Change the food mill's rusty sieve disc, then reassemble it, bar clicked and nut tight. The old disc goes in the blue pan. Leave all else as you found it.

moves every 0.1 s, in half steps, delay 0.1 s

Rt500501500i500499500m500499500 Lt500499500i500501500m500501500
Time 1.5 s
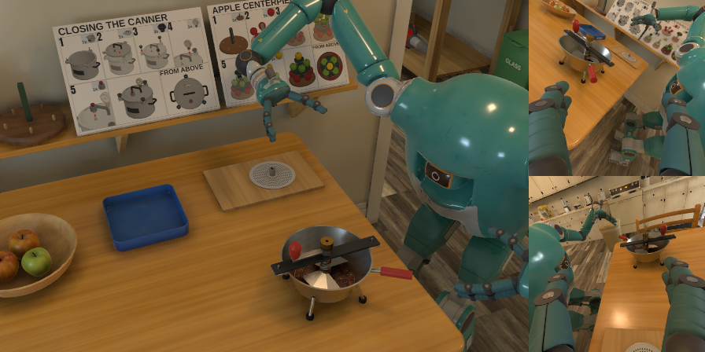C538 R523692560552529419414521453126t500425646i512574647m488574647e548645647 L607707452434533567557464574126t500575645i512426647m488426647e696735443

R501506484498502502500t500509500i500491500m500491500 L489492504497498495500t500491500i500509500m500509500
R504516460491508502500t500512500i500488500m500488500 L473480511495492487500t500488500i500512500m500512500
R505526436485512503500t500511500i500489500m500489500 L455470517492488480500t500489500i500511500m500511500
R505532417483516505500t500508499i500490499m500490499 L444466521491488476500t500492500i500511500m500511500
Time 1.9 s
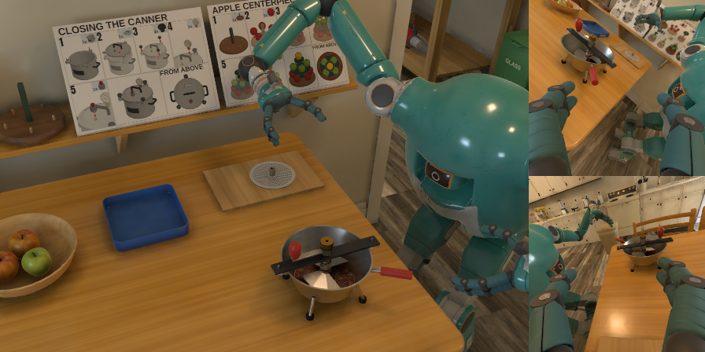C538 R523694554548526416412518455112t500435646i512564647m488564647e547646647 L603704454433539564552463577112t500565646i512436647m488436647e696731440

R508536406482518506500t500507500i500489500m500489500 L440462522489486473500t500493500i500511500m500511500
R508538402482520506500t500506500i500489500m500489500 L440464522487484473500t500494500i500511500m500511500
R508534404483518503500t500506500i500495500m500495500 L442468523487484473500t500494500i500511500m500511500
R508532404487516501500t500507500i500496500m500496500 L444470521489484475500t500494500i500511500m500511500e438424473
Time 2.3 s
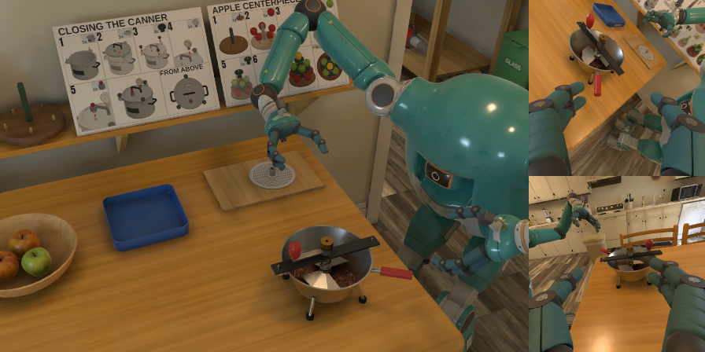C538 R525701533536515408407509465091t500443646i512551647m488551647e536656646 L590697458437558552535461585091t500557646i512449647m488449647e689711431

R507530401492516498500t500503500i500500499m500500499 L443474519489484475500t500493500i500511500m500511500e413446478
R509526400496514497500t500506501i500491500m500491500 L441478520489486473500t500492500i500511500m500511500
R507522397499514494500t500500499i500498500m500498500 L440482524489486473500t500491500i500512500m500512500
R508520395504514493500t500503500i500496500m500496500 L440486524487484475500t500491500i500512500m500512500
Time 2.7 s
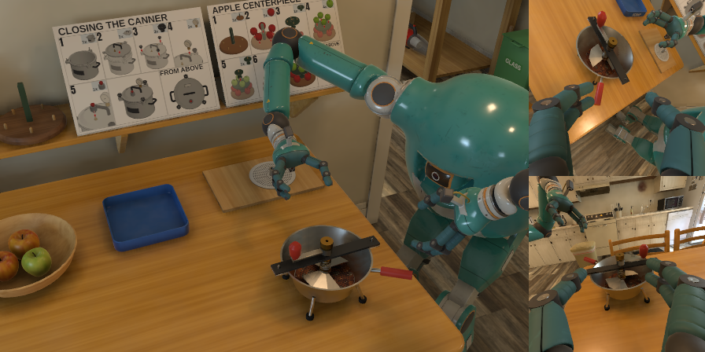C538 R527707511527510404404509474081t500449646i512547647m488547647e520676639 L578692462445574540517463592070t500549646i512461647m488461647e670696426

R508518402510516492500t500501499i500502500m500502500 L440490522487484475500t500491500i500505500m500505500
R512512413514522493500 L440496522487484473500t500491500i500505500m500505500
R513504439519528496500t500501500e478586438 L440500524489484473500t500489500
R510498473523530499500e489558457 L440504524489486475500t500497499i500504499m500504499
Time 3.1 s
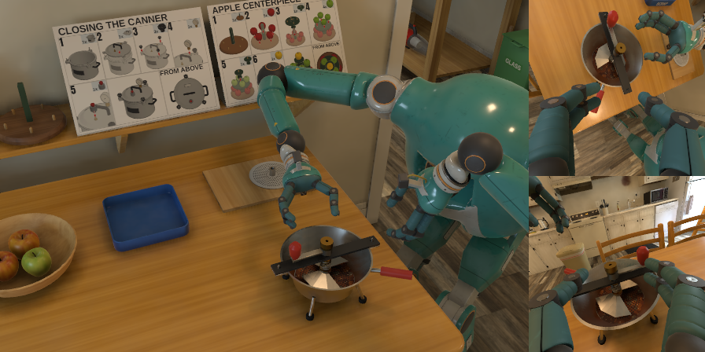C538 R529711491514516402402516488079t500451645i512547647m488547647e510696624 L565691467458587526498471596051t500538646i512470647m488470647e647686427

R507494497522530501500e493524466 L442510523487486475500t500485496i500513497m500513497e415458535
R507490508522530503500 L442514523487484473500t500497500i500501500m500501500
R506492509524530503500 L440518522487484473500t500487497i500508498m500508498
R506492511524530503500 L440522524489486473500t500502501i500494501m500494501e434442553
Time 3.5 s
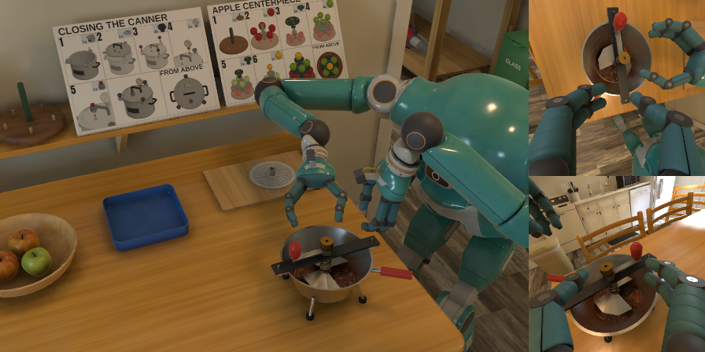C538 R530710490492532406402515513079t500451646i512547647m488547647e507703615 L552693471475596514482481596034t500528645i512477646m488477646e627678435

R508492512524528503500 L440524522489486475500t500502501e441434559
R508490512523528505500 L441524520487484477500e437450568
R508492510523528505500 L449524520488486477500e436470570
R506494509524528503500e498492414 L460518516492490482500e452478563
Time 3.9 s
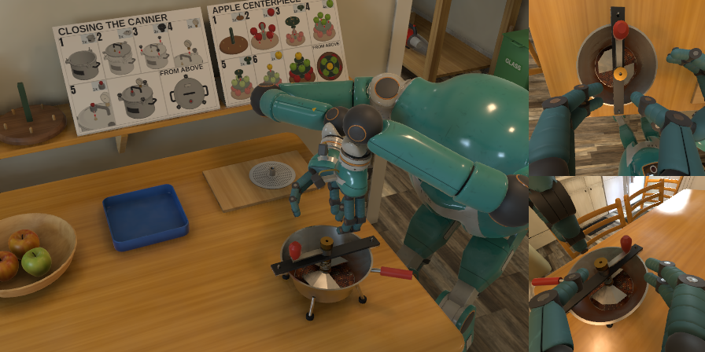C538 R531708493472547416407508536079t500451646i512547647m488547647e505700602 L539699476493600503468495595039t500529645i512472646m488472646e611666449

R506494509520524502500e502500423 L474512509496494491500e471484541
R505496507514518503500
R503498505510510502500 L498502500500500500500
hold
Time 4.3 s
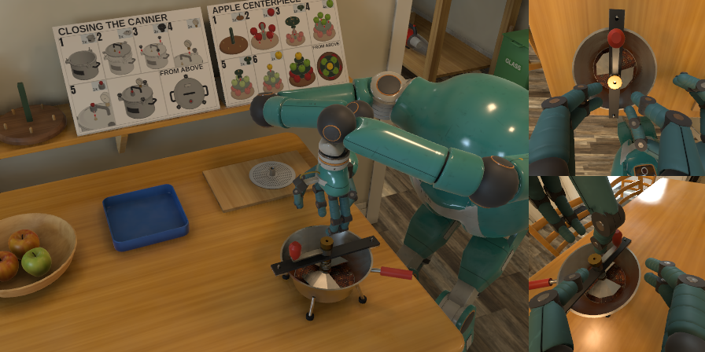C538 R532707495459556428414501550079t500451646i512547647m488547647e505699586 L535700477500600500464500593040t500529645i512472646m488472646e604663458

hold
R498500500
hold
hold
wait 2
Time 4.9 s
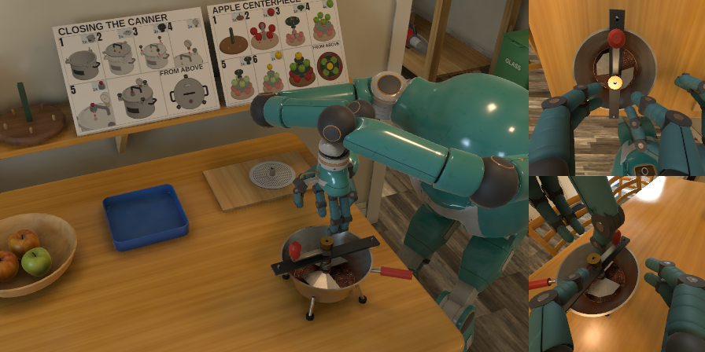C538 R532707495458557429414500551079t500451646i512547647m488547647e505698584 L535701477500600500464500593040t500529645i512472646m488472646e604663458

R488506481500502500500 L500522498498498502500
R475512462 L500544498495498503500
R475520456 L501562496497498504500
R478524461498500500500 L500568498
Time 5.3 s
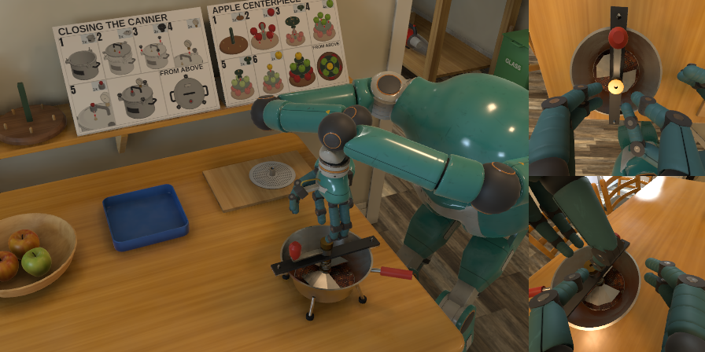C538 R529709490458557430414500552079t500451646i512547647m488547647e505700583 L535707477498600498463501593040t500529645i512472646m488472646e605665456

R485528474 L500566500500500502500
R492530488 L500558500
R499530496 L500546500
R500536502 L500534500
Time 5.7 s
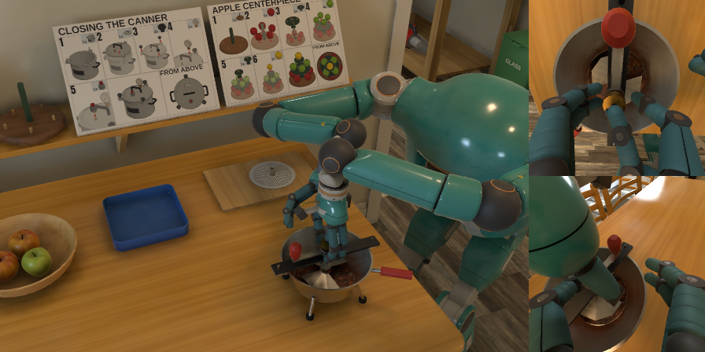C538 R526713485458556428414502552080t500450645i512547647m488547647e506704581 L535721477497600498463501593040t500529645i512472646m488472646e606672452

R498536502 L498518500
hold
hold
Rt500502501
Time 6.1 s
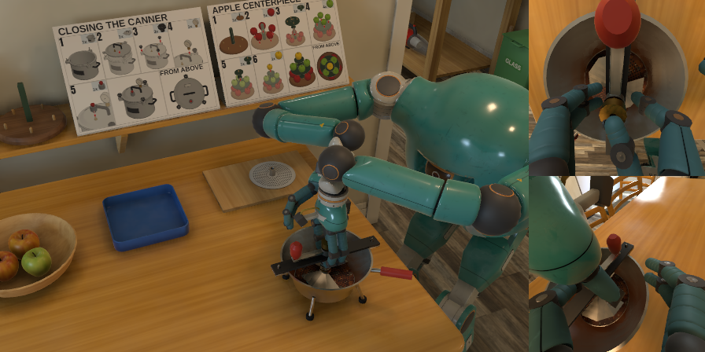C538 R526714485459554426414505552081t500450645i512547647m488547647e506706583 L535724477497600498463501593040t500529645i512472646m488472646e605675452

L498502498
hold
hold
Rt500503501
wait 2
Rt500503501
hold
L496502497
Rt500504501
L496502497
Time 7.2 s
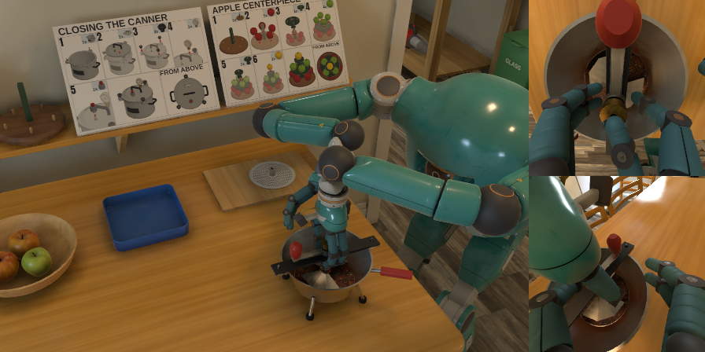C538 R526714485459554426414506551080t500450645i512547647m488547647e506706583 L535724477497600498463501593040t500529645i512472646m488472646e605675452

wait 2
L495504497t500496500i500504500m500504500
Rt500504501 L491506496t500495500
Lt500495500i500505500m500505500
L497502495t500495500i500504500m500504500
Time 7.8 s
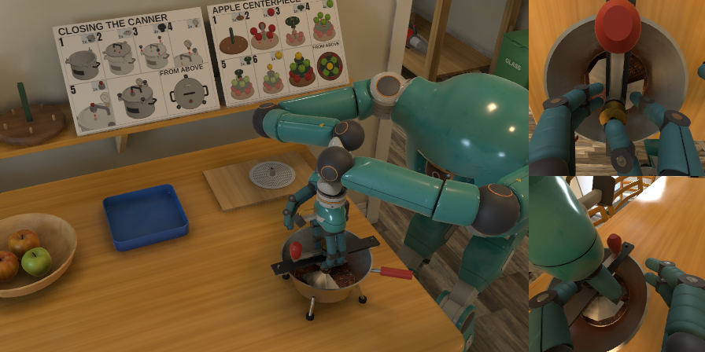C538 R526714485459554426414506551080t500450645i512547647m488547647e506706583 L534724476497600498463501593035t500526645i512474646m488474646e605675452

Lt500495500i500504500m500504500
Lt500495500i500504500m500504500
Rt500504501 Lt500499500i500504500m500504500
L498500498t500494498i500504499m500504499
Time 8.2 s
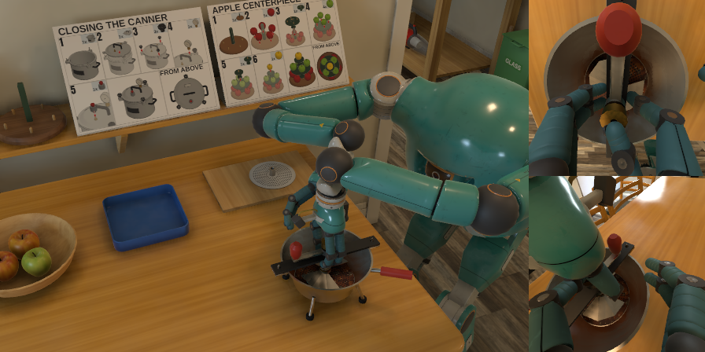C538 R526714485459554426414506551080t500450646i512547647m488547647e506706583 L534724476497600498463501593026t500521646i512479647m488479647e605675452

L498496498t500480491i500515495m500515495
L498490500t500467483i500524490m500524490
L496486499t500464479i500527487m500527487
Rt500505501 L496484497i500528487m500528487
R498532500 L498488498
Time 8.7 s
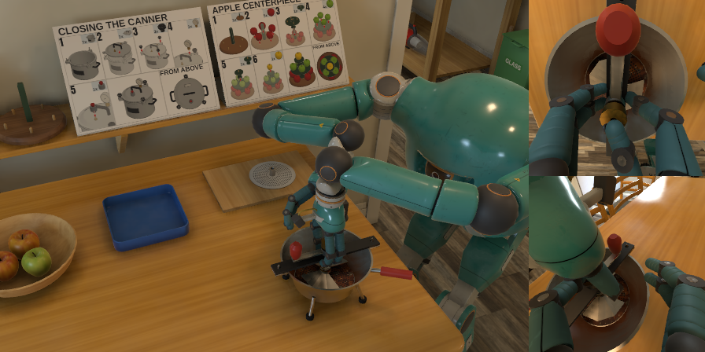C538 R526714485459554426414506551080t500450646i512547647m488547647e506706583 L534723476498600498463501593021t500518645i512480646m488480646e605675452

Li500529487m500529487
Rt500506500 Lt500466480
hold
R496528501t500508500i500496500m500496500
R496508501t500514500i500488500m500488500
R497484504i500488500m500488500
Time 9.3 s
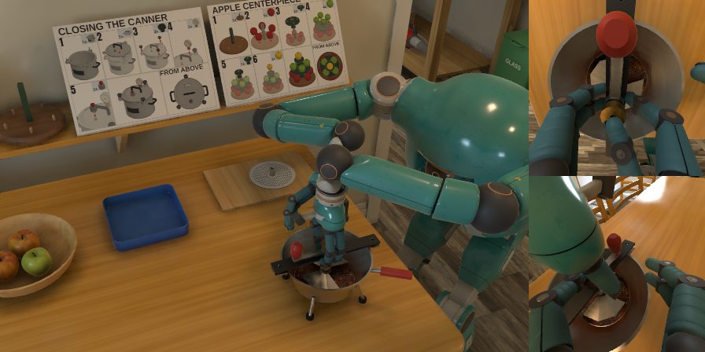C538 R526714485460554426414506551079t500450645i512547647m488547647e506706583 L534722476497600498463501593021t500518645i512480646m488480646e605674452

R510462522511500506500i500488500m500488500
R526448542510498502500t500511500i500488500m500488500 L500492500
R532458554518498494500t500511500i500488500m500488500 L500474500
R530472549527496487500t500508500i500494500m500494500 L500450500
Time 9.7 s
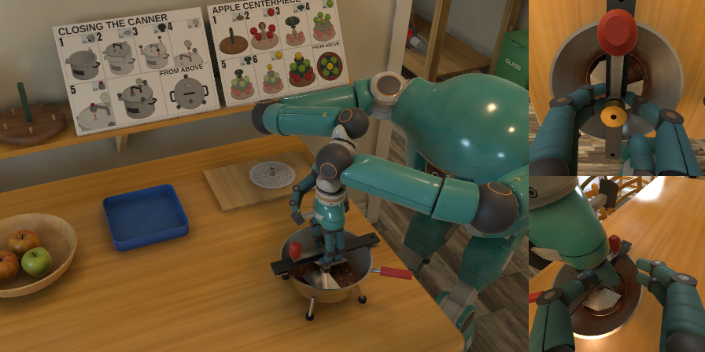C538 R529707490459558430414501551051t500465646i512533647m488533647e505701581 L533722476497600498463501593021t500518645i512480646m488480646e605674453

R526484530532494486500t500510497i500492498m500492498 L501428496
R521498506532494484500t500503500i500497500m500497500 L507416487
R516512475532492484500t500509498i500493499m500493499e510474453 L522434456
R509526449532492484500t500519494i500485496m500485496e513468450 L536462424498500500500
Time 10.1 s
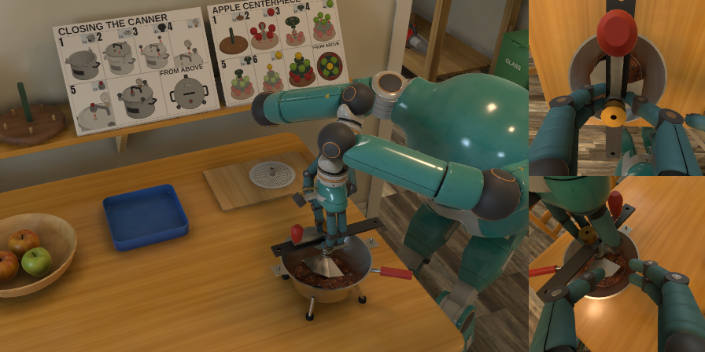C538 R535704497468576443412499548031t500476644i512523646m488523646e506693577 L534707475497600498463501593021t500518645i512480646m488480646e605667455

R504532431532494484500t500502500i500498500m500498500e520480435 L546486408
R501536427530494484500t500494502i500504501m500504501e525496428 L549494404
R501548439528494485500t500489504 L546500406
R499556455525496487500 L542498415
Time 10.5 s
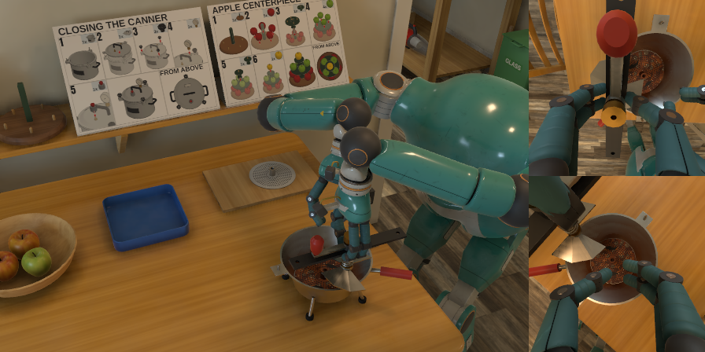C538 R536711484481591462410499543019t500482644i512518645m488518645e510689563 L543702456498600497463502593021t500518645i512480646m488480646e615665446

R499556475518498492500 L534498434
R500546490509498494500 L524498452
R500524498 L511498476
R500508502
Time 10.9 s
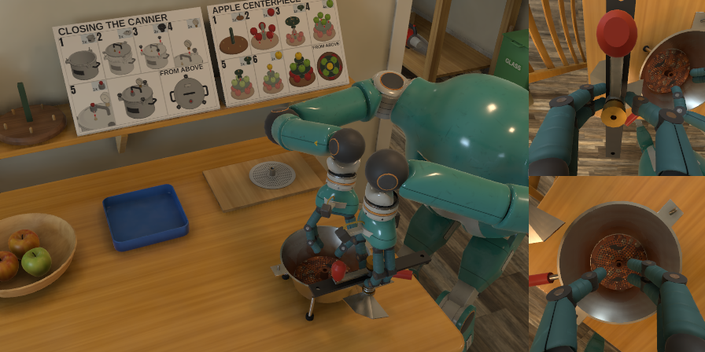C538 R536722477489596476409500541029t500476645i512522646m488522646e514693555 L551702441498600497463501593021t500518645i512480646m488480646e624666440

hold
hold
hold
hold
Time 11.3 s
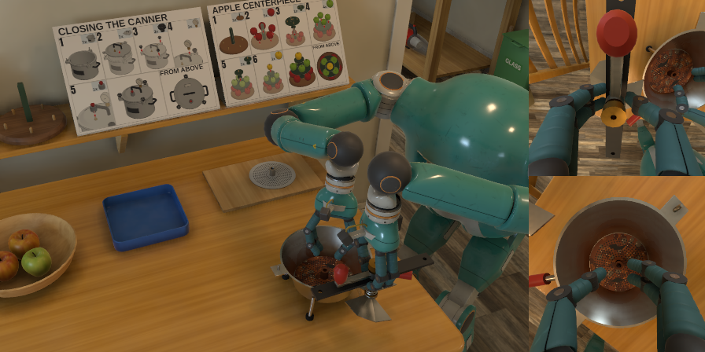C538 R536723477490596476409500540029t500476645i512522646m488522646e514694555 L551702440498600497463502593021t500518645i512480646m488480646e624667440

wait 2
Lt500467481i500529486m500529486
L502496502
hold
L502498502
hold
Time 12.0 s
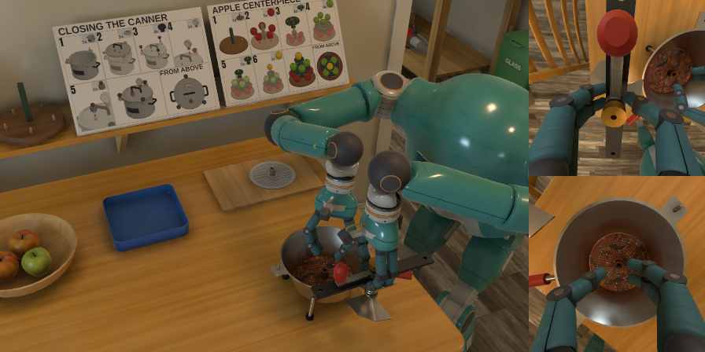C538 R536723477490596475409500540029t500476645i512522646m488522646e514694555 L552702440498600497463502593021t500518645i512480646m488480646e624666440

hold
R500518500
R500540498
R500554498500498500500
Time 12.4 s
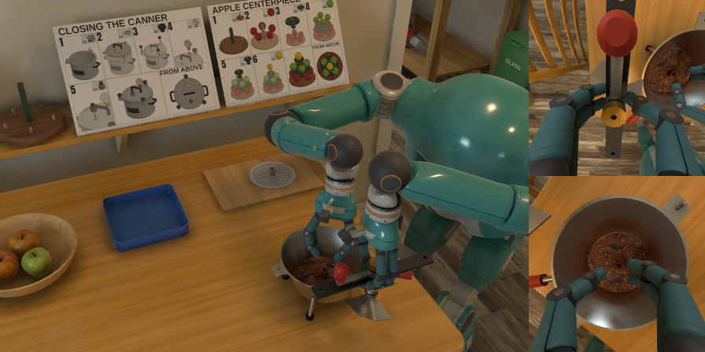C538 R536726478490596476409500540029t500476645i512522646m488522646e513695555 L552702440498600497463502593021t500518645i512480646m488480646e624666439

R500556500
R500548500
R500536500
R500520500
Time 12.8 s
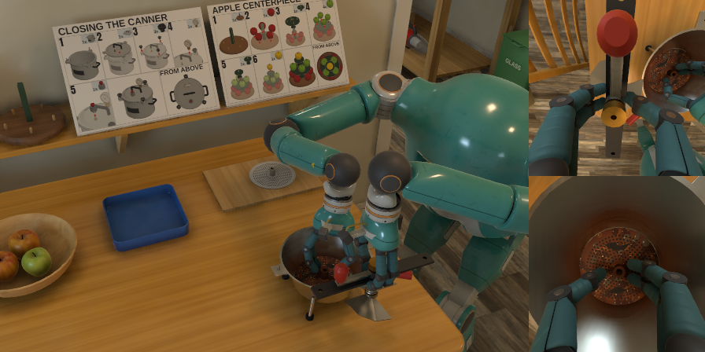C538 R536737477490596476408500540029t500476645i512522646m488522646e513702557 L552702440498600497463502593021t500518645i512480646m488480646e624666439

hold
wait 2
Rt500505500i500496500m500496500
hold
Rt500505500
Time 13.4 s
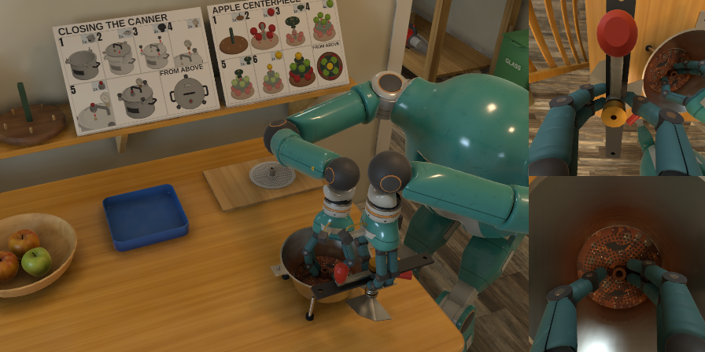C538 R536739477490596475408500540025t500478645i512521646m488521646e513703557 L552702440498600497463502593021t500518645i512480646m488480646e624666439

Rt500505500i500496500m500496500
Rt500505500i500496500m500496500
Rt500505500i500496500m500496500
Rt500505500i500496500m500496500
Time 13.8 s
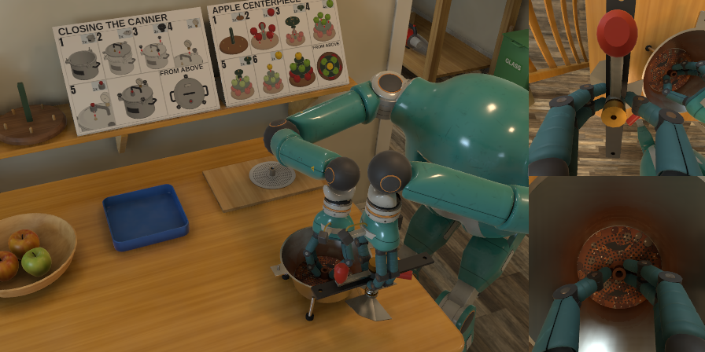C538 R536739477490596475408500540015t500485645i512516646m488516646e513703557 L552702440498600497463502593021t500518645i512480646m488480646e624666439

Rt500505500i500496500m500496500
Rt500499500i500496500m500501500
Rt500503498i500499499m500498499
Rt500509496i500495498m500494498
Rt500514494i500492497m500490497
R502490500t500511496i500493498m500492498
R502472500m500491497e498478498
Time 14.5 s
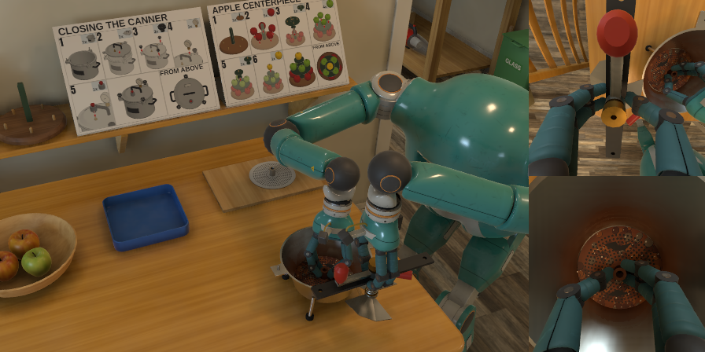C538 R536738477490596476408500540008t500489645i512513646m488515646e513703557 L552702440498600497463502593021t500518645i512480646m488480646e624666439

R500448500
R498426500t500510496i500493497m500489496
R495412505t500511494i500491496m500488495
R486406509500504500500t500513494i500490496m500487495e497426505
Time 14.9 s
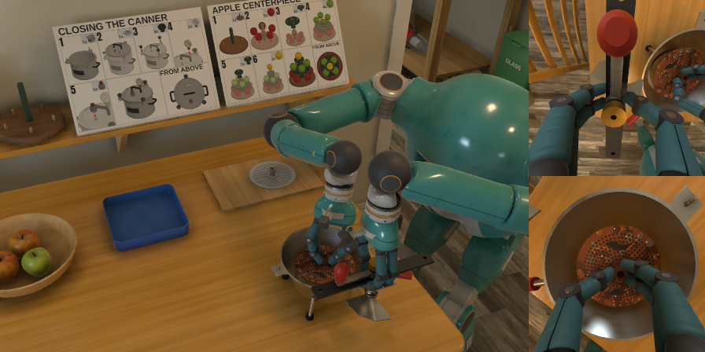C538 R536726477490596475408500540007t500489645i512513646m488515647e513697556 L552702440498600497463502593021t500518645i512480646m488480646e624666439

R462422523500510500500i500491496e488430528 Lt500467483i500530486m500530486
R434454539500514502500
R416484550498518502500
R409496552498520502500
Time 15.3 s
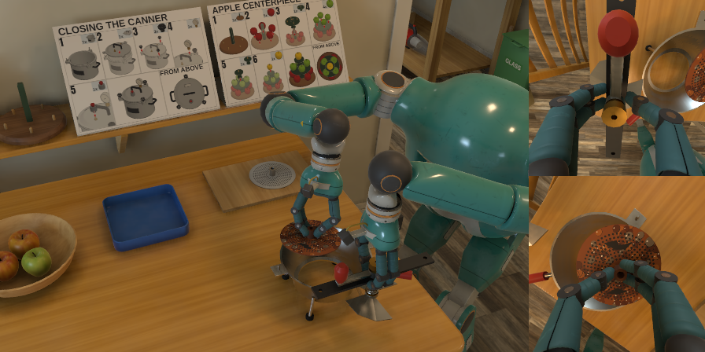C538 R526712484487596476412500547007t500489645i512512646m488514647e511685561 L552702440498600497463502593021t500519645i512480646m488480646e624666439

R409498552500520502500
R411500553500520502500
R411500553497520504500
R411500553497520504500e490492559
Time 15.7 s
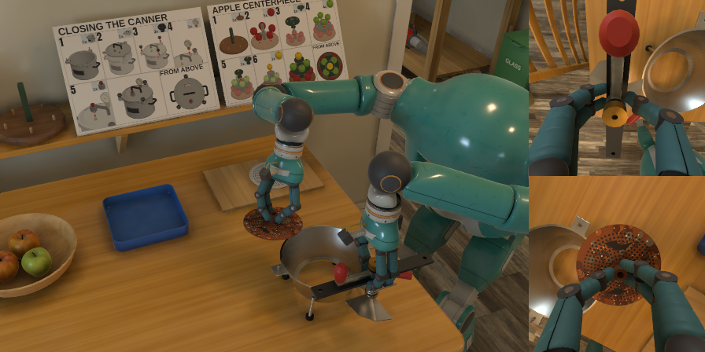C538 R505712495483596477420500560007t500489645i512512646m488514647e506686575 L552702440498600497463502593021t500519645i512480646m488480646e624666439

R411500555499520504500
R411498553499520504500
R411498553498520502500
R409500552498520502500
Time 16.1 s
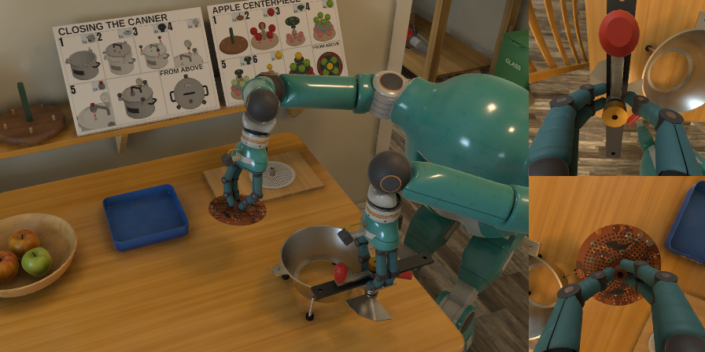C538 R485712507477595479430499571007t500489645i512512646m488514647e504685587 L552702440498600497463502593021t500519645i512480646m488480646e624666439

R409500552499520504500
R411500553499520504500
R411498553498520502500
R411498553497520504500e502494521
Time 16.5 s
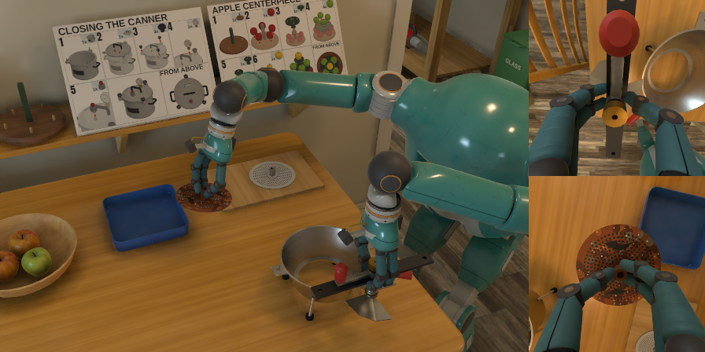C538 R465712519473594481442499581007t500489645i512512646m488514647e504685594 L552702440498600497463502593021t500519645i512480646m488480646e624666439

R411500553497520504500e500490510
R411500553499520504500e501490504
R414510551499518504500e500500498
R418526548497518504500t500512495i500492497m500487494e497512493
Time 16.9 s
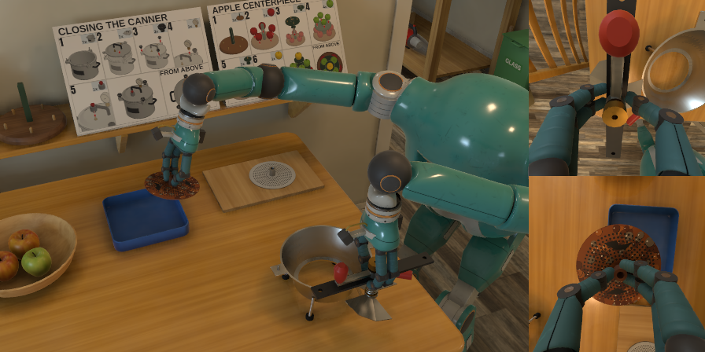C538 R445713530469594484455500589007t500489645i512512645m488514647e504683597 L552703440498600497463502593021t500519645i512480646m488480646e624666439

R432550541500516502500e497524493 Le504494501
R453568527500510502500
R476572515500506502500
R491560506
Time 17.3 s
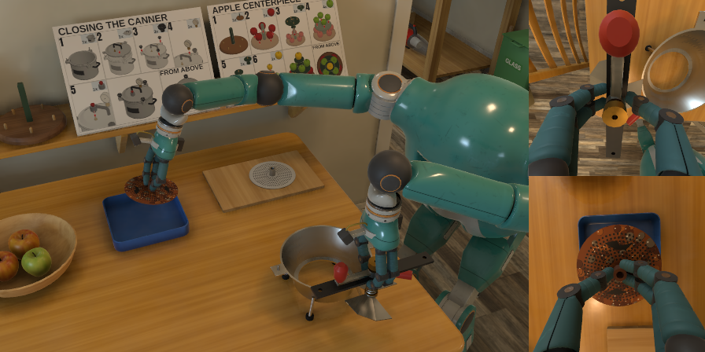C538 R432725538466593486463500593007t500489645i512512645m488514646e504688595 L552702441498600497463502593021t500519645i512480646m488480646e624666440

R498536502
R502514500
hold
hold
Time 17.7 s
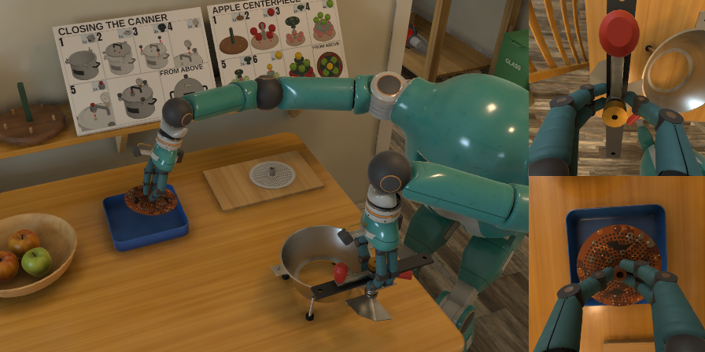C538 R431732538466593487464500593007t500489645i512512646m488514646e504692597 L552702440498600497463502593021t500519645i512480646m488480646e624666440

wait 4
R491518496
R483540492
R487554493
R496552497
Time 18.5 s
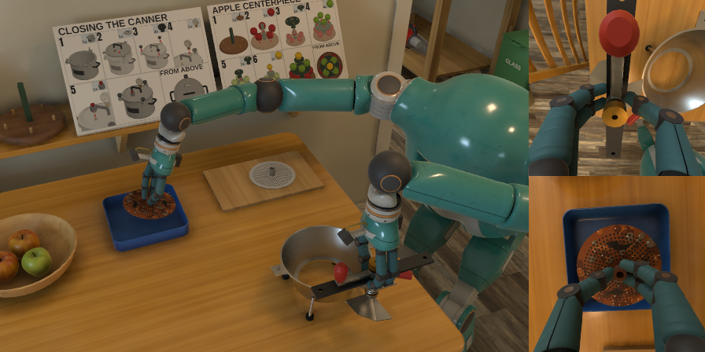C538 R430736537466593487464500593007t500489645i512512645m488514646e504694595 L552702440498600497463502593021t500519645i512480646m488480646e624666440

R500544500
R500534500
R502518500
hold
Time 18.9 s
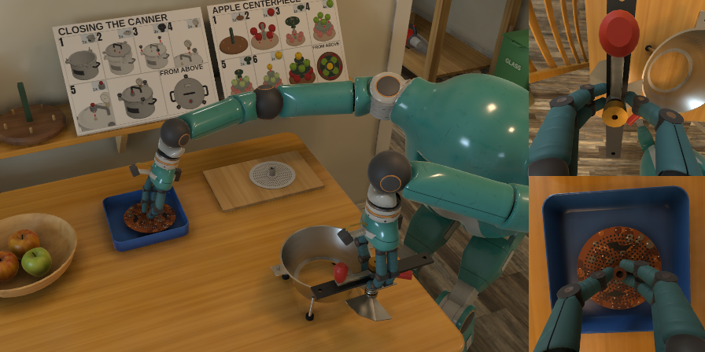C538 R429746537466593487464500593007t500489645i512512646m488514646e504699595 L552702441498600497463502593021t500519645i512480646m488480646e624666440

R500500500
hold
Rt500510496i500494498m500491497
Rt500503499i500498499m500497499
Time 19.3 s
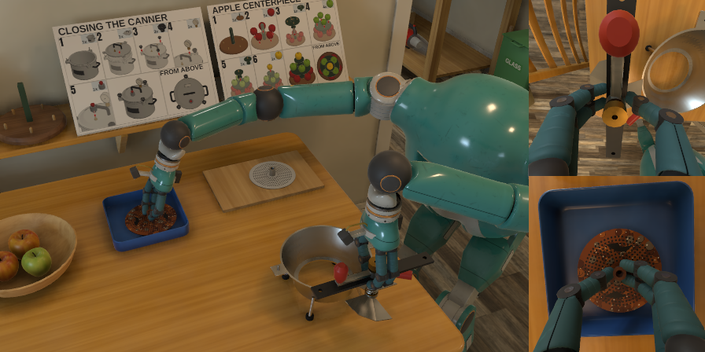C538 R429746537466593487464500593008t500488645i512512646m488514645e504699595 L552702440498600497463502593021t500519645i512480646m488480646e624666440

Rt500499500i500501500m500501500
Rt500498500i500502500m500502500
Rt500497500i500503500m500503500
Rt500496500i500504500m500504500
Rt500490500i500510500m500510501
Rm500512501
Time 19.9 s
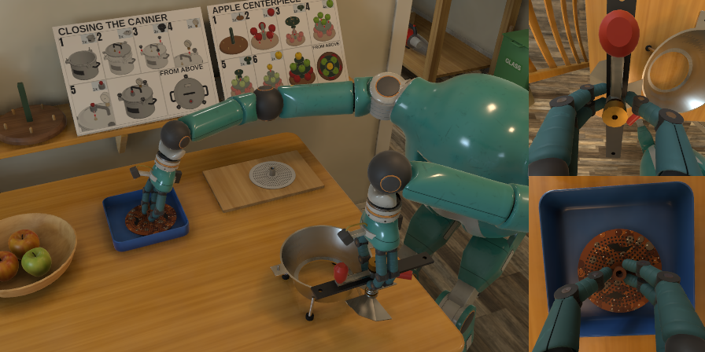C538 R429746537466593487464500593016t500484646i512516646m488517645e504699595 L552702440498600497463502593021t500519645i512480646m488480646e624666440

Ri500505500m500512501
Rm500510501
R500498502
R500474502m500505501
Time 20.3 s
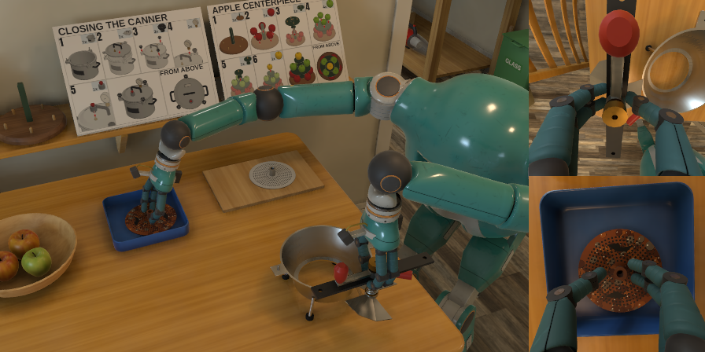C538 R429746537466593487464500593032t500476646i512523646m488528646e504699595 L552702440498600497463502593021t500519645i512480646m488480646e624666440

R502446500m500502501
R513426507500496500500m500494500e499464514
R531428517500492498500m500492500e500462537
R556452534500488498500m500492500e507476575
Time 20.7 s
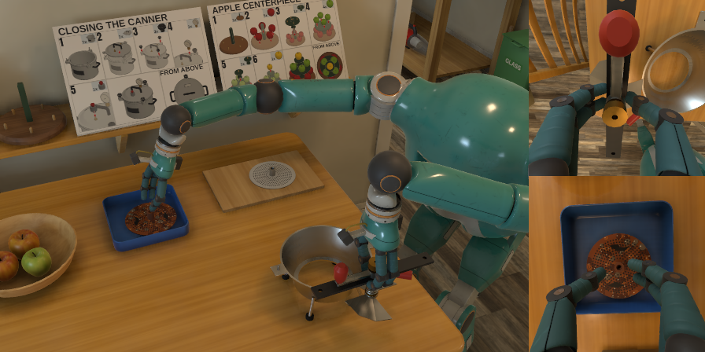C538 R431734538466593486462500593033t500476646i512523646m488529647e504694596 L552702440498600497463502593021t500519645i512480646m488480646e624666440

R580482548501482496500e515480603
R593496554503480496500
R597500555503478495500
R595498553501478494500
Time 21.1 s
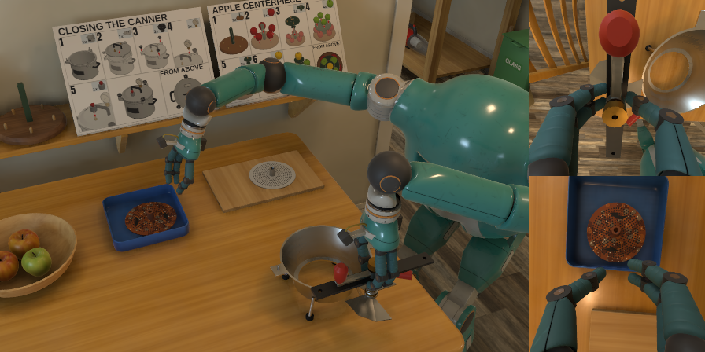C538 R449730548469594484450499587030t500476646i512523646m488523647e507689616 L552702441498600497463502593021t500519645i512480646m488480646e624666440

R597500553501478494500
R597500555501478494500
R595500555501478494500
R593500552501478494500
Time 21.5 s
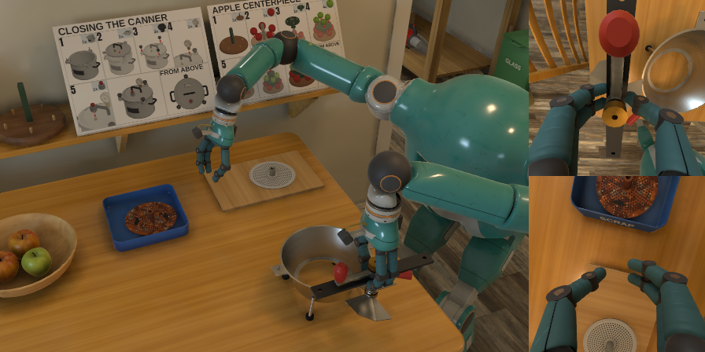C538 R470730560475595480437499578030t500476646i512523646m488523647e518677636 L552702441498600497463502593021t500519645i512480646m488480646e624666440

R595500553503478495500
R595500555503478496500
R593500554501480496500
R589498552501480494500e582450536
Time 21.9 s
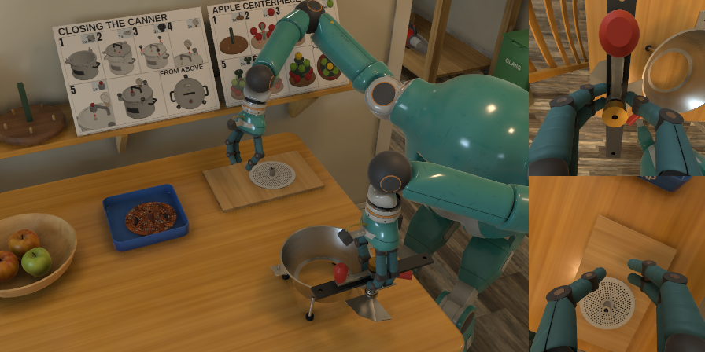C538 R491730572481596479425499566030t500476646i512523646m488523647e535659647 L552702440498600497463502593021t500519645i512480646m488480646e624666440

R582498546501480494500
R566500536501484496500
R548500526502490498500
R524500513502494498500
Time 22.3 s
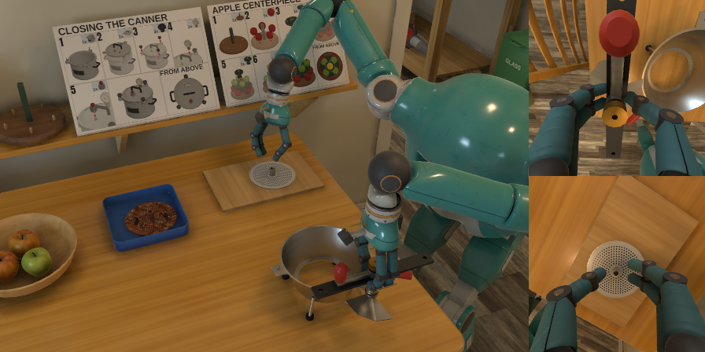C538 R507730581486596477417501556030t500476646i512523646m488523647e552649653 L552702440498600497463502593021t500519645i512480646m488480646e624666440

R507500504500498498500
hold
hold
hold
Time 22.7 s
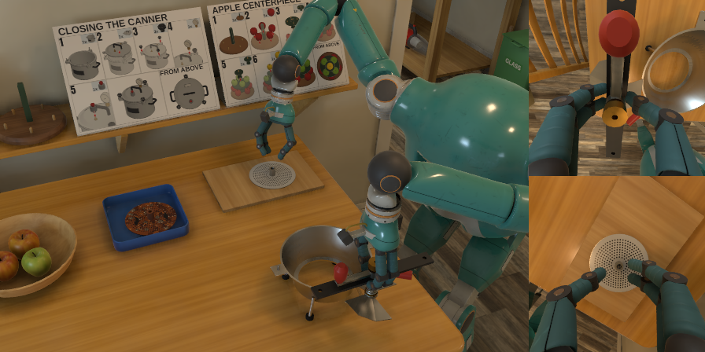C538 R509730582487597478416501555030t500476646i512523646m488523647e555649654 L552702440498600497463502593021t500519645i512480646m488480646e624666440

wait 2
R500520502
R500540502
R502552502
R502556502500500502500
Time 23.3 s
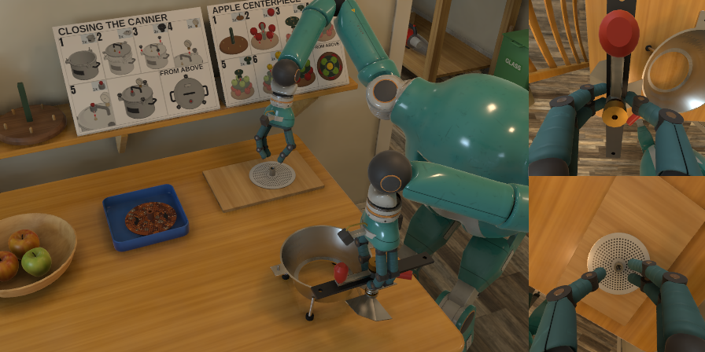C538 R509734582487597478416501555030t500476646i512523646m488523647e553649653 L552702440498600497463502593021t500519645i512480646m488480646e624666440

R502548502
R500534500
R500518500
R502506500
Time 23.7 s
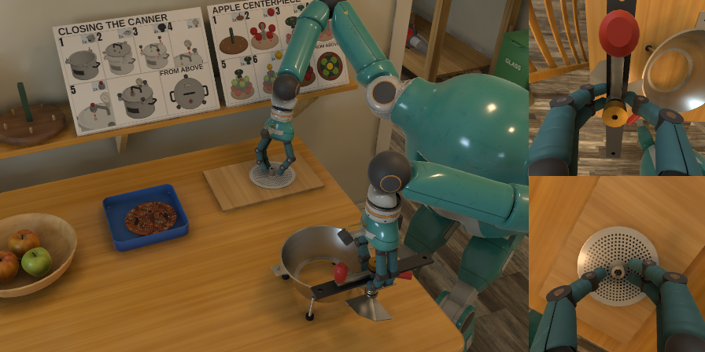C538 R509744582486596478416501555030t500476646i512523646m488523647e549650651 L552702440498600497463502593021t500519645i512480646m488480646e624666440

hold
hold
Rt500504500i500496500m500496500
Rt500505500i500495500m500495500
Rt500505500
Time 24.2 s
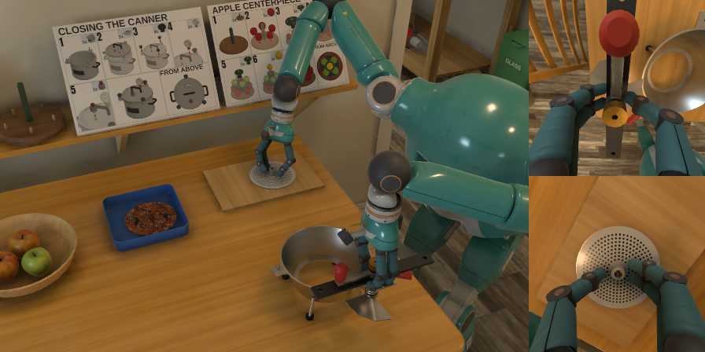C538 R509745582486596478416500555029t500477646i512522646m488523647e549650651 L552702440498600497463502593021t500519645i512480646m488480646e624666440

Rt500505500i500495500m500495500
Rt500505500i500495500m500495500
Rt500505500i500495500m500495500
Rt500505500i500495500m500495500
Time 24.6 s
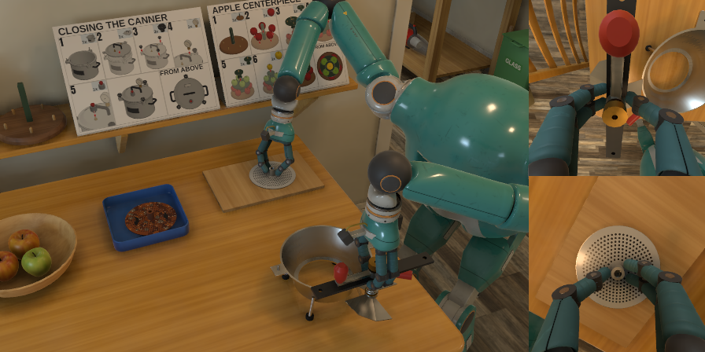C538 R509745583486596478416500555018t500483646i512516646m488519647e549649651 L552702440498600497463502593021t500519645i512480646m488480646e624666440

Rt500501500i500495500m500495500
Ri500495500m500495500
Ri500500499m500495500
Rt500500499i500501499m500495500
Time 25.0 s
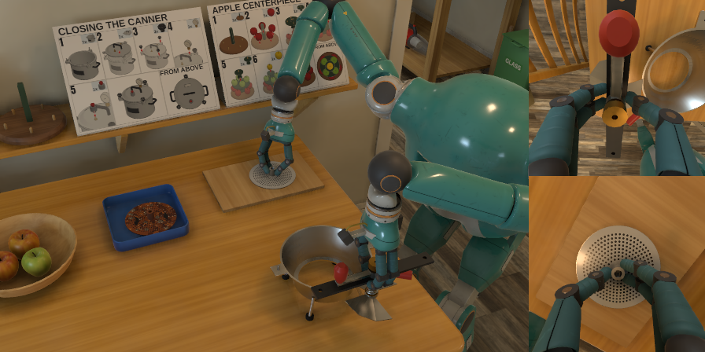C538 R509745583486596478416500555011t500485646i512512647m488514646e549649651 L552702440498600497463502593021t500519645i512480646m488480646e624666440

Rm500495500
Rm500495500
Rt500504499i500498500m500498499
Rt500510497i500494498m500495498
Rt500515494i500490496m500491496
R500500500t500514494i500489496m500489496
R495486495t500514494m500489496
R489470485
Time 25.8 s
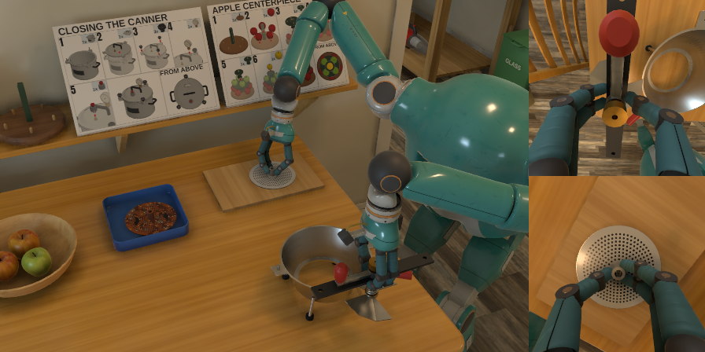C538 R509745582486596478416500555008t500487645i512512646m488511646e549650651 L552702440498600497463502593021t500519645i512480646m488480646e624666440

R477460462
R465456442t500510495i500491496m500492496e449534491
R465450425500498500500t500509496i500492497m500493497
R475446417t500510495i500491496m500492496 L500498500
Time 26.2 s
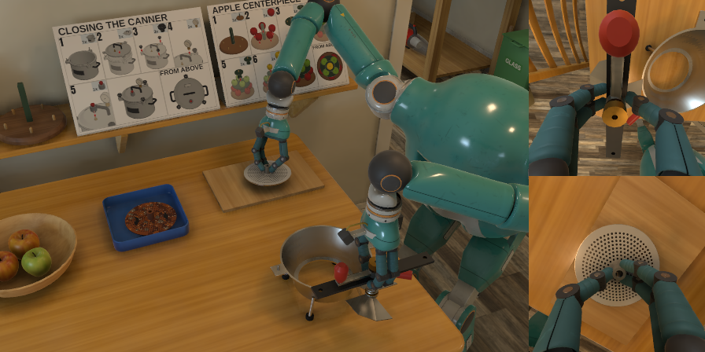C538 R505737575486597478416501555006t500488645i512512646m488511646e543653650 L552702440498600497463502593021t500519645i512480646m488480646e624666440

R498446412500498500500t500512495i500490496m500491496
R517448412500496500500i500489496m500490496
R529450412498494500500 Lt500467483i500530485m500530485
R535452411498494500500
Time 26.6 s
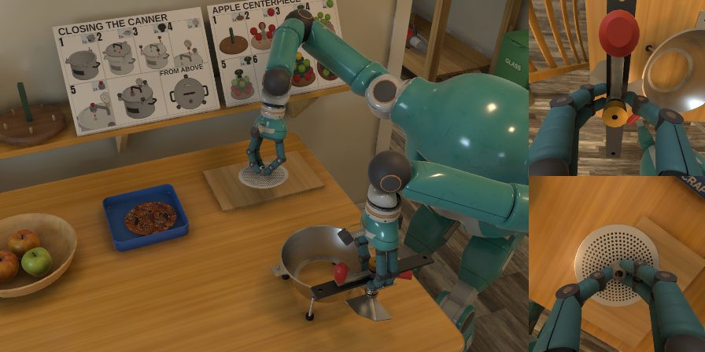C538 R503726556487597478415501553006t500488645i512512646m488511646e526667642 L552702440498600497463502593021t500519645i512480646m488480646e624666440

R537454412500494500500e422576394
R537456410500494500500e437552380
R540464406500494500500
R543476405500494500500
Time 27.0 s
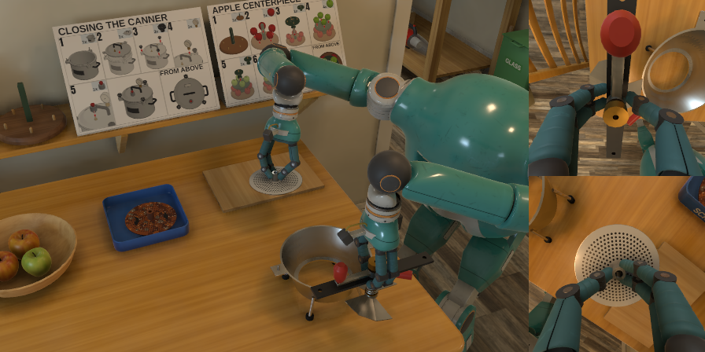C538 R511715536488596476413501549006t500488645i512512646m488510646e509682621 L552702440498600497463502593021t500519645i512481646m488481646e624666440

R541490404500494500500
R541500404500494500500e493498390
R543506403e501488398
R543508403500496502500e507496401
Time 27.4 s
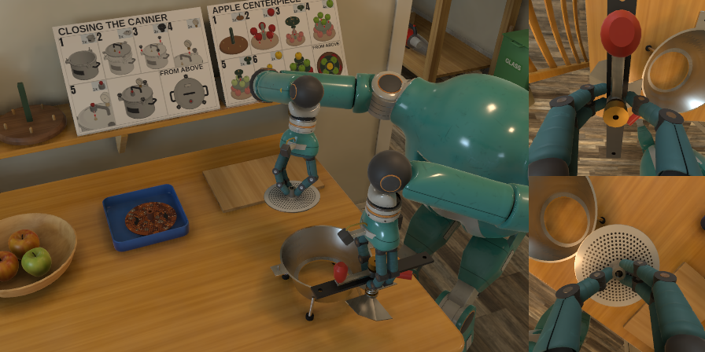C538 R520712515489597477411501545006t500488645i512512646m488510646e504686594 L552702440498600497463502593021t500519645i512481646m488481646e624666440

R541510402500494500500e513504401
R539506404498494500500
R540506408
R538504416498496502500
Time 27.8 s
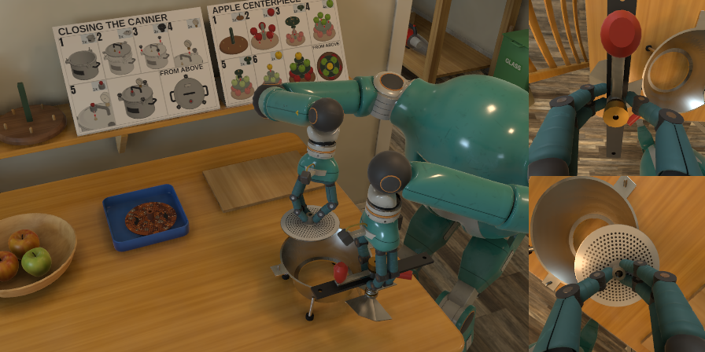C538 R529714494490597476409501542006t500488645i512512646m488510646e507685571 L552702440498600497463502593021t500519645i512481646m488481646e624666440

R529506432
R520504453498498500500
R511502476
hold
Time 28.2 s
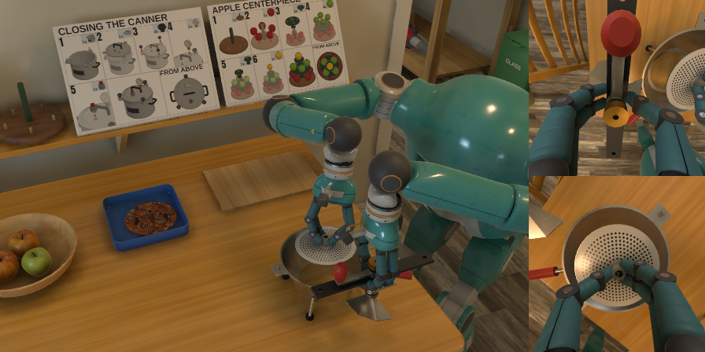C538 R536716478490597476408501540006t500488645i512512646m488510646e513686557 L552702440498600497463502593021t500519645i512481646m488481646e624666440

hold
hold
Ri500489495
hold
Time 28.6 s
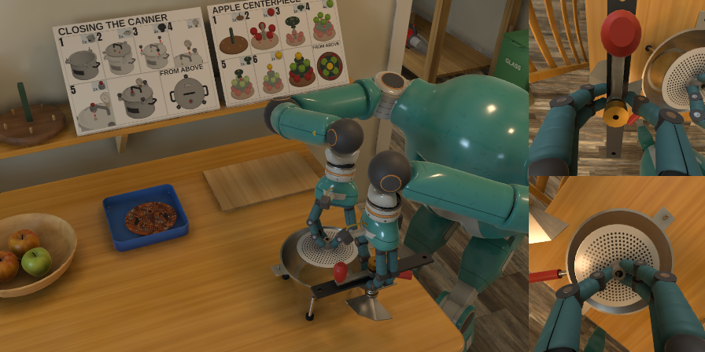C538 R536716477491596475408501540006t500488645i512512646m488510646e513686556 L552702440498600497463502593021t500519645i512481646m488481646e624666440

hold
R500522500506498501500
R498546500509498504500
R498566500509500504500
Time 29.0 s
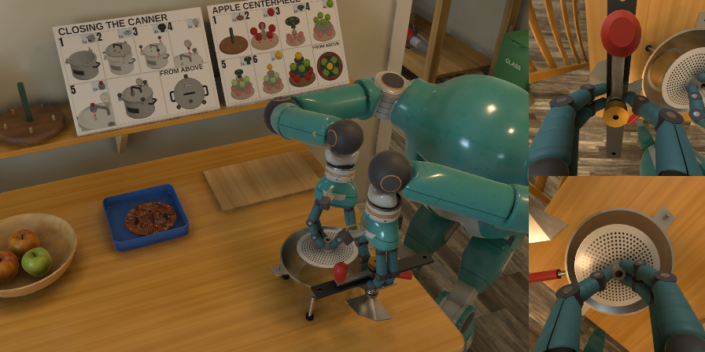C538 R536717477490597477408500540006t500488645i512511646m488510646e514686555 L552702441498600497463502593021t500519645i512481646m488481646e624666440

R500574500508500502500e503528495
R500566500506500501500
R500552500
R502542502
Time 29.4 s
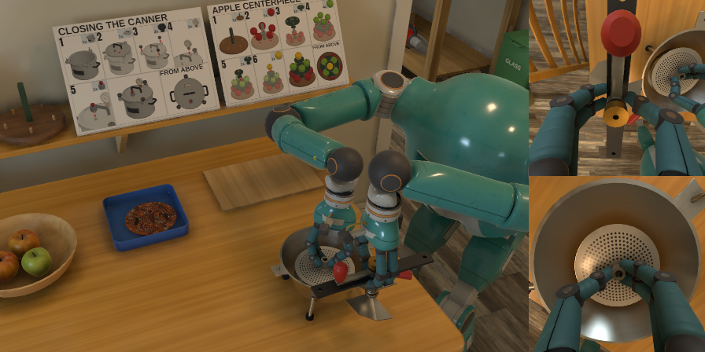C538 R536732477488598483408496539006t500488645i512511646m488510646e514692554 L552702440498600497463502593021t500519645i512481646m488481646e625665440

R500528500
R500514500
hold
hold
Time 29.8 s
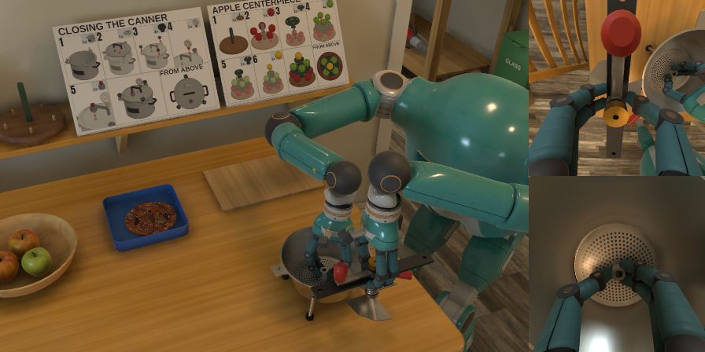C538 R536739477488598483408496539006t500487645i512511646m488510646e514696555 L552702440498600497463502593021t500519645i512481646m488481646e625666440

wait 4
R500502500t500506498i500494498m500495499
Rt500501500i500499500m500499500
Rt500498500i500501500m500502500
Rt500497500i500503500m500503500
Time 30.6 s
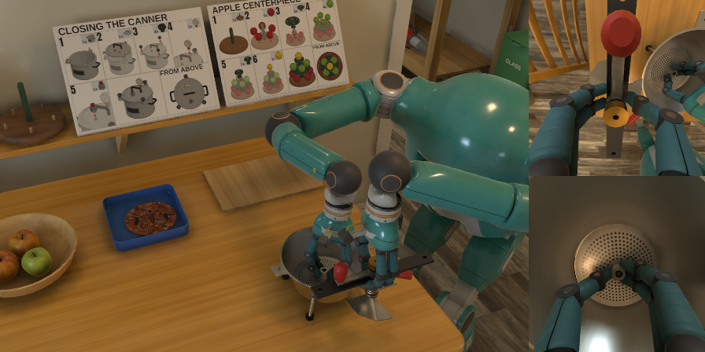C538 R536739477488598483408496539008t500486645i512512646m488511646e514696555 L552702440498600497463502593021t500519645i512481646m488481646e625666440

Rt500496500i500504500m500504500
Rt500492500i500509500m500510500
Rt500484500i500516500m500520500
Rt500478500i500523500m500528499
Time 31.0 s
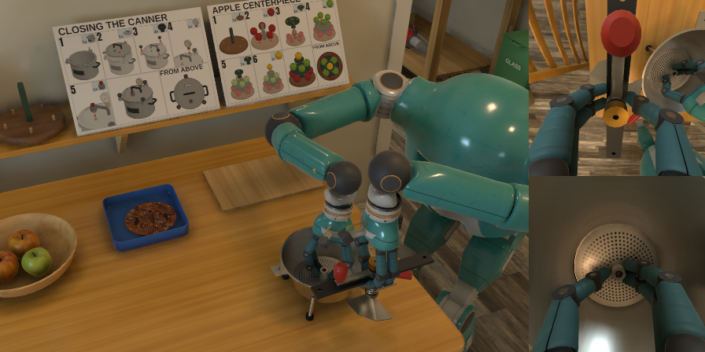C538 R536739477488598483408496539021t500480645i512518646m488517646e514696555 L552702440498600497463502593021t500519645i512481646m488481646e625666440

Rt500472500i500527500m500528500
Rt500474499i500520500
Rt500478498
Rt500491499
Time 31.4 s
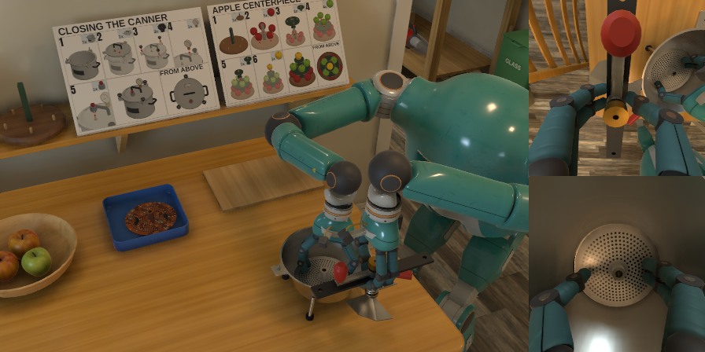C538 R536739477488598483408496539078t500450645i512545647m488546646e514696555 L552702440498600497463502593021t500519645i512481646m488481646e625666440

Rt500502500m500501500
Rt500506501
Rt500506501
hold
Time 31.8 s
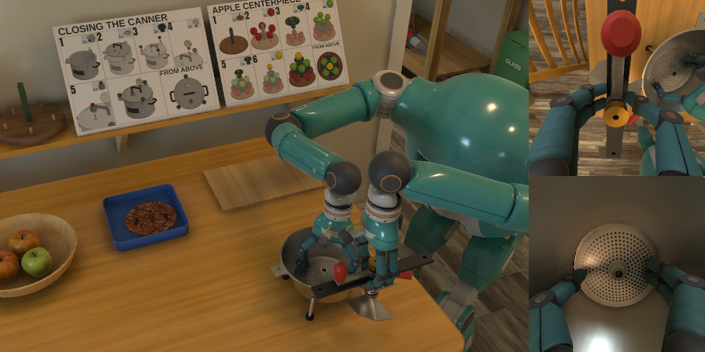C538 R536739477488598483408496539082t500449645i512547646m488548646e514696555 L552702440498600497463502593021t500519645i512481646m488481646e625666440

R502484500
R500458500
R500432500495500503500
R502412502491498504500
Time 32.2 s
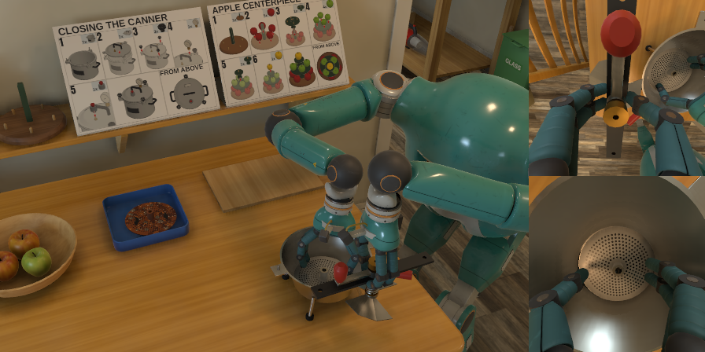C538 R536733477488598482408496539080t500451645i512547646m488548646e514694554 L552702440498600497463502593021t500519645i512481646m488481646e625666440

R498402508486494509500e492448517 L496498511
R492406519481490514500e484452536 L485498532
R487430534476490515500e476472556 L474496556500500502500
R482462547472490517500 L464496572t500466482m500528486
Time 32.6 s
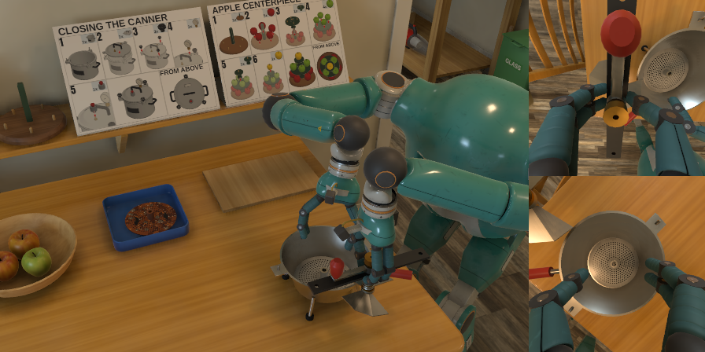C538 R535713480481593469407493535080t500451645i512547646m488548646e512684558 L550702445497600497463502593021t500519645i512481646m488481646e623666441

R479486553470488518500 L458498581502500502500
R476496556472488519500 L458496583502500502500
R475498558472488519500 L460500584500500502500
R476496556470488518500 L460504584500500502500
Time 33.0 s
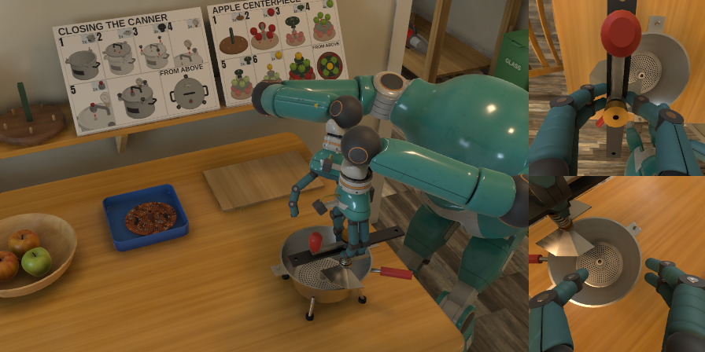C538 R530709491473581448405487529080t500451645i512547646m488548646e506685577 L540702462496600497463501593021t500519645i512481646m488481646e614665447

R476498554472488517500 L467520569e467500532
R479498553474488517500 L478542546502500502500
R482498545476490515500 L489552524
R487500534481492510500 L496548507
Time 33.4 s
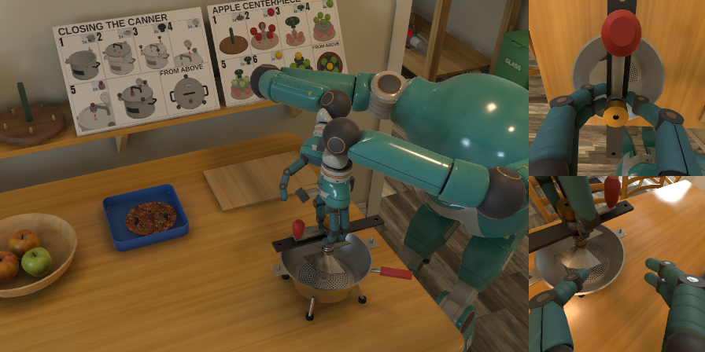C538 R525708503468563429405480524080t500451645i512547646m488548646e505687603 L534709476495600498463500593021t500519645i512481646m488481646e607666454

R492500521489494506500 L500528502
L502512500
R500500500500500502500
hold
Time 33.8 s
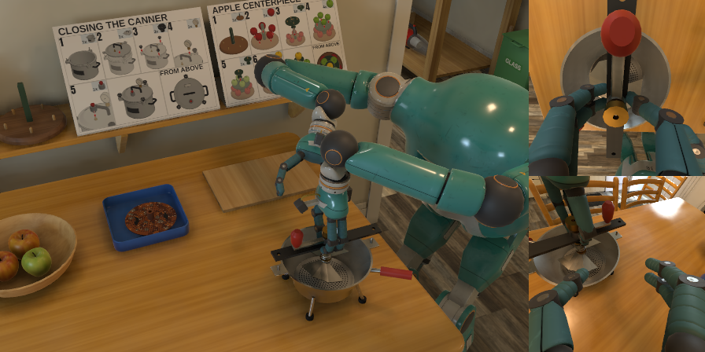C538 R523708506468557424405477522080t500451645i512547646m488548646e507686616 L534715476494600498463500593021t500519645i512481646m488481646e606670452

hold
L500496500
hold
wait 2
L500506500
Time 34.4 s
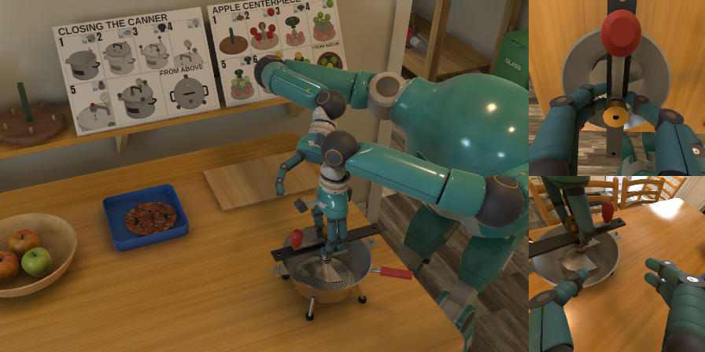C538 R523708506468557424405477523080t500451645i512547646m488548646e507686616 L534715476494600498463500593021t500519645i512481646m488481646e606670452

L500516500500500502500
L500518500
R500500498 L500512500
R510504482 L500510500
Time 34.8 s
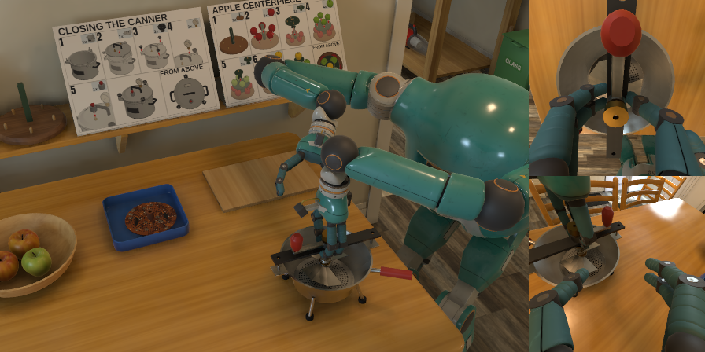C538 R523708506468557424405477523080t500451645i512547646m488548646e507686616 L534718476494600498463500593021t500519645i512481646m488481646e606671452

R518508465 L500510500
R522512454500500498500 L500512498
R525512450e489522424 L502512498500500498500
R527512449 L502512500
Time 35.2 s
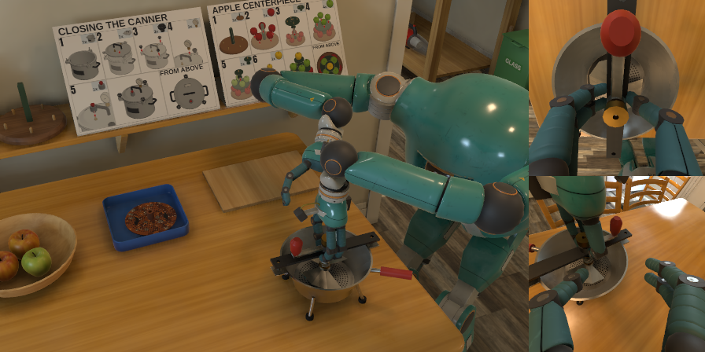C538 R527710498469557424405478523080t500451645i512547646m488548646e505691605 L534721476494600498463500593021t500519645i512481646m488481646e606673451

R525512450 L502512500
R521510457 L500512500
R517506467 L500510500
R510504484
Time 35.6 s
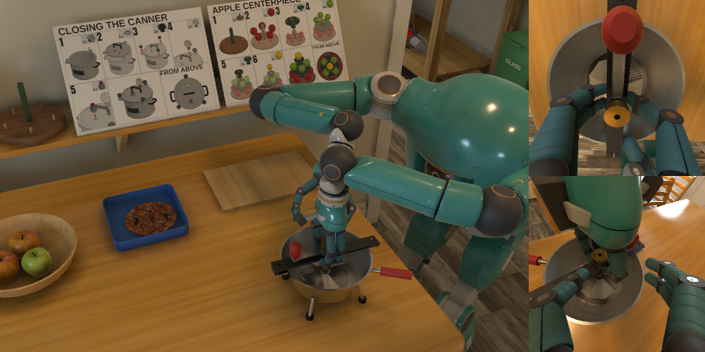C538 R532712488469557424405478523080t500451645i512547646m488548646e504696590 L534723476494600498463500593021t500519645i512481646m488481646e606674451

hold
R500500500
hold
R500504498
R499518496 L500502500
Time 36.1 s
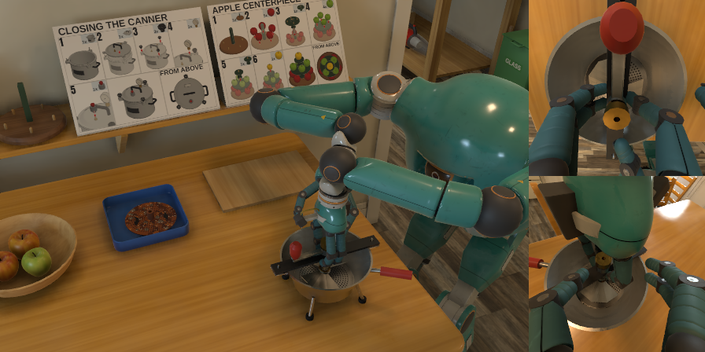C538 R533713487468557424405478523080t500451645i512547646m488548646e504697586 L534724476495600498463500593021t500519645i512481646m488481646e606675451

R496532491 L500504500
R496540489e500522502
R498542491498498500500e504520503
R497536495
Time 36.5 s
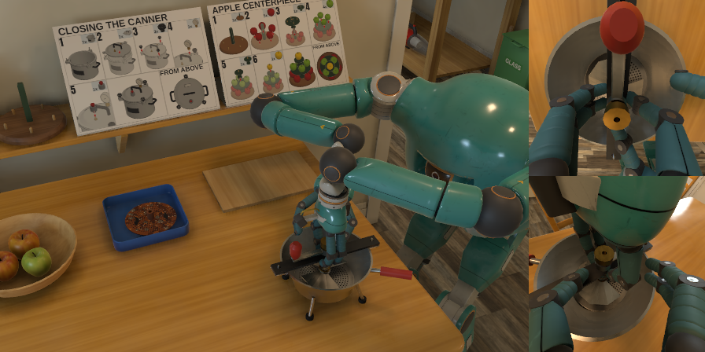C538 R532719484469557424405478522079t500451645i512547646m488548646e505700586 L534724476494600498463500593021t500519645i512481646m488481646e606675451

R496540499
R496538501
R494534501t500496501
R493518503t500495501
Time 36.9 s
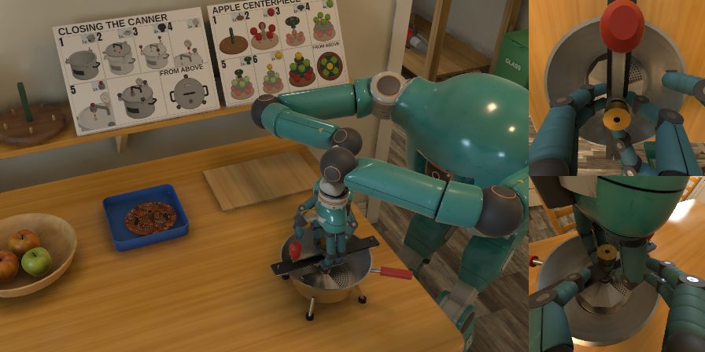C538 R533720484471554421404481522076t500455645i512547646m488548646e505703588 L534724476494600498463500593021t500519645i512481646m488481646e606675451

R495498505t500494501
R499484506t500494501 L500496500
R503474507 L500490500
R502478502t500499500 L500490500
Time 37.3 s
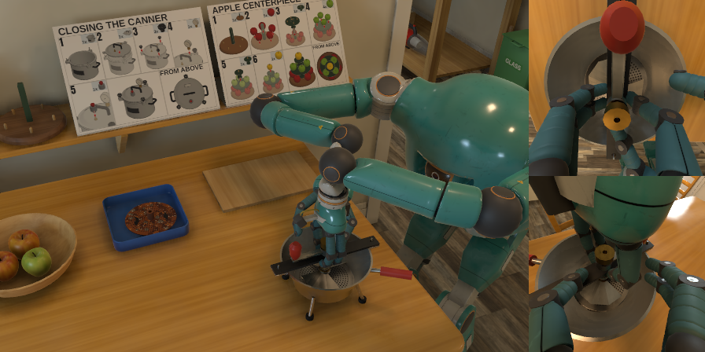C538 R532718485470557423405480522082t500449646i512547646m488548646e505701587 L534724476495600498463500593021t500519645i512481646m488481646e606675451

Rt500502499
hold
Rt500502500
hold
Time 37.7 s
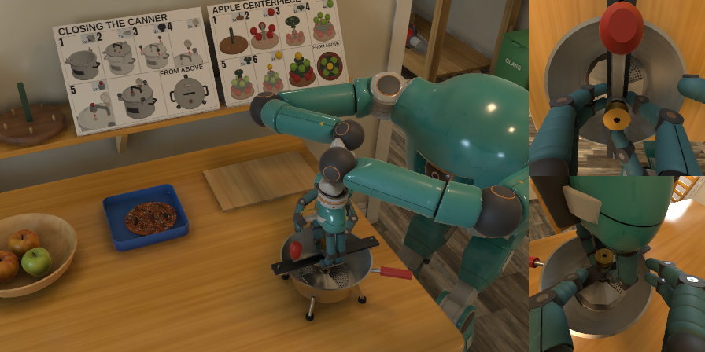C538 R533716485469557424405478522080t500450645i512547646m488548646e505699587 L534724476495600498463500593021t500519645i512481646m488481646e606675451

hold
hold
hold
R506482520500498498500 L502498502t500481493i500515495m500515495
R506462538501492496500e494464548 L502502502t500499500i500501500m500501500
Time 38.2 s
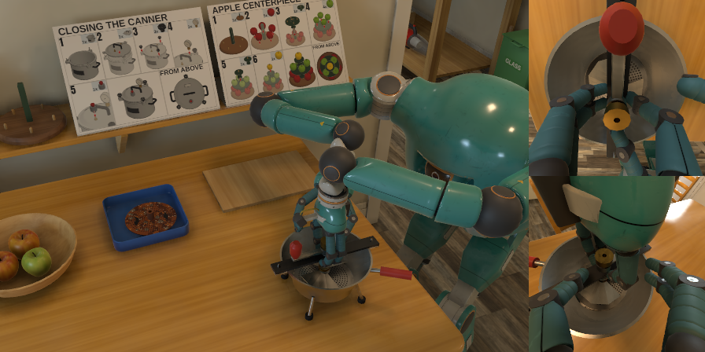C538 R533716485469557424405478522080t500451646i512547646m488548646e504699587 L534724476495600498463500593021t500519645i512481646m488481646e606674451

R485448544500482492500e498452587 Lt500501500i500499500m500499500
R455444538499476487500e508450608 Lt500503500i500498500m500498500
R428452520499474485500 Lt500503499i500497499m500497499
R407462503499474485500 L502500500t500508499i500493499m500493499
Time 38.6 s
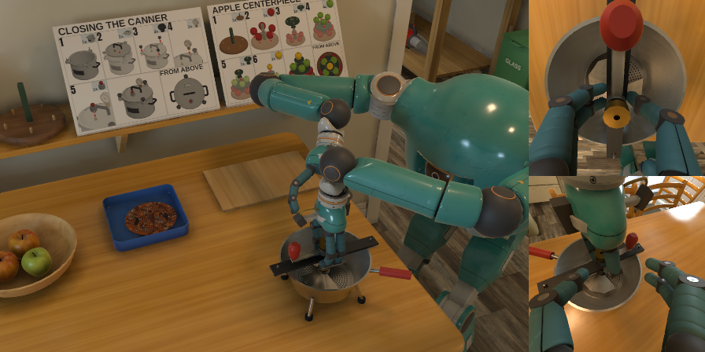C538 R529706493481558421402484511080t500451646i512547646m488548646e505690603 L533724476494600498463500593027t500522646i512478647m488478646e606675451

R399468495499474487500 L500488498500496498500i500492500m500492500
R402472492497474487500 L500474500500492498500t500505500i500495500m500495500
R421490479498478489500 L500478502500488498500m500498501
R445512468500482492500 L500490500498484498500
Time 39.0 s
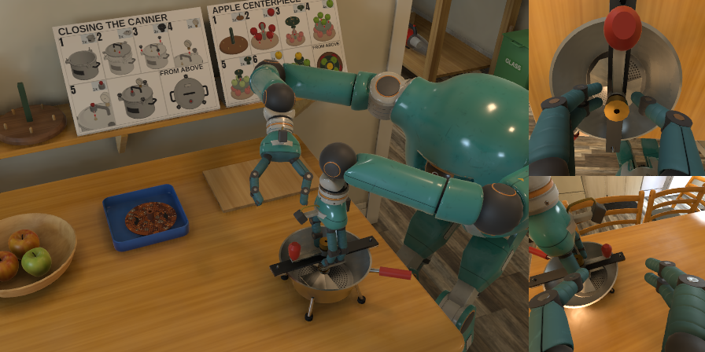C538 R508699493503558419401494492080t500451646i512547646m488548646e506688611 L534721476495600498460500592041t500529645i512471646m488471646e606673451

R475526464499488496500 L500496498500482498500
R497534467498494498500 L502496500500482500500
R507536469 L502496502500482500500
R507534469500498500500 L502496500500482498500
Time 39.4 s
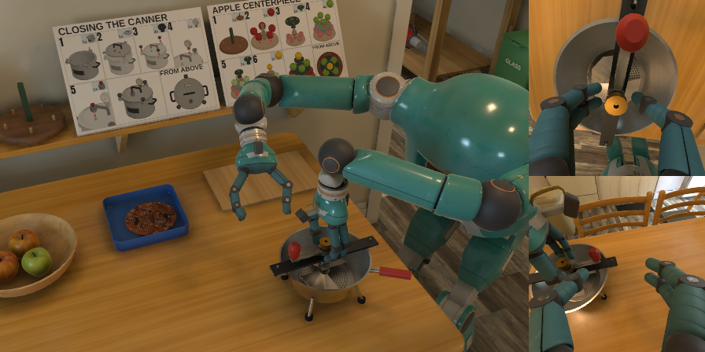C538 R502703486514557419402499482080t500451646i512547646m488548646e504695603 L534719476496600497449500586041t500530645i512471646m488471647e606672452

R507534469 L502498500500482498500i500500501
R507534469500498498500 L500498500500484498500
R506532473 L500496502500484498500
R505528477 L502496502500482498500
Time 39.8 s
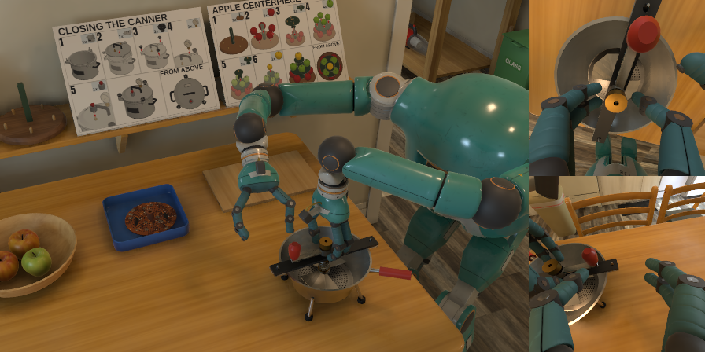C538 R503711479516557419402499480080t500451646i512547646m488548646e504699597 L534718476497600497438501578041t500530645i512471647m488471647e605671453

R503516486 L502496502500482498500
R501506494 L500496500500482498500
L500496500500482500500
L502496500500484500500
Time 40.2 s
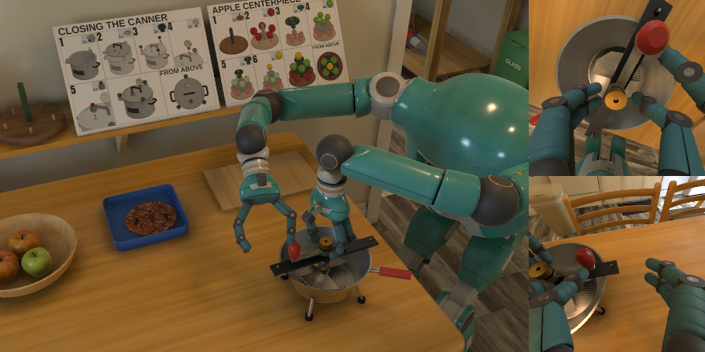C538 R504714475516557419402500480080t500451646i512547646m488548646e504701594 L534717477499600497428501569041t500530645i512471647m488471647e605670454

L502496500500484498500
L500496500500482498500
L500496500500484498500
L502496500500488498500
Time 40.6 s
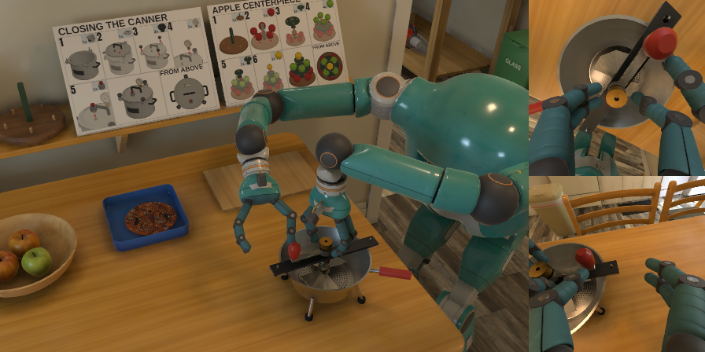C538 R504714475516557419402500480080t500451646i512547646m488548646e504701594 L535716477500600497419501559041t500530645i512471647m488471647e604670454

L500498502500492500500
L500500502
hold
hold
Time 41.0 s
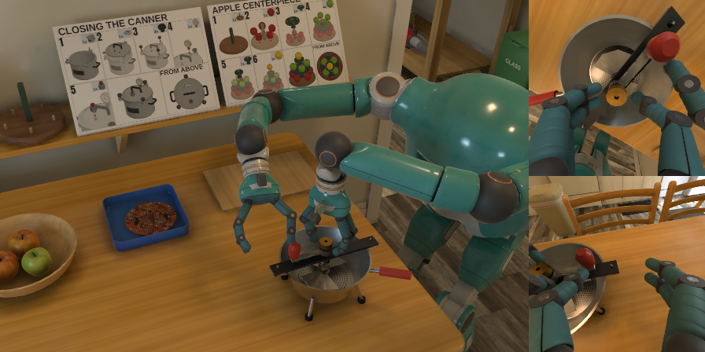C538 R504714475516557419402500480080t500451646i512547646m488548646e504701594 L535716477500600498416501554041t500530645i512471647m488471647e604669455

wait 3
R499498494500498500500 L496502497502500500500t500495500i500506500m500505500
R499498487500496500500 L493502496
R498498489 L495502497502500502500i500506500m500505500
Lt500495500i500506500m500505500
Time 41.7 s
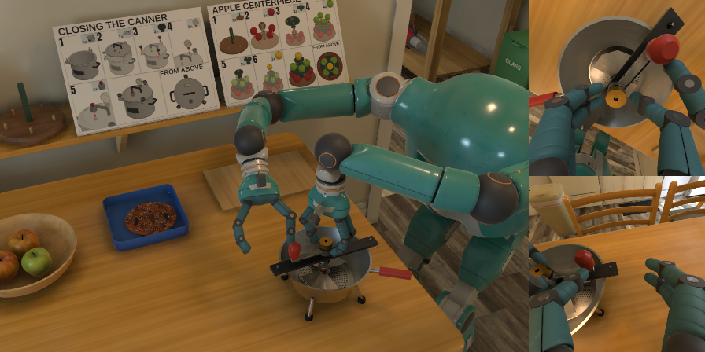C538 R504714474517557420402500479080t500451646i512547646m488548646e504701592 L534716477500600499416501554035t500526645i512475647m488474647e604670455

L500500500t500495500i500506500m500505500
L500500500500502500500i500506500m500505500
Lt500495500i500506499m500505500
Lt500496500i500501499m500505500
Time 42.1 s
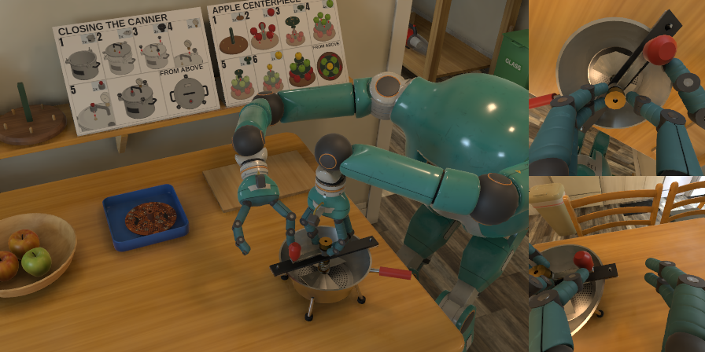C538 R503714474517557420402500479080t500451646i512547646m488548646e504702592 L534716476499600499416500554024t500521645i512481647m488480647e604670454

Lt500501500m500505500
L500500500500502500500t500494498i500507498m500505498
L500500500500512500500t500480491i500518494m500515494
L500500502500528500500t500477490i500519493m500516493
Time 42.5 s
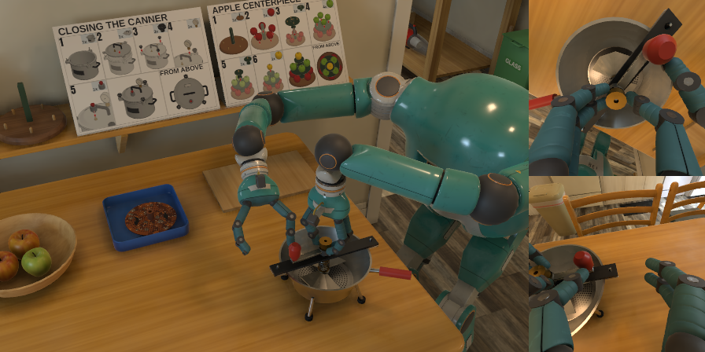C538 R503714474517557420402500479080t500451646i512547646m488548646e504702592 L534716476499600499417500556019t500519645i512483646m488483647e604670454

L500498502500556500500t500476488i500518492m500517492
L500498502500580500500t500475488i500520492m500519492
L502498500502596502500t500476488
L502498500502602502500
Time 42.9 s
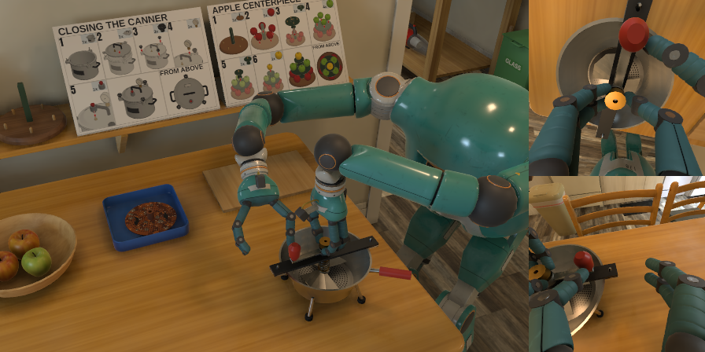C538 R503714474517557420402500478080t500451646i512547646m488548646e504702592 L534716477499600499452501588016t500517644i512484646m488484646e604671454

L502498500502604502500e503502496
L502498502500602502500t500475488i500522491m500521491
L502498502500590502500t500472485i500525489m500523489
L502498502502578500500t500470483i500527487m500526487
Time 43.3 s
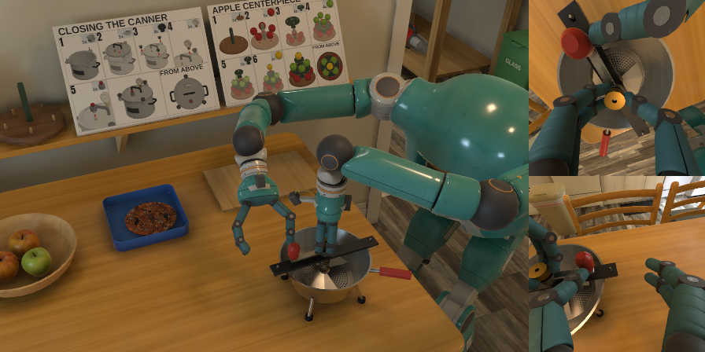C538 R503714474518557420402500478080t500451646i512547646m488548646e504702592 L534716476498600500525501597015t500516644i512484647m488483646e605672453

Rt500501499 L502498502502562500500t500469481i500529486m500528486
L500498502500546500500
L500498502500532500500
L499498504502522502500
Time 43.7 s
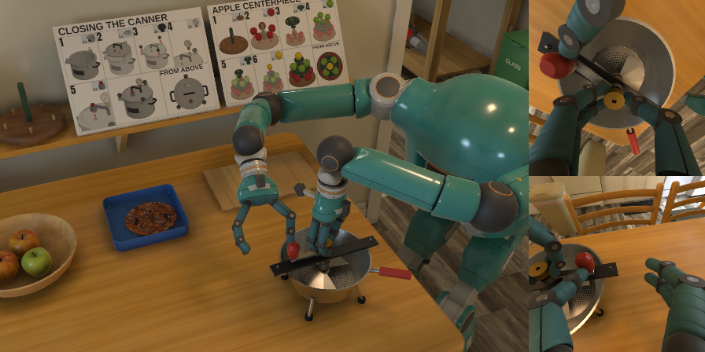C538 R503714474518557420402500478081t500450645i512547646m488548646e504702592 L535717476499600500562500579015t500515644i512484646m488484646e605674453

Rt500502501 L499498504502514502500
hold
hold
L499498504500512500500
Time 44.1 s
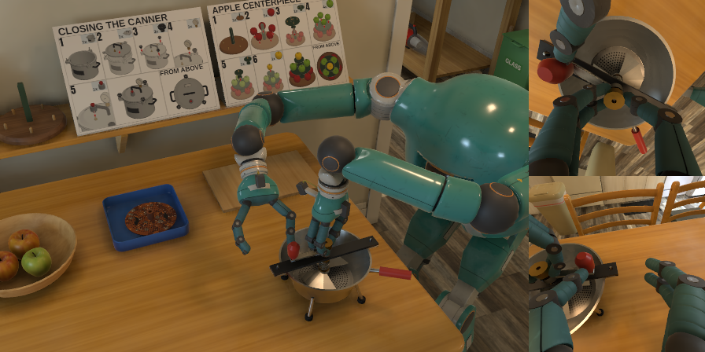C538 R503714474518557420403500478080t500450645i512547646m488548646e504702592 L535717476499600501567500574015t500515644i512483647m488484646e605674452

L499498504500520500500
L499498504500520500500
L499498504502518500500
Rt500503501 L497498504502512500500
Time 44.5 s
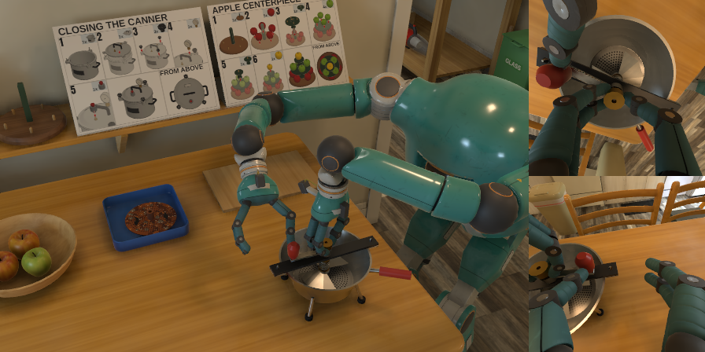C538 R503714474518557420403500478080t500450645i512547646m488548646e504702592 L535717476499600500575500567015t500515644i512483647m488484646e605674453

hold
hold
hold
L499498506500488500500t500484493i500516494m500515494
Rt500502500 L499498506500476500500t500499500i500501500m500501500
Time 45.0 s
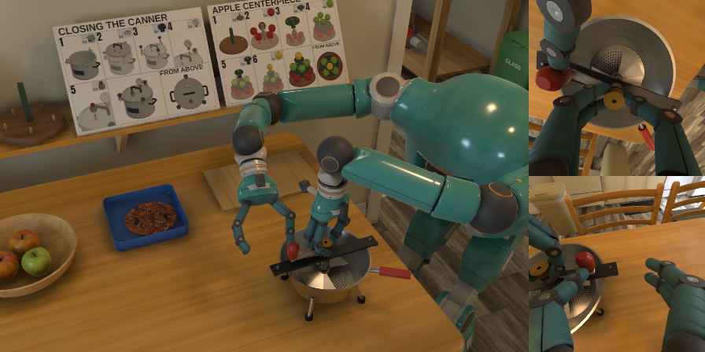C538 R503714474518557420403500478080t500451646i512547646m488548646e504702592 L535717476499600501576500565015t500515644i512483647m488484646e605674453

L499498504500482500500t500502500i500499500m500499500
R500496500 Lt500502500i500498500m500498500
R496486518 Lt500503499i500497499m500497499
R492472537e498478536 L500494500502500500500t500508500i500492499m500491499
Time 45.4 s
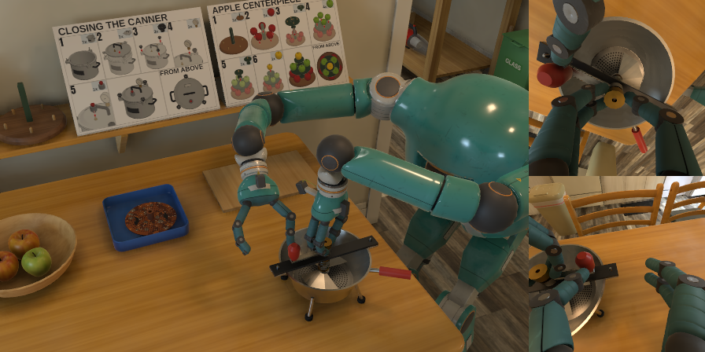C538 R503714474518557420402500478079t500452646i512547646m488548646e504702592 L535716476499600500568500574020t500518644i512481647m488482647e604674453

R489460551t500499499 L500474500503498505500t500519500i500482499m500481499
R488452557 L502452498504494509500t500524501i500477499m500476500
R488452557t500498500 L512440492509490516500t500518501i500483500m500483500
R488452555t500499500 L521440488513488523500
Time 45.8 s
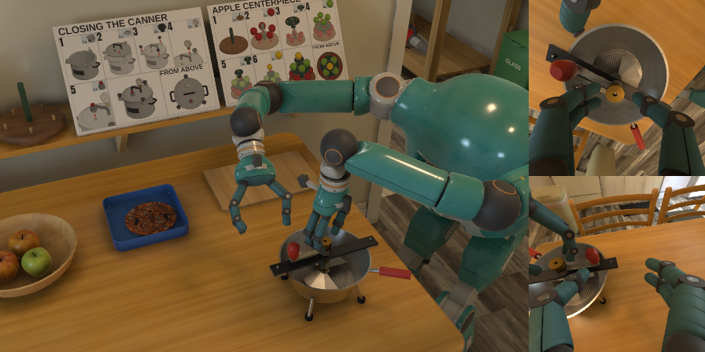C538 R501706484517557420402499479079t500452645i512547646m488548646e504697601 L535711477496600503566501575052t500535645i512466646m488466646e606672452

R491460543 L530460482515486526500m500497500
R493472531 L537482479515486526500
R496486518 L539494478517486526500e586516440
L541496478517486526500
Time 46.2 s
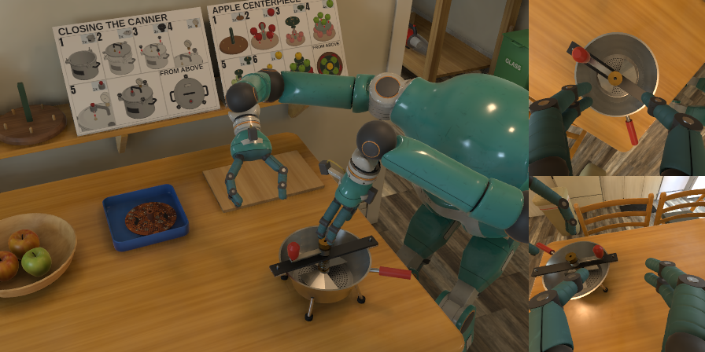C538 R499697494517557420402500479080t500451645i512547646m488548646e505692608 L540702473476596511558505581070t500544645i512457646m488457646e620671441

L543498478517486526500
L541498478517486526500
L541498478517486526500
L541496480517486528500
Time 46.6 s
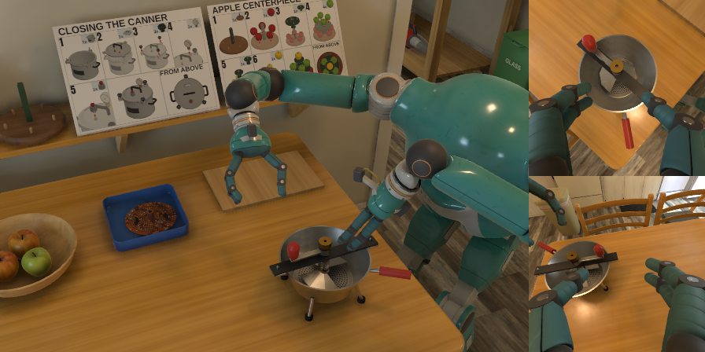C538 R499697495517557420402500479080t500451645i512547646m488548646e505692609 L549701469455587519548505588070t500544645i512457646m488457646e640676430

L541496480517486528500
L541498478515486526500
L539498480515488524500
L534498483513488523500
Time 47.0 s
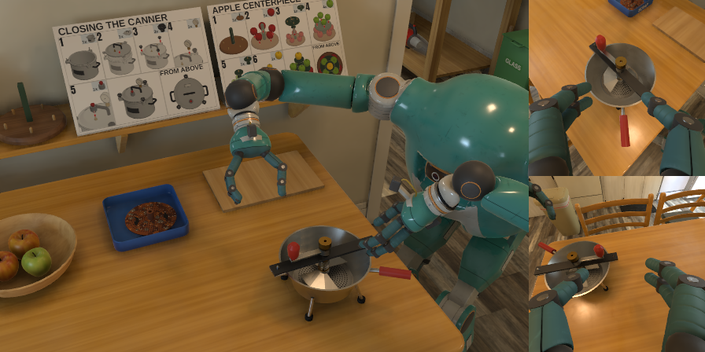C538 R499697495517557420402500479080t500451645i512547646m488548646e505692609 L558700464436573523537504593070t500544645i512457646m488457646e662680426

L525500487510490519500
L518500492508494512500
L509500496505498505500
hold
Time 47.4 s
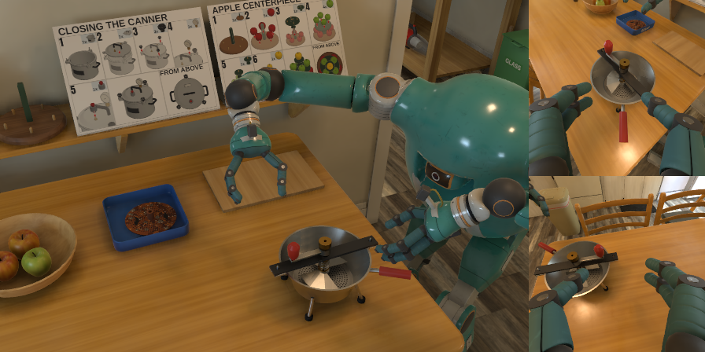C538 R499697495517557420402500479080t500451645i512547646m488548646e505692609 L564700462425561524530501595070t500544645i512457646m488457646e677681427

L500500500500500500500
hold
hold
hold
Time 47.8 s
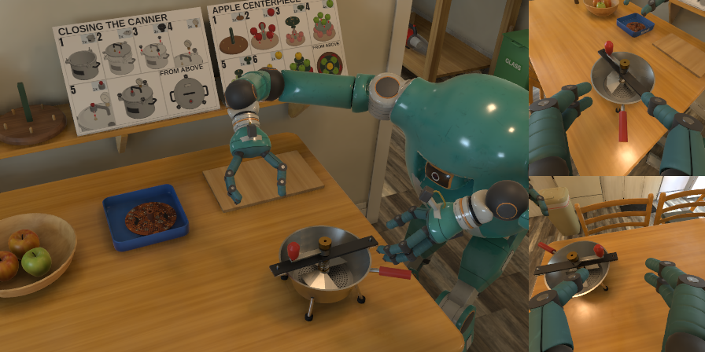C538 R499697495517557420402500479080t500451645i512547646m488548646e505692609 L564700462424561524530500595070t500544645i512457646m488457646e678681427

hold
hold
hold
hold
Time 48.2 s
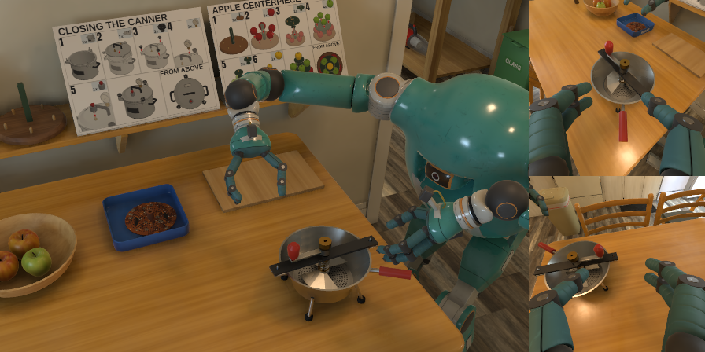C538 R499697495517557420402500479080t500451645i512547646m488548646e505692609 L564700461424561524530500595070t500544645i512457646m488457646e678681427

done
